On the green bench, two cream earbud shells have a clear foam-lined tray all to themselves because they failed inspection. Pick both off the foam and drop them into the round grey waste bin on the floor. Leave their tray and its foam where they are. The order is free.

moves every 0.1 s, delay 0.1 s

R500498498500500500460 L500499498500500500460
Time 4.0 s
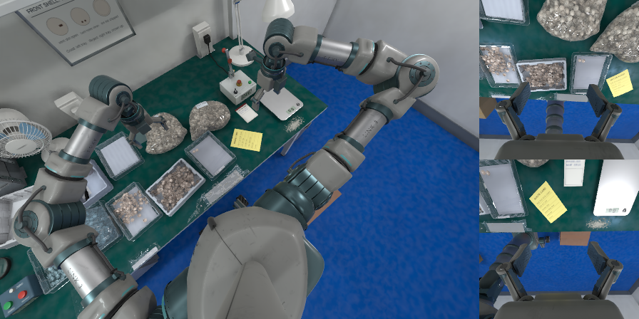C569 R525631354501600499575500567096e601584329 L425641325500600500575500567096e395607252

R501502498500501500460 L502502500500498500460
R502508497500504500460 L505508501500494500460e504495504
R504516495500507500460 L510516504500489500460e505498505
R506522493501509500461 L515521506500484500460e508506509
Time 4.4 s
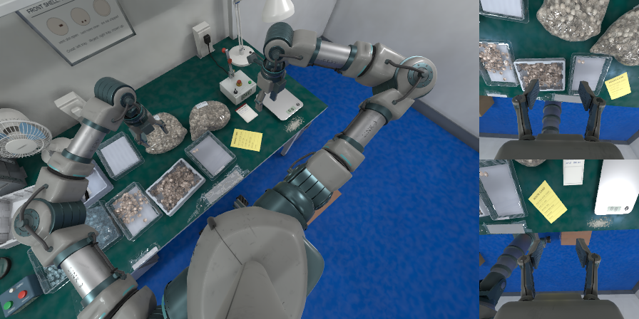C569 R526635354500600499578500562041e602587330 L427645326500600500568500573050e396606253

R507526493500510500500 L517525508500482500471
R507525493500510500500e507525502 L518525509500482500500
R507526492500510500500e507512497 L518526509500481500500
R507526492501511500500e507497492 L518525508500481500500
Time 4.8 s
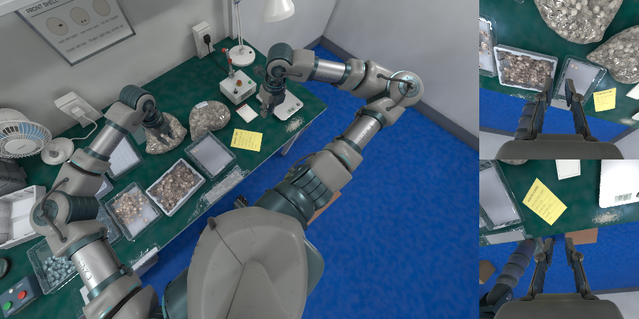C570 R528648351500600499587500550022e605597329 L435657330500600499546501589021e400611258

R507526492501511500500 L518525507500482500500
R506526492500510500500 L517525508501482500500
R506526493500510500500 L517526508501482500500
R506526493500510500500 L517526508500482500500
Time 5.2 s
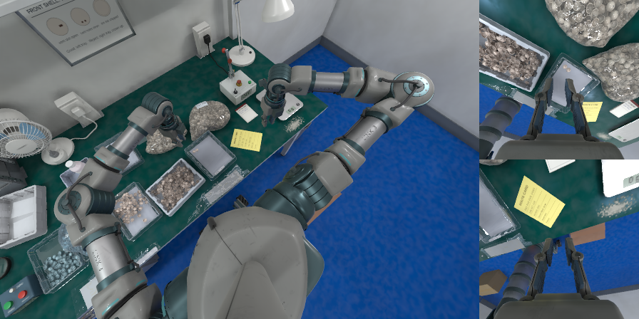C570 R531660348500600500593500536022e607593326 L442669334501600498519501598021e406617262

R506525493501510500500 L516527508500482501500
R506526493501511500500 L515527507500481501500
R506524493500510500500 L512526505501482500500
R505522493500509501500 L510525504501484500500
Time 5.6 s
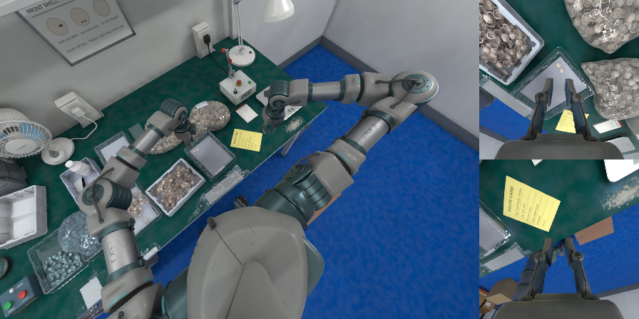C570 R534673345500600500598500519022e607592326 L449682338500600498489502599021e412624266

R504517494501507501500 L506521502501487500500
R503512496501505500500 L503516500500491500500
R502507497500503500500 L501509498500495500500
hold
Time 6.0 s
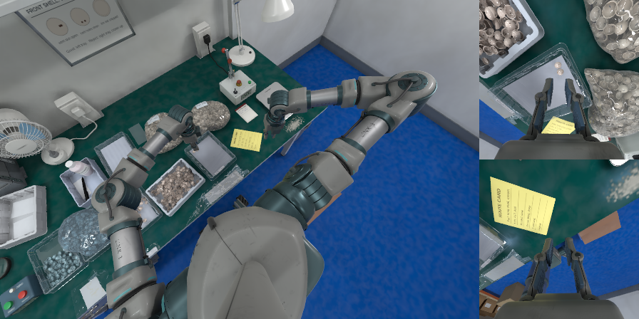C570 R535678344500600500599500513022e607593326 L450689339500600497477503597021e415628267

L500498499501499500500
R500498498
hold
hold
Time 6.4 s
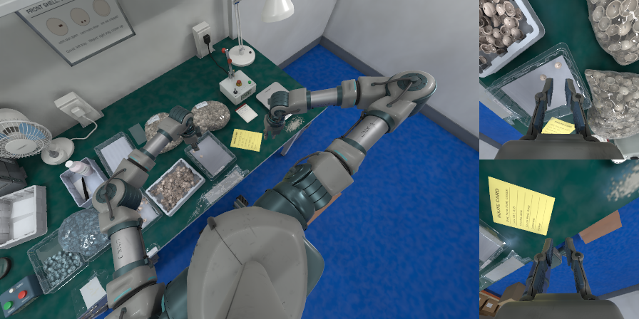C570 R535678344500600500599500513022e607592326 L450689339500600498476502597021e415628267

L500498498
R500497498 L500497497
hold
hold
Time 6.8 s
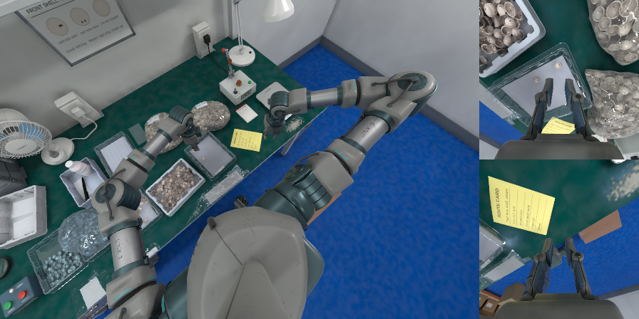C570 R535678344500600500599500513022e607592326 L450688338500600498476502597021e414628267

hold
L508499486500502500500
L516499474500504500500
L518500470500504500500
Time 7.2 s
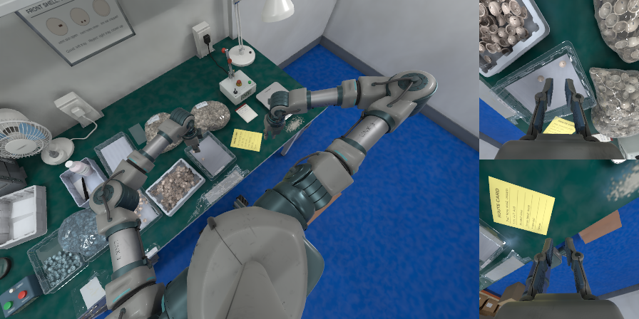C570 R535678344500600500599500513022e607592326 L455689332500600498480502598021e411628265

L515500474500504500500
L509499484
hold
L501499498
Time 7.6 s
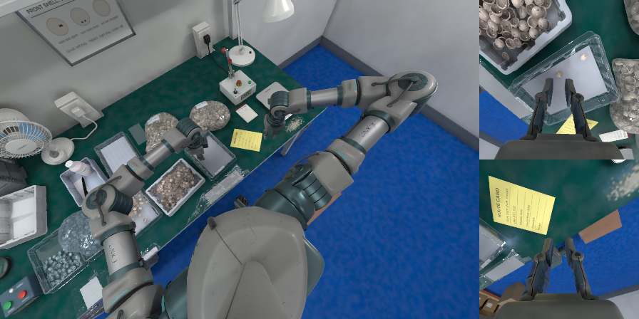C569 R535678344500600500599500513022e607592326 L458689327500600498483501598021e409629263

hold
hold
hold
L500499499500501499500
L501499500
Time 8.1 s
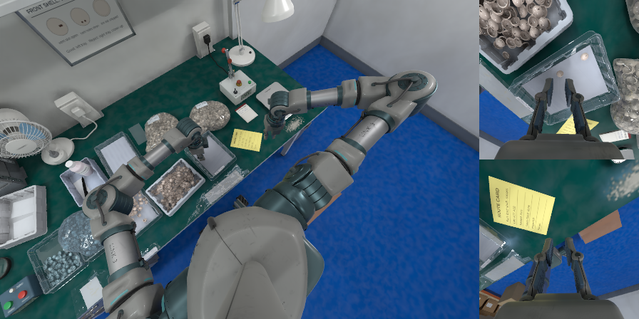C570 R535678344500600500599500513022e607592326 L458689327501600498484502599021e409629263

L502500500500502500500
L503500500500503500500
L502501500
L500502499
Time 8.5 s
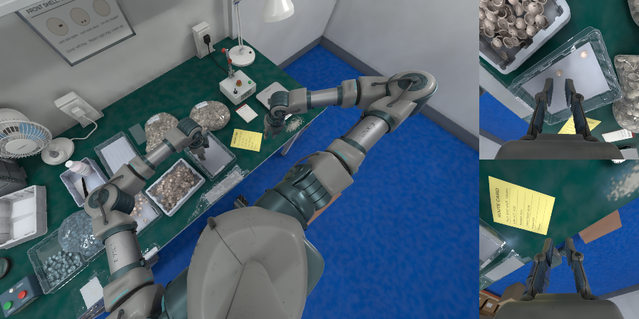C570 R535678344500600500599500513022e607592326 L459690327501600498486502599021e410629264

L500503499
L500502499
L500502499
L500503498
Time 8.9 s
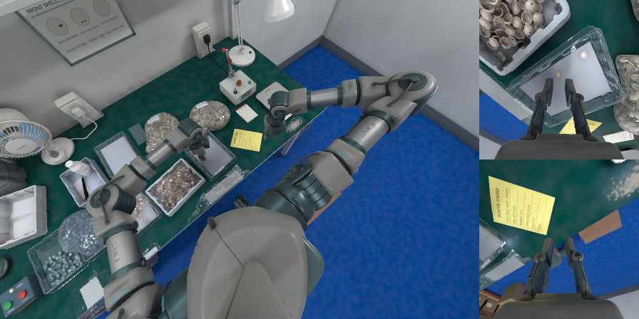C570 R535678344500600500599500513022e607592326 L459692327501600498486502599021e410630264

L500503498
L499503498
L499502498
L499502498
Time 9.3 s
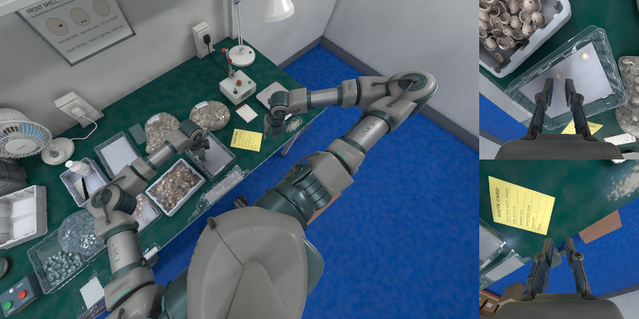C570 R535678344500600500599500513022e607592326 L459694327501600498486502599021e410631264

L499503498
L499503498
L499502498
L500502499
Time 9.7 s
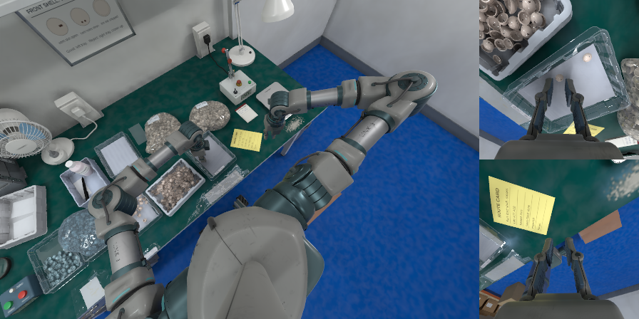C570 R535678344500600500599500513022e607592326 L458695327501600498486502599021e410632263

L500502499
L500501499
L500501498
L500501498
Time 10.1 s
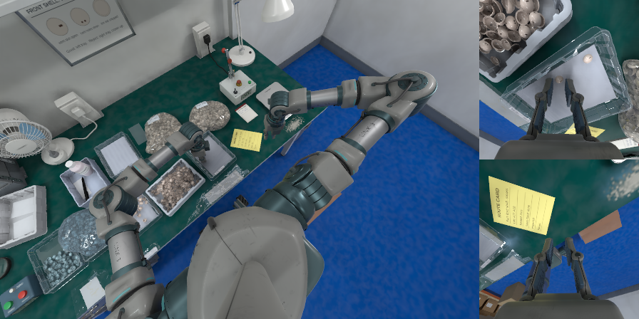C570 R535678344500600500599500513022e607592326 L458697327501600498486502599021e410633263

L500501499
L500501499
L500502498
L500502498
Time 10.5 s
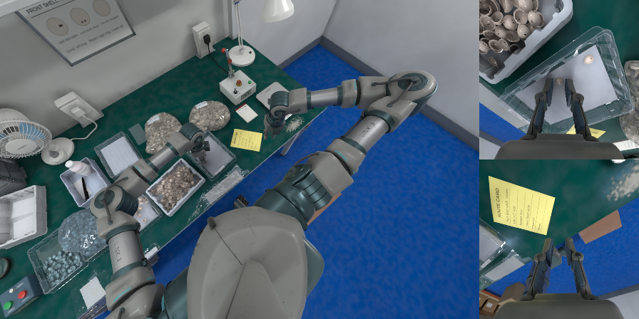C570 R535678344500600500599500513022e607592326 L458698327501600498486502599021e410634263

L500501499
L500501499
L500498499
hold
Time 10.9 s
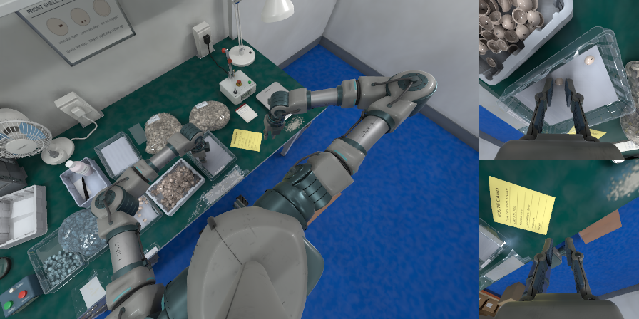C569 R535678344500600500599500513022e607592326 L458698327501600498486502599021e410634263

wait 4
L500499499
L500500499
hold
hold
L500500498500500500490
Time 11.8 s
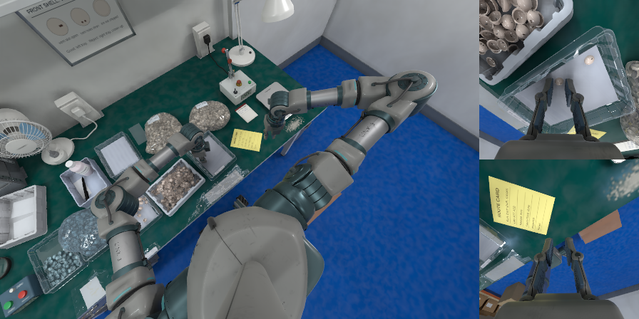C569 R535678344500600500599500513022e607592326 L458698327501600498486502599021e411634263

hold
hold
hold
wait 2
L500499498
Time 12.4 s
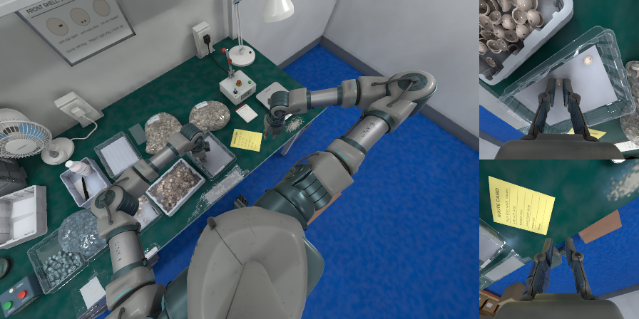C569 R535678344500600500599500513022e607592326 L458698327501600498486502599013e410634263

L500496498
L500493499
L500491499
L500492499
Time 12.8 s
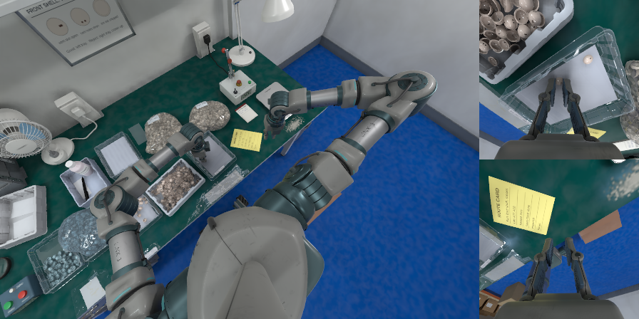C570 R535678344500600500599500513022e607592326 L458697327501600498486502599012e410633263

hold
hold
L500498499
hold
L501494498500502500500
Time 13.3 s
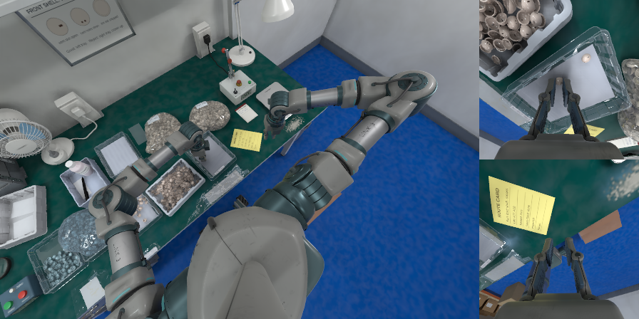C570 R535678344500600500599500513022e607592326 L458695327501600498486502599012e410632263

L503488496500505500500
L504479493500509500500
L504472488501513500500
R494499498500502500500 L502470482501515500500
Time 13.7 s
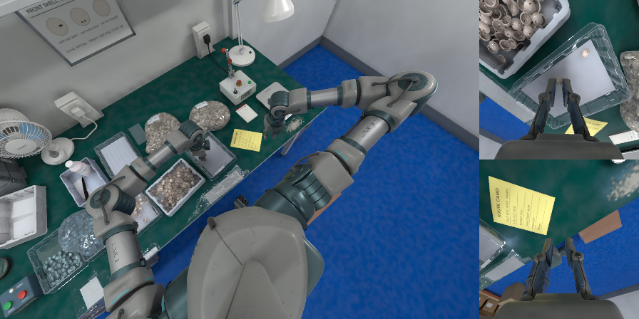C570 R535678344500600500599500513022e607592326 L460688324500600498499502600012e408628263

R483500497500505500500 L499471477500516500500
R471501496500508500500 L495475475499515500500
R464501495500511500500 L493480476499513499500
R460501494500513500500e471597523 L492484476500512500500
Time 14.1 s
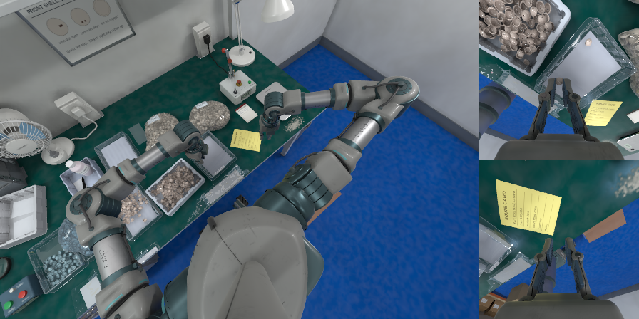C569 R524679343500600500600500502022e603614334 L458677315500600499521501598012e401622258

R454501494500514499500e453593523 L490486473500514500500
R448500493500515499500e438572523 L487486470499515500500
R444499493500516499500e435542523 L485488469499515500500
R443499492501516499500e437519522 L484489468500516500500
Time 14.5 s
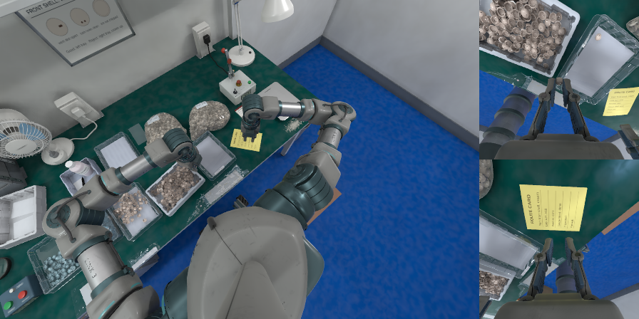C570 R506680341500600499598500482022e579644344 L454673305500600499539501592012e392619250

R444499492501516500500e441505520 L484491467500516500500
R446499492500516500500e445496517 L483492467499516500500
R446500493500516500500e447490514 L483494468499516500500
R446500494500516501500e448485511 L483494468500516500500
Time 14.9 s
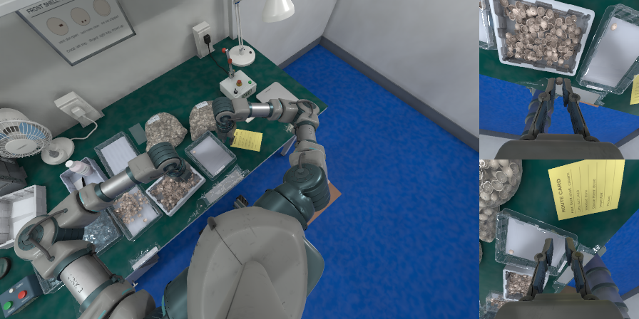C569 R479680338502600499590498457022e555644352 L446669290500600500562500579012e385618239

R446502493500516501500e450483508 L483496468500516500500
R447504493500516501500e451486503 L482496468499515500500
R451507494500515501500e455496497 L483497471499514500500
R458511495500514501500 L485498474500513500500
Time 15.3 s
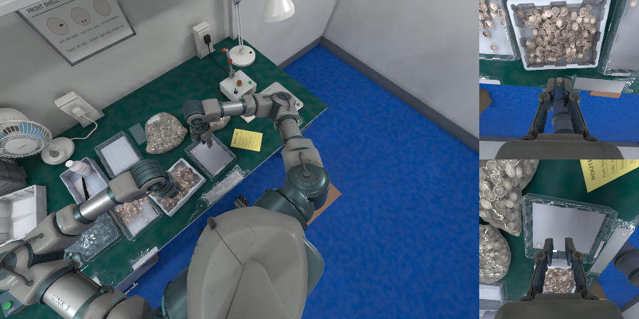C569 R459682336503600499579497439022e533639354 L440668278500600500576500564012e378617225

R471514496500511501500 L488499479500510500500
R483515498500507502500 L491500485499507500500
R494510499500504502500 L496500492499504500500
L500499497
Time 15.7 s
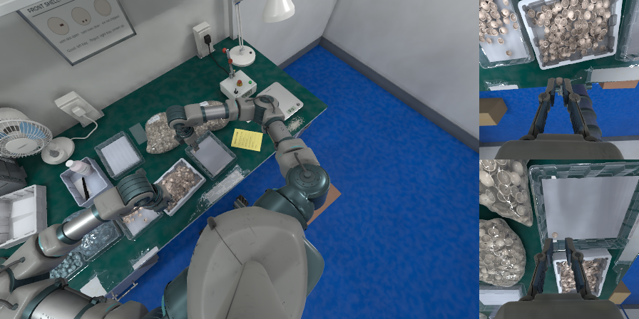C569 R448688336502600499570497428022e526642352 L435668271500600500585500553012e376617217

hold
R501499500
hold
R501499500
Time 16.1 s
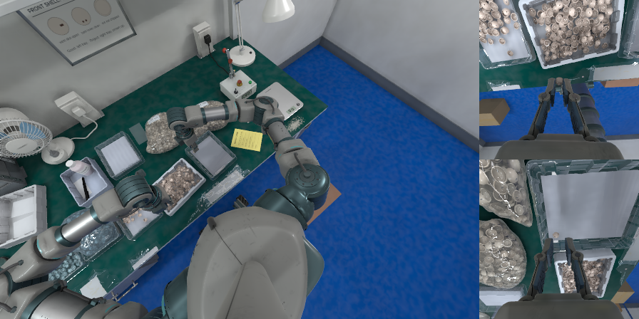C569 R448689335501600499569498428022e526642351 L435668271500600500585500553012e376617217

hold
R502499501 L501499500
hold
L501499500
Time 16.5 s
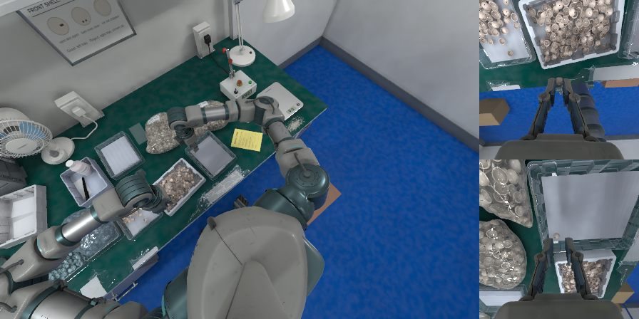C569 R448689336501600499569498428022e526642351 L435668271500600500585500553012e376617217

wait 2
R500499498
R499500497
R498500496
R498500496
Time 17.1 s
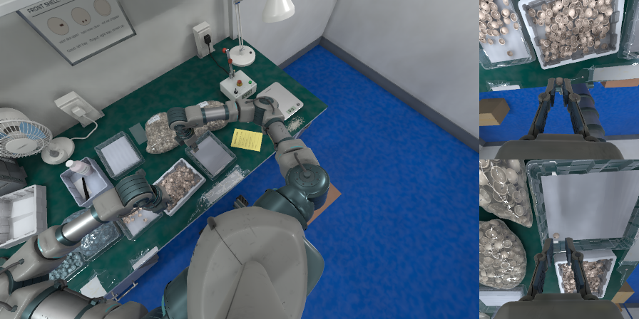C569 R448689335501600499569498428022e526642351 L435668271500600500585500553012e376617217

R498501497
R499502498
R500503499
R501503499
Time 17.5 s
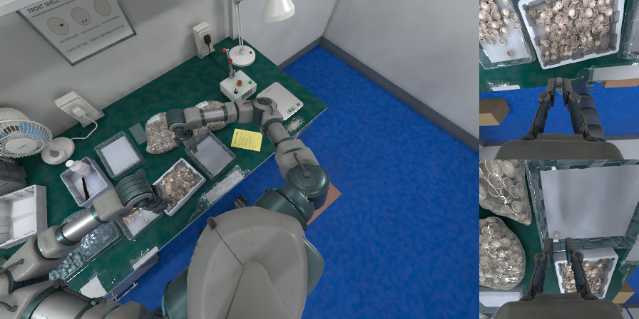C569 R447690334501600499569498428022e525643351 L435668271500600500585500553012e376617217

R501503499
R501503499
R501503499
R500503500
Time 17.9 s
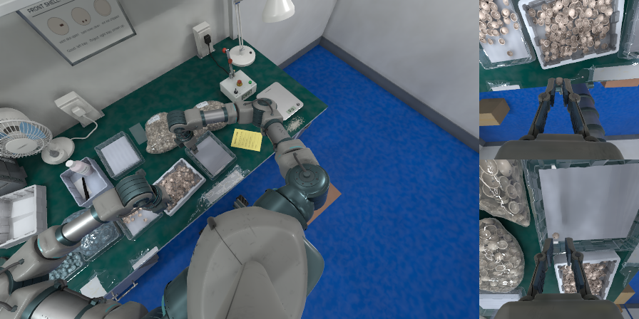C569 R447693334501600498569498428022e525644350 L435668271500600500585500553012e376617217

R500503500
R501503499
R501503500
R500503500
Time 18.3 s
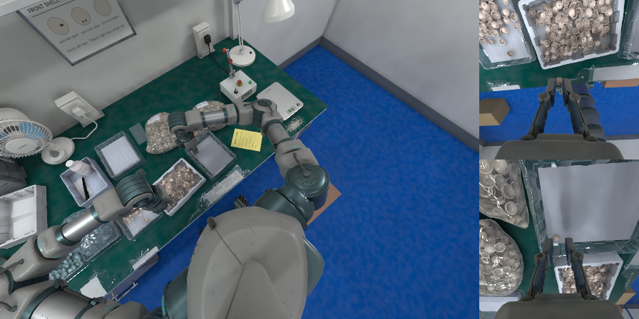C569 R447695335501600499569498428022e525644350 L435668271500600500585500553012e376617217

R499503500
R499503501
R499503501
R500502500
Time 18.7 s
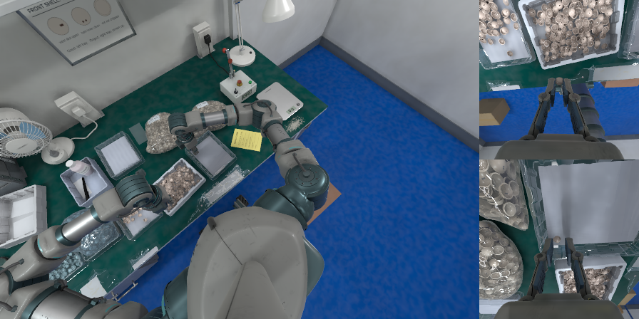C569 R447696335501600499569498428022e525645350 L435668271500600500585500553012e376617217

R500502500
R500502500
R501502500
R501501500
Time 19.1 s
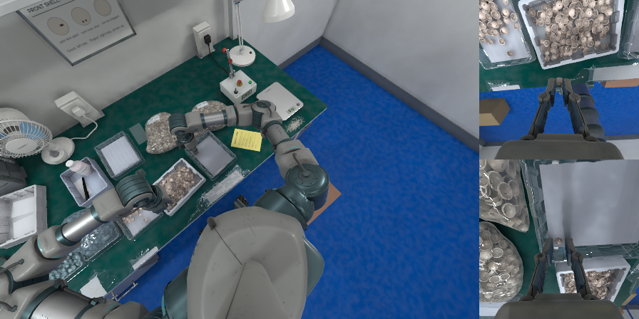C569 R446698335501600498569498428022e525646350 L435668271500600500585500553012e376617217

R501501500
R500502499
R500502499
R501501499
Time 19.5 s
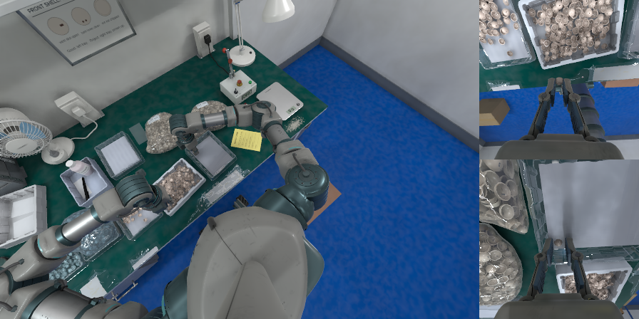C569 R446699335501600498569498428022e525646349 L435668271500600500585500553012e376617217

R501501500
R501501500
R501498499
hold
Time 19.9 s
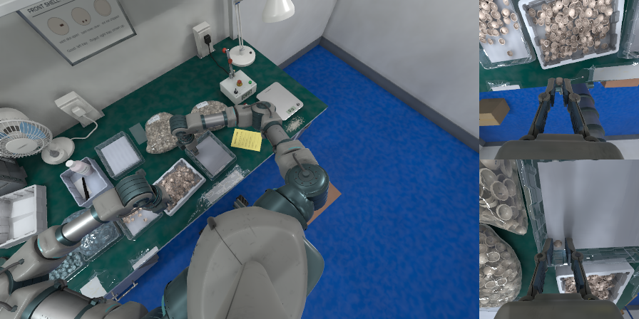C569 R446700335501600499569498428022e525646349 L435668271500600500585500553012e376617217

hold
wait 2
R500499500
hold
R502498498
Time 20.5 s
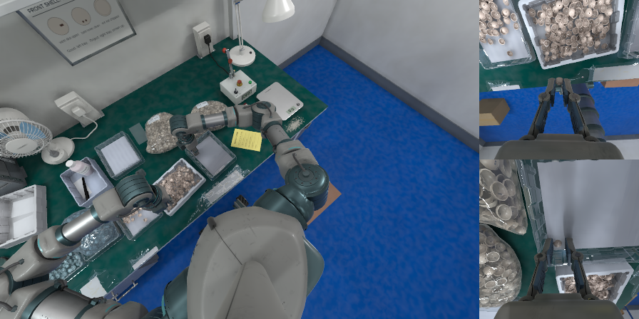C569 R446700335501600499569498428022e525646349 L435668271500600500585500553012e376617217

R504498496
R505498495
R506498494500499499500
R504498496500494499500
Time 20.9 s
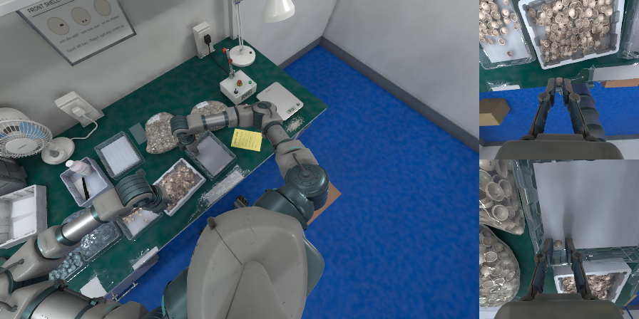C569 R448700334501600499569498428022e526647350 L435668271500600500585500553012e376617217

R501498499500488500500
R499498501500484500500
R500499500500483500500
R500499499500483500500
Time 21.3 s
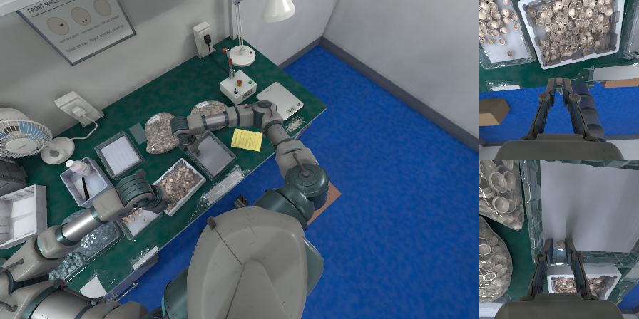C569 R448699334502600499581498442022e526645350 L435668271500600500585500553012e376617217

R501499499500483500500
R501499500500489500500
R501500500500496500500
hold
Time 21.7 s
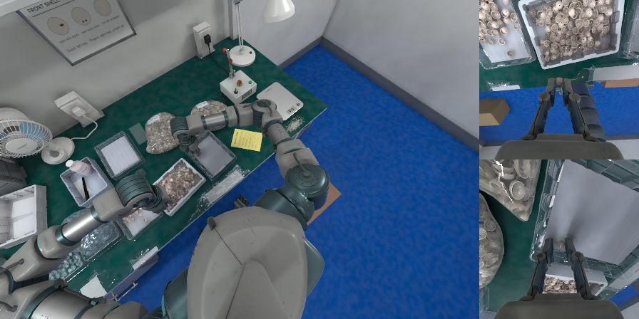C569 R448700334502600499591498459022e525645350 L435668271500600500585500553012e376617217

hold
R500500499500500500490
hold
R501500499
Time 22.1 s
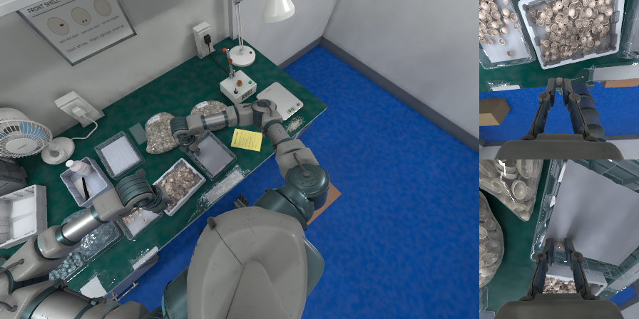C569 R448700334502600499591498459013e525645350 L435668271500600500585500553012e376617217

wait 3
R501499499
R501497499
R501494499
R501491499
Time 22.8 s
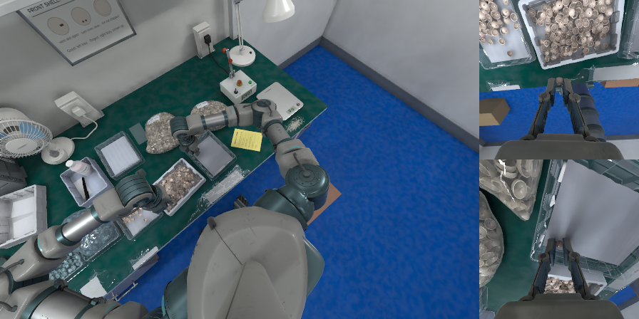C569 R448699334502600499591497459013e525644350 L435668271500600500585500553012e376617217

R501491500
R501494500
hold
hold
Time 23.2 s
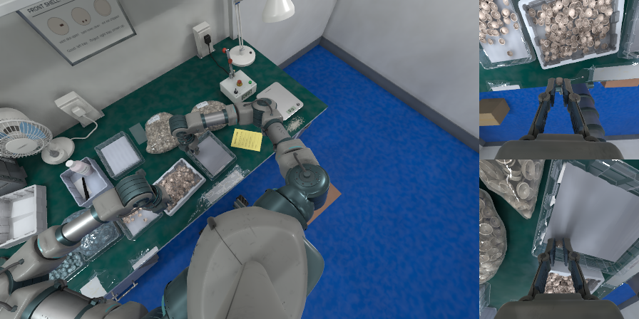C569 R448697334502600499591497459013e525643351 L435668271500600500585500553012e376617217

R501493499500496500500
R501487498500492500500
R502480497500488501500
R504475495500484501500
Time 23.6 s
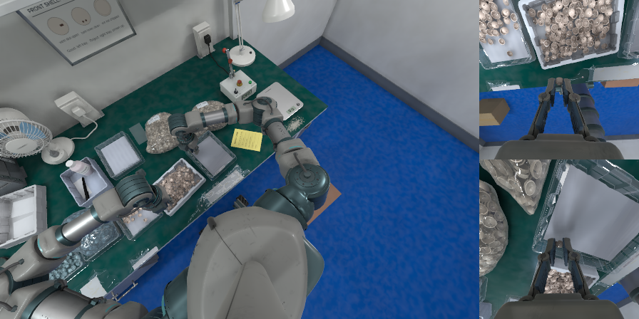C569 R448692333502600499595498469013e526641351 L435668271500600500585500553012e376617217

R507474493500482500500
R510476490500482500500
R512479488500483500500
R514482486500483500500
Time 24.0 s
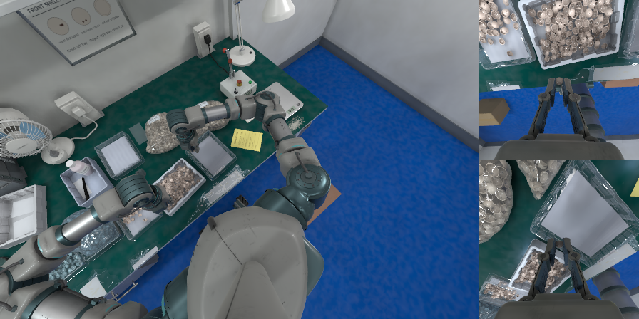C569 R452682329501600500600499495013e527636353 L435668271500600500585500553012e376617217

R515485484500483500500
R516487482500482500500
R517488482500482500500
R518489482500483500500
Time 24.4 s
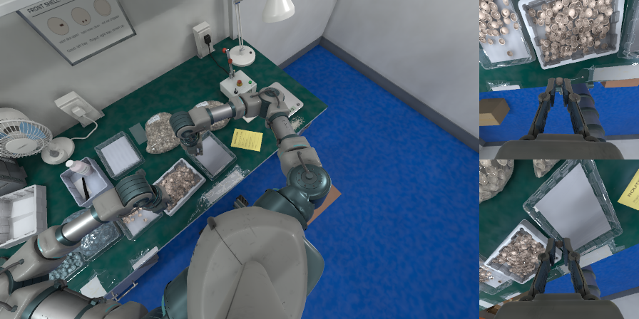C569 R459677322500600501598499522013e531634355 L435668271500600500585500553012e376617217

R517490482499483500500
R517491482499482500500e506490503
R517491481500483499500e504484504
R517490481500483499500e503487503
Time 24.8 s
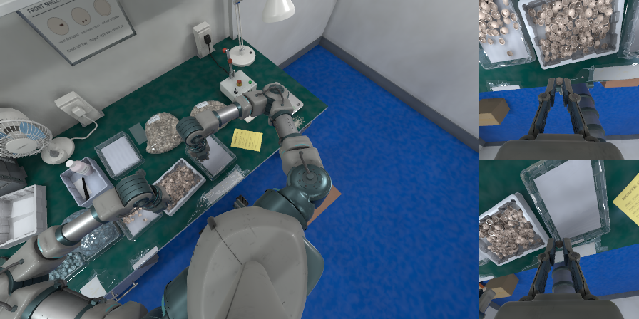C569 R466673315500600501589500547013e533629356 L435668271500600500585500553012e376617217

R516489483500484500500
R514489486500486500500
R510491489499489500500
R507493492499492500500
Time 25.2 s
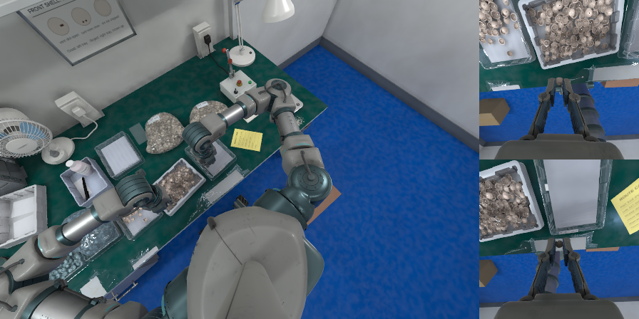C569 R471670309499600500577500564013e534627357 L435669271500600500585500553012e376617217

R504495495
hold
hold
hold
hold
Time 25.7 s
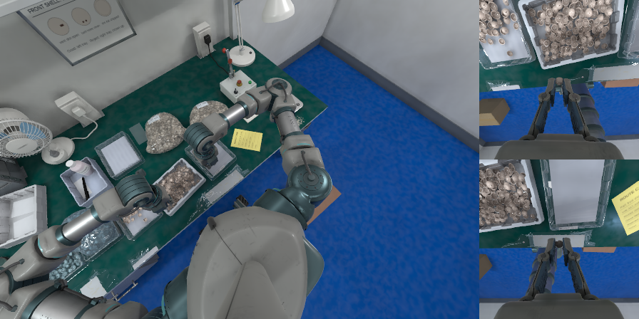C569 R472669308500600500574500567013e534627357 L435669271500600500585500553012e376617217

hold
R500498499
hold
hold
R500499499
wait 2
B496500500
B490500500
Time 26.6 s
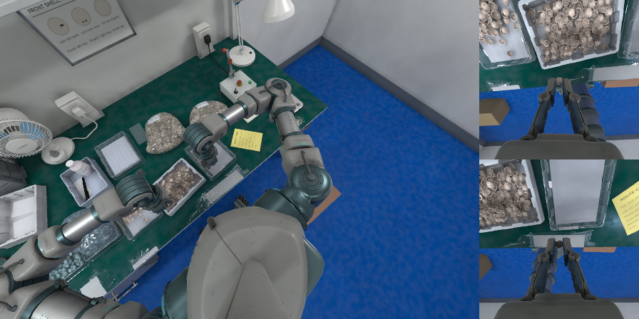C570 R472669307500600499575500567013e534626356 L435669271500600500585500553012e376617217

R502498498 B483500500
B476500500
B469501500
B463501500
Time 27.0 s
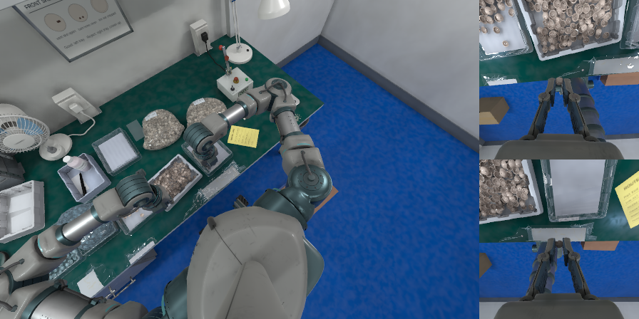C569 R472669307500600500575501567013e534626356 L435669271500600500585500553012e376617217

B457501500
B451501500
B445501500
B441500501
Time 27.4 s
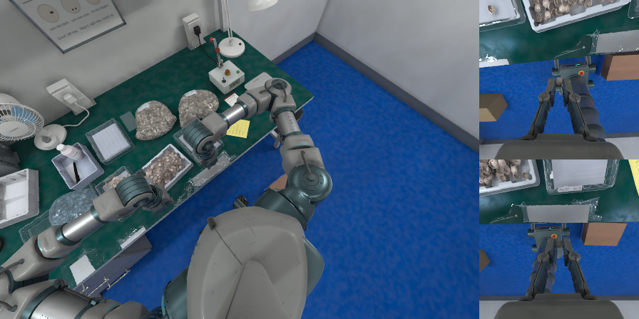C569 R472669307500600500575500567013e534626356 L435669271500600500585500553012e376617217

B437500501
B434501500
B430502500
B429501500
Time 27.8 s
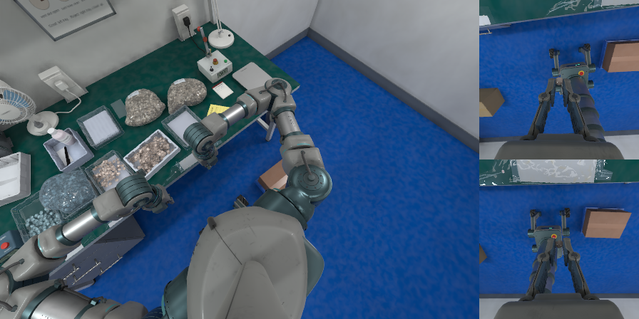C569 R472669307500600500575501567013e534626356 L435669271500600500585500553012e376617217

B428501500
B427501500
B427501501
B428501501
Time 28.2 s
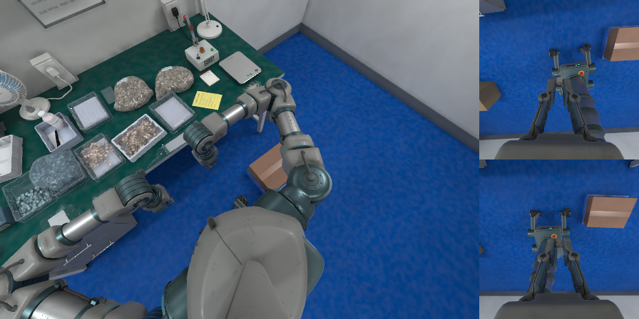C569 R472669308500600500575501567013e532627360 L435669271500600500585500553012e373617220

B430501500
B432501500
B435501500
B438501500
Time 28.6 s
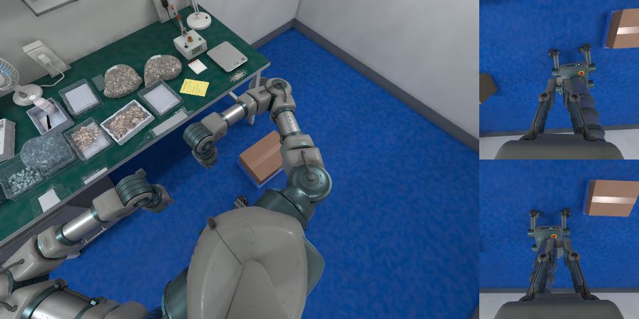C569 R472669308500600500575500567013e532627359 L434669271500600500585500553012e373617220

B443501500
B448501500
B453501500
B459501501
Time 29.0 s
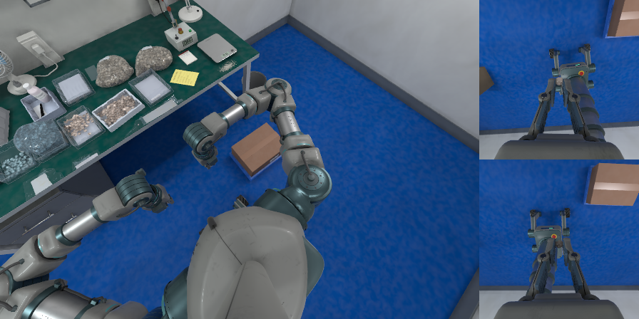C569 R472669308500600500574500567013e534627357 L434669271500600500585500553012e375617218

B465500501
B471500500
B479500500
B486501500
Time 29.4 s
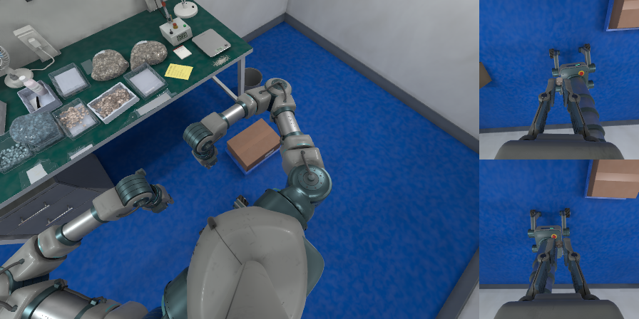C569 R472668308499600500574500567013e533627357 L434668272500600500585500553012e375618218

B493500500
B495497500
B490488500
B481476499
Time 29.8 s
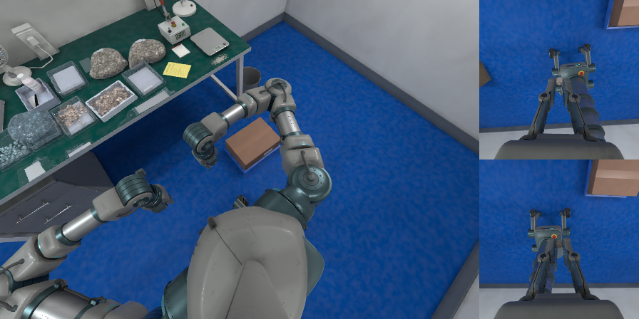C569 R474669308501600500575500567013e536627358 L436669272501600500585499553012e377617218

B472466499
B466459500
B463455500
B463457499
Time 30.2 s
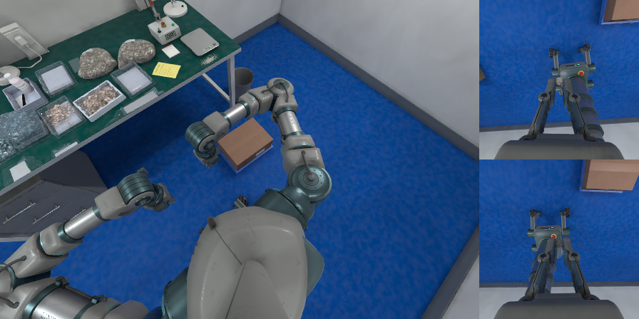C569 R473669309499600500575501567013e533627358 L436668272500600500585500553012e374617220

B467462499
B474471500
B483481500
B492492499
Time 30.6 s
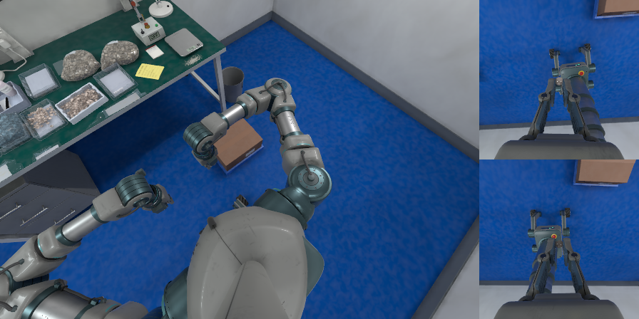C570 R470669307499600499574501567013e530627355 L433668270499600500585501553012e372617215

B499497500
B501495500
B501488500
B500482500
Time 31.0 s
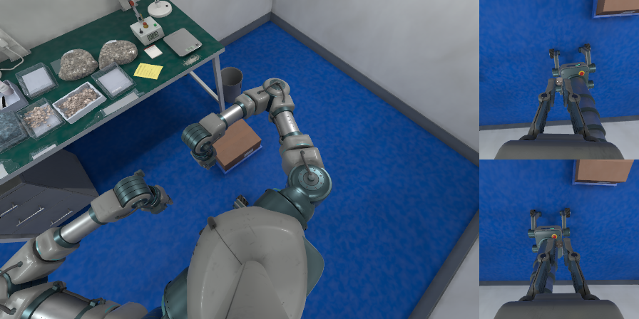C569 R473668308500600500574500567013e535627358 L435669271501600500585499553012e377618218

B500476500
B500472500
B501469500
B501465500
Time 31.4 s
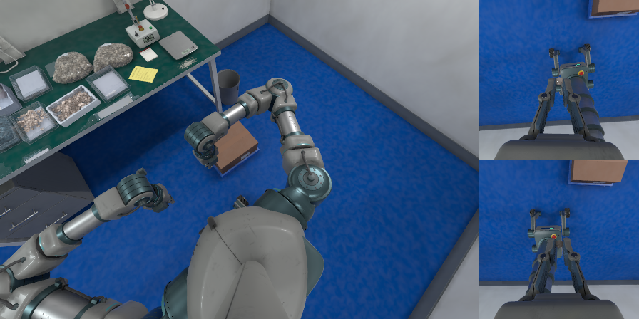C569 R473669308500600500575500567013e534627356 L435669272500600500585500553012e375617218

B500461500
B500457501
B501453501
B501449500
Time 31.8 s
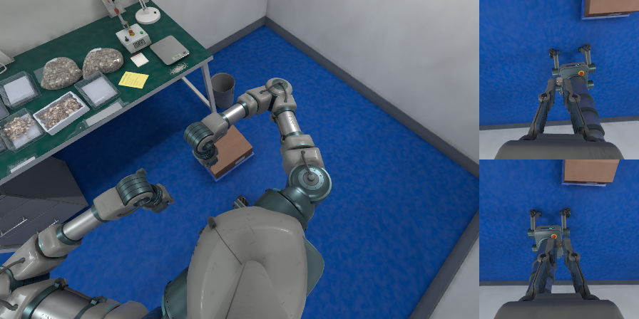C569 R473668308500600500575500567013e534627356 L435669272500600500585500553012e375617217

B500445500
B501441500
B501438500
B501436500
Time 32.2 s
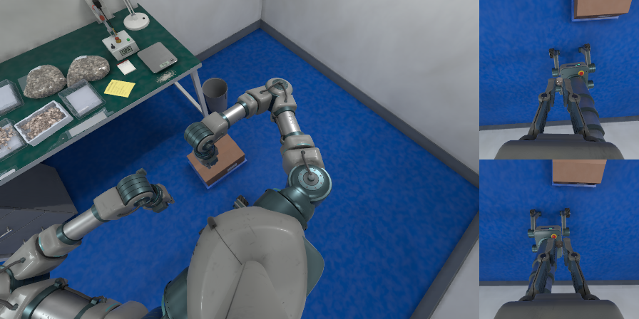C569 R473668308500600500575500567013e536627358 L435669272500600500585500553012e377617219

B501433500
B501431500
B500429500
B500428500
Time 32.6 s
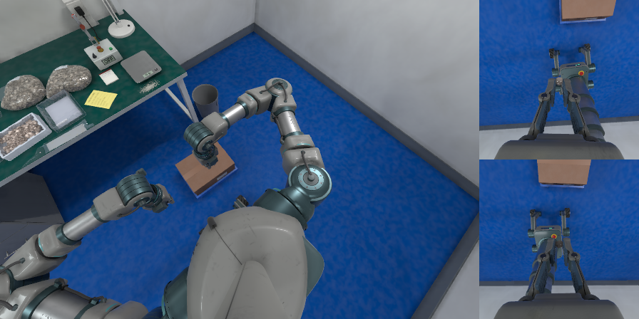C569 R473669308500600500575500567013e532627355 L435669272500600500585500553012e374617216

B501427500
B501426500
B501424500
B501424500
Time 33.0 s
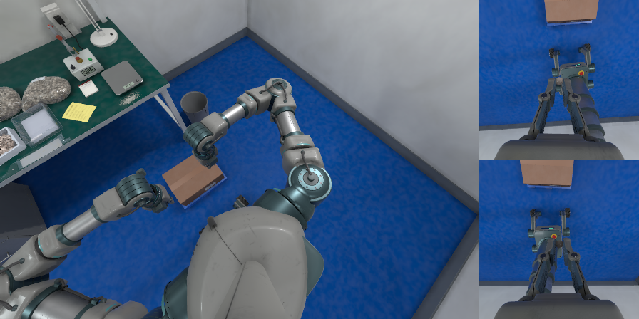C569 R473669308500600500574500567013e535627357 L435669271500600500585500553012e376617218

B501425500
B501426500
B501425500
B501426500
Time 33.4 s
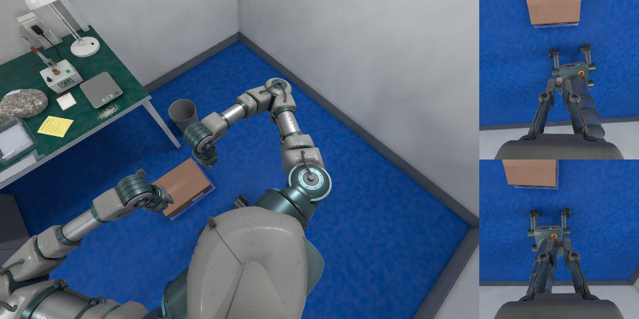C569 R472669308500600500574500567013e531627354 L435669271500600500585500553012e373617215

B501428500
B501430500
B501432500
B500434501
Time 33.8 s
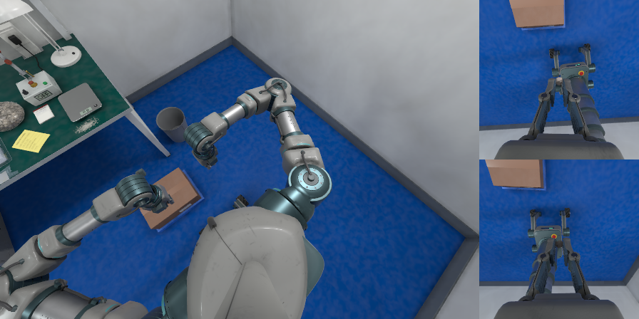C569 R472669308500600500574501567013e531627354 L435669271500600500585500553012e373617215

B500436501
B501439500
B501442500
B501446500
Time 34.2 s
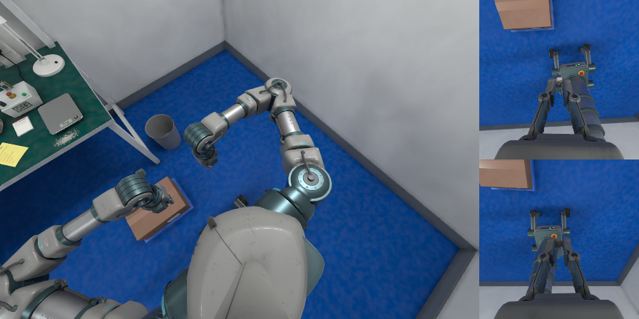C570 R472669307499600499574501567013e531626354 L434669271500600500585500553012e373617215

B501450500
B500453500
B500457500
B501461500
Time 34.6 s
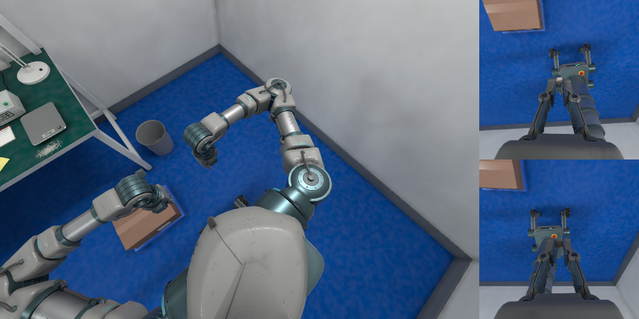C569 R472669307499600500574501567013e531627355 L434668271500600500585500553012e373617215

B501466500
B500470500
B500475500
B500479500
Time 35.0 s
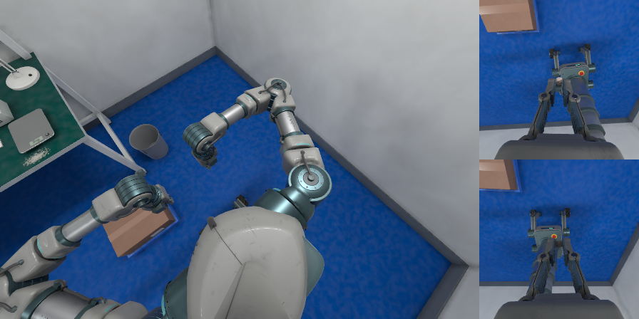C570 R471669307499600499574501567013e533626356 L434668271500600500585500553012e374617216

B500484500
B500489500
B500494500
B502496500
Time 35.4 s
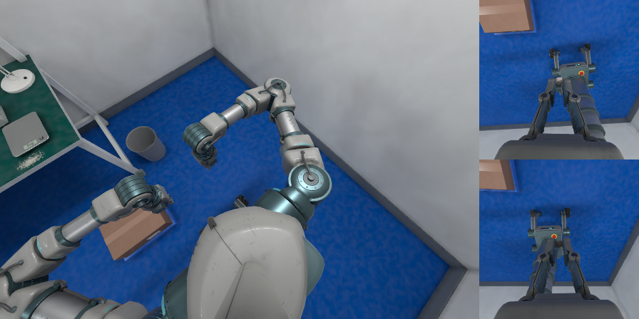C570 R471669307499600499574501567013e532626356 L434668270500600500585500553012e374617216

B509491500
B519481500
B528470501
B535462501
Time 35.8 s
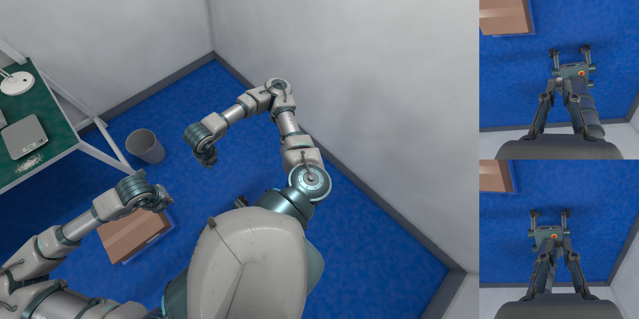C569 R473668309500600501575499567013e537627360 L436669273501600501585499553012e378618221

B539457500
B540457500
B537461501
B531468501
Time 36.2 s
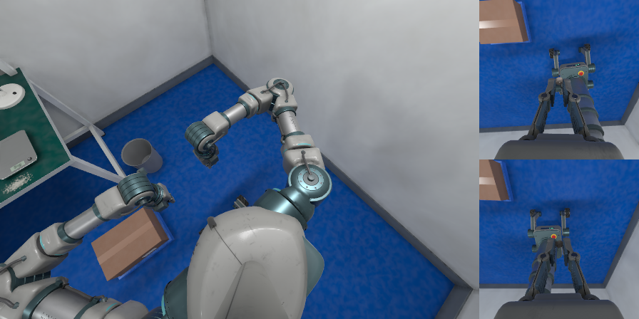C570 R472669308499600499575501567013e535627356 L435668271500600500585501553012e375617217

B523477500
B514487500
B507495501
B507496505
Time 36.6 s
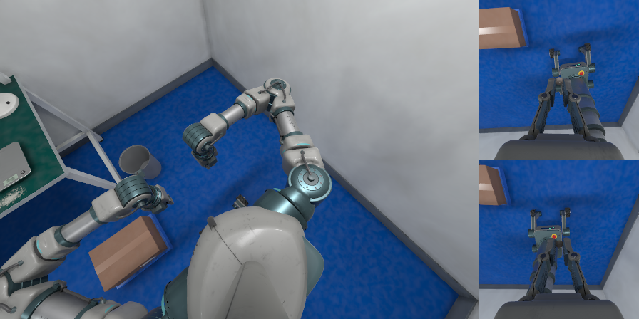C570 R471668306499600499574501567013e531626355 L433668270500600500585500553012e374617214

B515493512
B525488520
B533483526
B541479532
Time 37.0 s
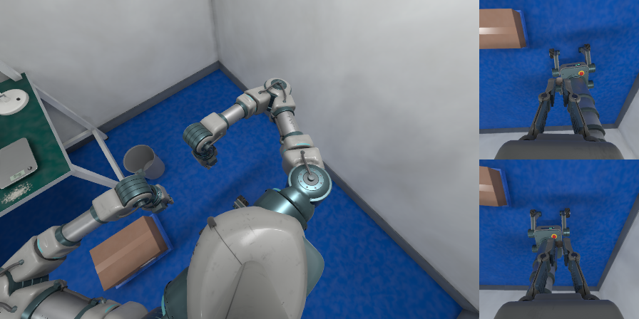C569 R473669309500600500575500567013e535627358 L435669272500600500585500553012e377618219

B548477537
B554476541
B558475545
B561474547
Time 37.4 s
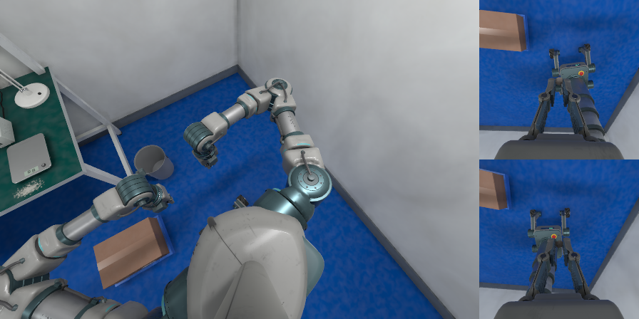C569 R472669308499600500574501567013e537627353 L434669271500600500585500553012e376617216

B563473548
B564472549
B562472548
B559473546
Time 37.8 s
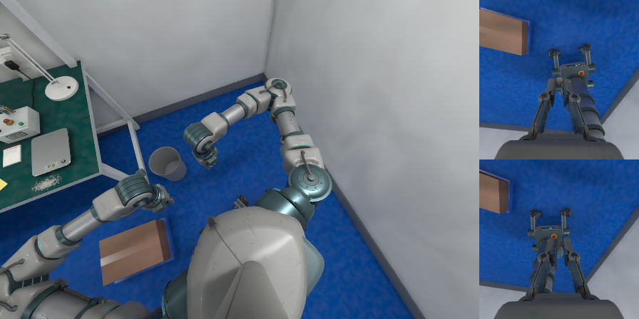C569 R472669308500600500574501567013e534627356 L435669271500600500585500553012e375617217

B555475542
B550478538
B544480534
B536483529
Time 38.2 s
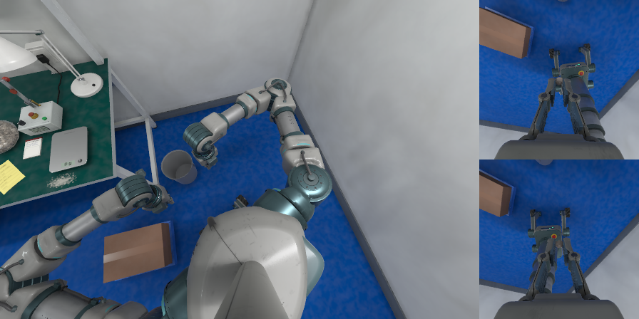C570 R472669307500600499574501567013e533626355 L434669270500600500585500553012e375617216

B528487522
R501498497501500500500 B519491515
B510495508
B505497504
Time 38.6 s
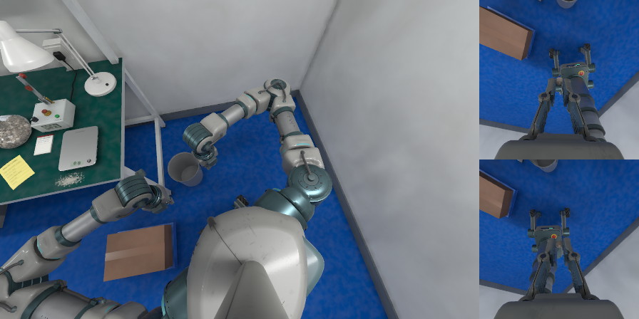C570 R472669307500600500574500567013e533626355 L434669270500600500585500553012e375617215

B506493507
B512486513
B519478521
B526471528
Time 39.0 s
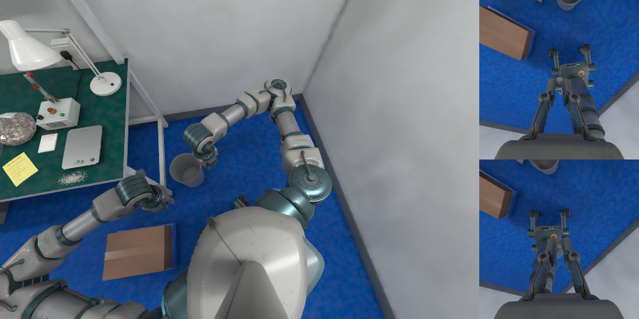C569 R473668309500600501574499567013e537627356 L435669272500600501585499553012e377618219

B532465534
B537461539
B541458543
B544455546
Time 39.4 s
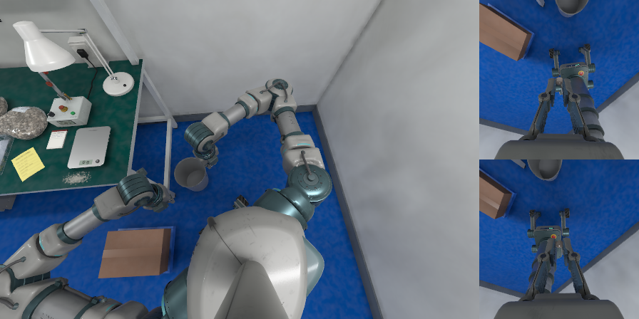C569 R473669309500600500575500567013e535627358 L435669272500600500585500553012e376617219

B547453549
B548451550
B547451550
B546453548
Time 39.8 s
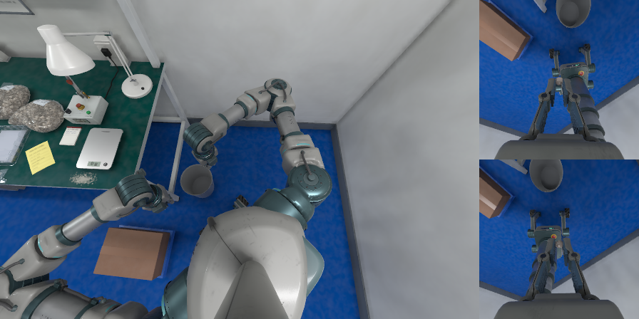C569 R472669308500600500574500567013e534626357 L435669271500600500585500553012e376617217

B544455545
B541458542
B536463538
B530468533
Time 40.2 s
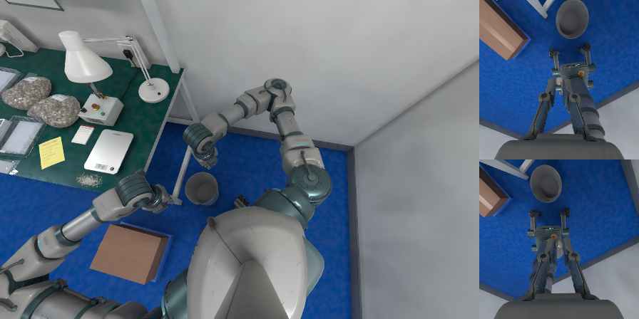C570 R472669307500600500574500567013e533626355 L434669270500600500585500553012e375617216

B524474527
B518480519
B512487512
hold
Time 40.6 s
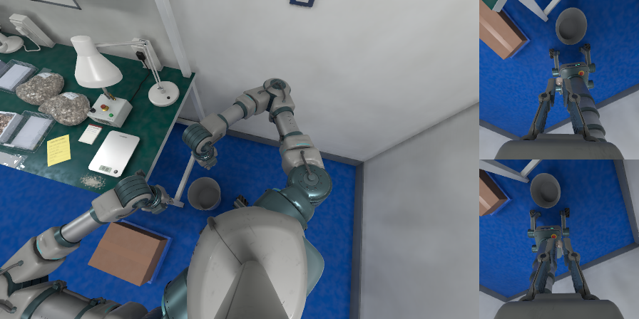C570 R471669306500600500574500567013e532626355 L434669270500600500585500553012e374617215

hold
hold
hold
hold
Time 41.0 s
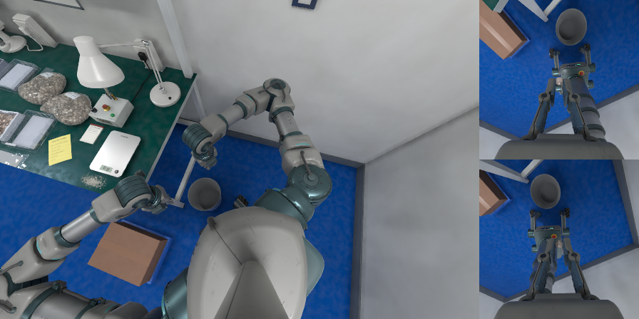C569 R472668307500600500574500567013e533626357 L434669271500600500585500553012e375617217

hold
hold
hold
hold
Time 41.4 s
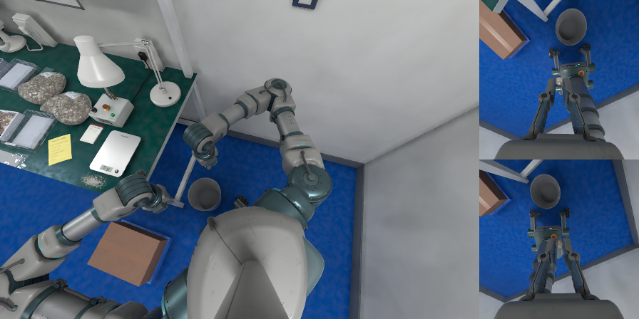C569 R472669308500600500574500567013e534626357 L435669271500600500585500553012e376617217

hold
R499509500501499501500 L500509501501501500500
R496520500501499502500 L500520504502501501500
R493532500501498503500 L500532507503501501500
R490540501502497504500 L500540510505502501500
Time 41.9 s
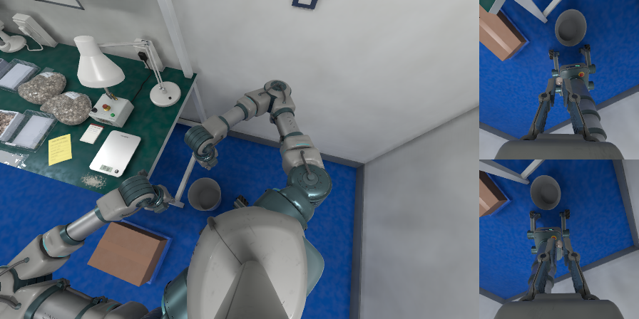C569 R471675308498600501574501568013e534631356 L434675273499600502585500552012e376622218

R488545501502497505500 L500544512505503501500
R486544501502497505500 L499544514505503501500
R485544501502497505500 L499544515506502501500
R485544501502496505500 L499544516506502501500
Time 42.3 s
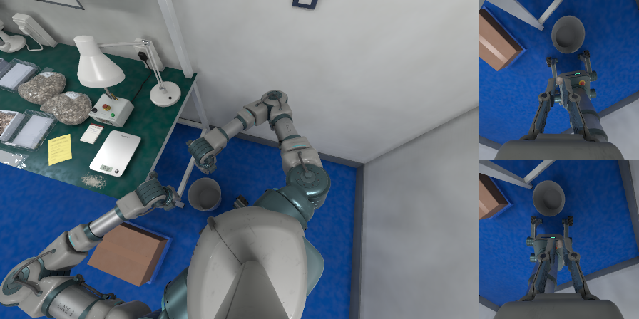C569 R465694309492600503570503571013e534642353 L434694279498600508587497549012e378634219

R485544501502496506500 L499543516506502501500
R485544502502497506500 L499543516506502501500
R486544502502497505500 L499544515506503502500
R487544501502497505500 L499544514505503502500
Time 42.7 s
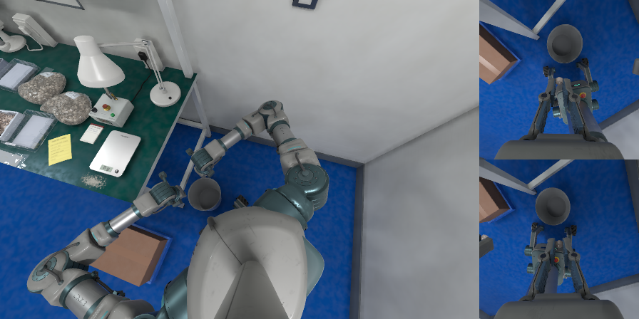C569 R459714309485599505566506575013e533651349 L434714286497599516589495546012e382644220

R488545501502497506500 L500544512505503501500
R489545501502497506500 L499545511506502501500
R491545501502497505500 L499546509506502501500
R492545501502497505500 L499545507506502501500
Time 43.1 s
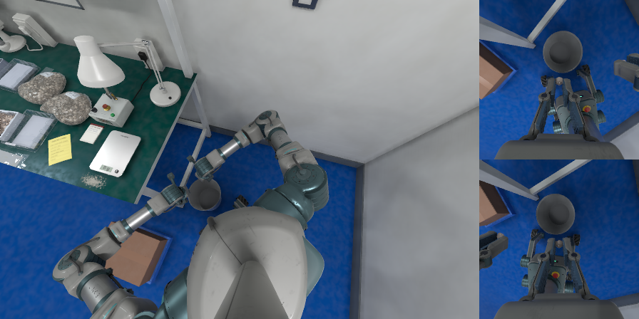C569 R453734310478597507562509578013e532660344 L433734291496597522591494542012e387655222

R493545501502497506500 L500545506506503501500
R495546500502496506500 L500546506506503501500
R496546500502496505500 L500546504505502501500
R496546500502497505500 L500546503505502502500
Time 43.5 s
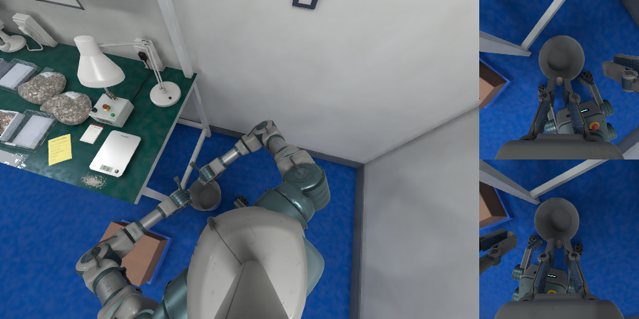C569 R451755310471595508557511581013e531669337 L433755294496595530592492538012e394665222

R497546501502497505500 L500546503506502502500
R498546500502497505500 L500546502506502501500
R499546500502497505500 L500546501505503501500
R499545500502497505500 L500545501505503501500
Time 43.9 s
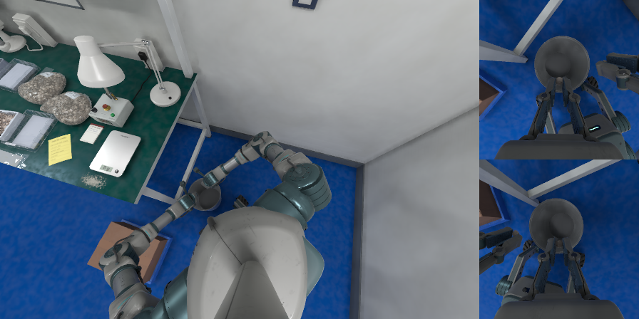C569 R449776311465593509553512584013e528678328 L433775296495593537593491534012e405675223

R500542500502497505500 L500542501505502501500
R500537500502498505500 L500537500505501501500
R499528500501498504500e496519469 L500528501504501501500e532520499
R500519499e504520468 L500519500503501501500e531522490
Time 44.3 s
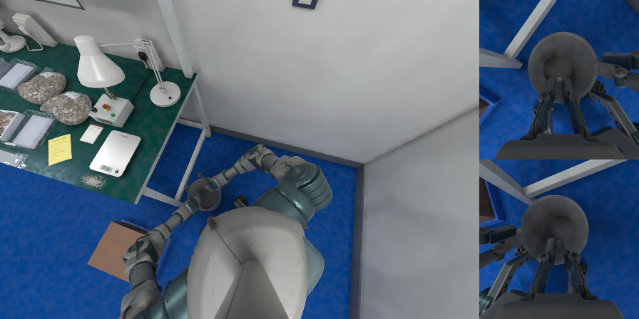C569 R449793311458590509548513587013e525686316 L433793297495590543595490531012e418685223

R502510500501500501500e505514478 L499510498e521515489
Le509507495
hold
hold
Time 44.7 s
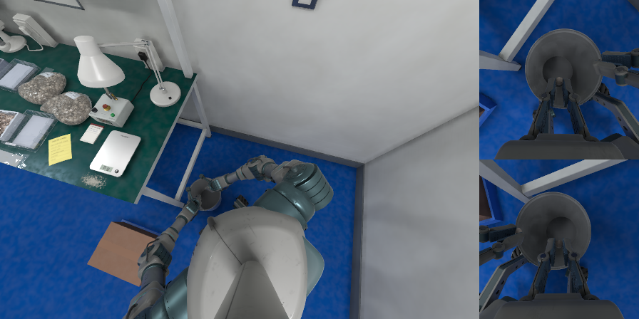C569 R449797311457590510547513587013e526689310 L433797297495590544595490530012e423689220

R501498499500500500522 L500498500500500500523
hold
hold
R500499500
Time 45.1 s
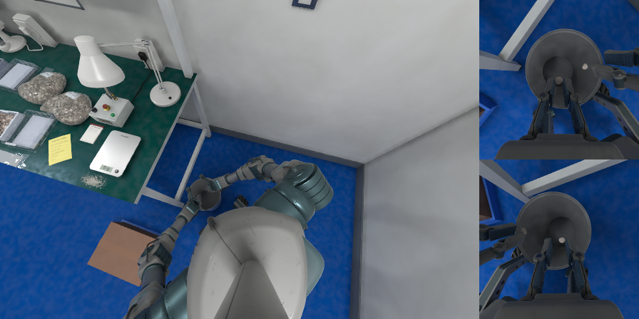C569 R449797311457590510547513587035e526689310 L432797297495590544595490530035e423688221

hold
hold
hold
hold
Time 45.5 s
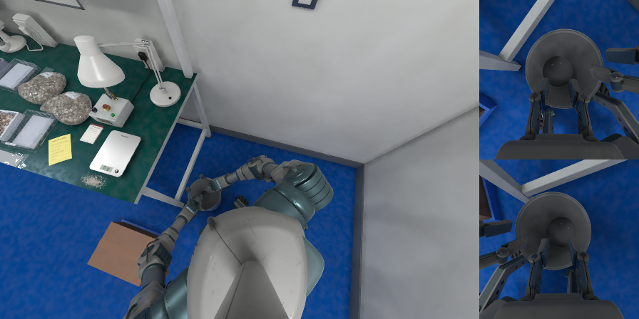C569 R449798311457590510547513587035e526689310 L432797297495590544595490530035e423688221

R501497498 L501497499
R504489498e518506495 L501490496e498504486
R505486500e523507496 L499489496e499504484
R505491502500500500500e512502500 Le500502493
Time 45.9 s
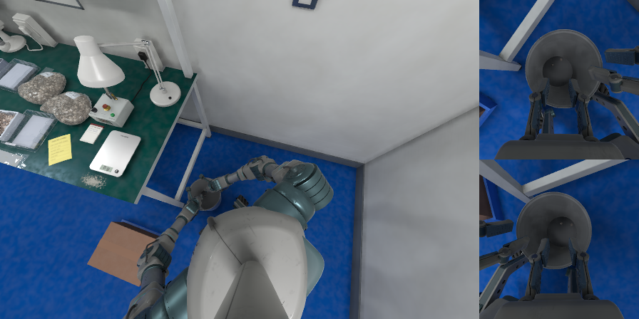C569 R450795310457590509548514587035e532691309 L433795296495590544595490530035e422689216

R501496501e501500501 L500498500500500500500
hold
hold
R504488499500500498500 L500488495498500500500
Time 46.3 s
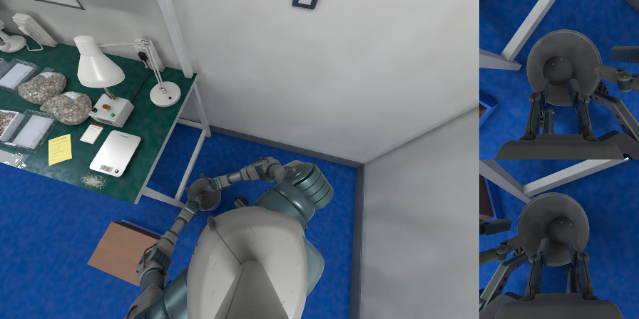C569 R450794311457590509547514587035e533691310 L432795296496590544595490530035e422690216

R508477499499501496500 L499476491496499499500
R513464500498501495500 L498463487494499499500
R516455499497501493500 L500454483493499498500
R518450499497501492500 L500450481492499498500
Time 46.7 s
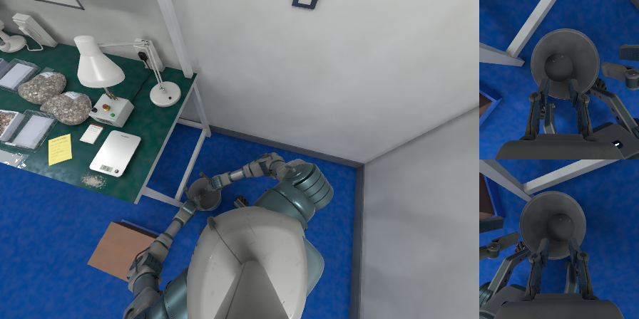C569 R454783311462592508549512586035e542687319 L432783292496592538594491532035e410684209

R518451499497501492500 L499450481491499498500
R517455499497501492500 L499453483492499498500
R515460499498501493500 L500458485493499498500
R512468499498500494500e507491511 L500468488494499498500e488490494
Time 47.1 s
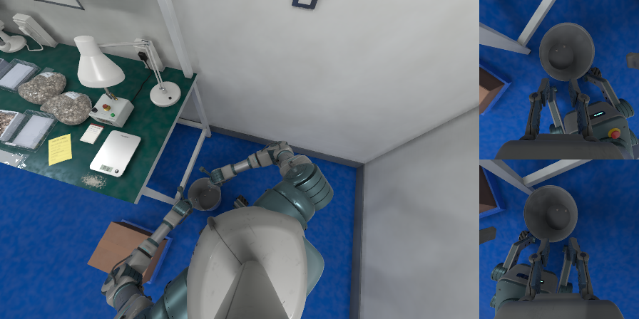C569 R461763311473596505552510585035e548680328 L431763284498596527594492534035e399676203

R508477499498500496500 L500477491495499499500
R505487500 L500487495
R501494500500500499500
hold
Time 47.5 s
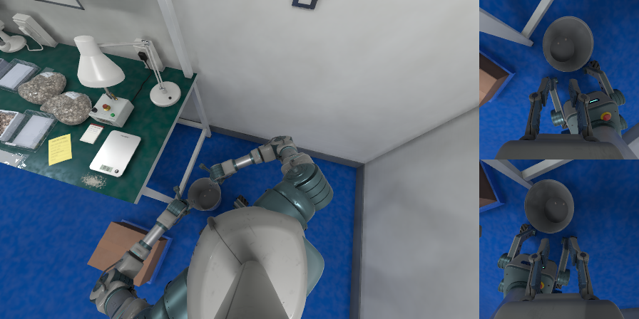C569 R464755311477597503553509585035e550678330 L431755281499597522593493535035e397675202

hold
hold
hold
hold
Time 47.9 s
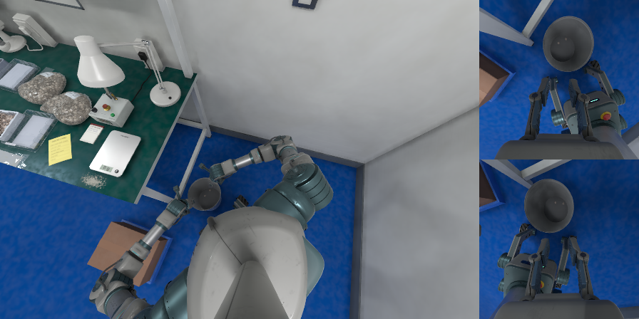C569 R464755311478597503553509585035e550678330 L431755281499598522593493535035e397675202

hold
hold
hold
hold
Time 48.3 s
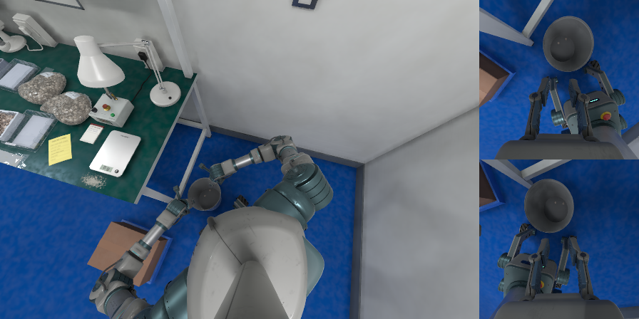C569 R464755311478597503553509585035e550678330 L431755281499598522593493535035e397675202

hold
hold
hold
hold
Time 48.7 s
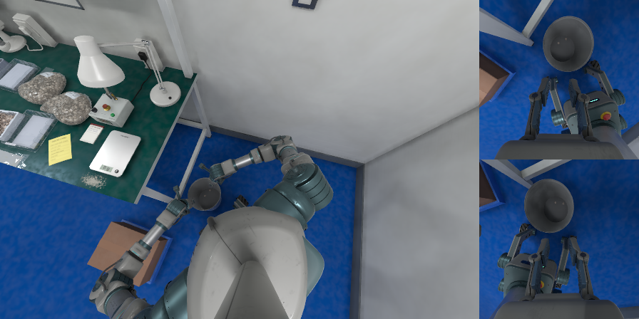C569 R464755311478597503553509585035e550678330 L431755281499598522593493535035e397675202

done
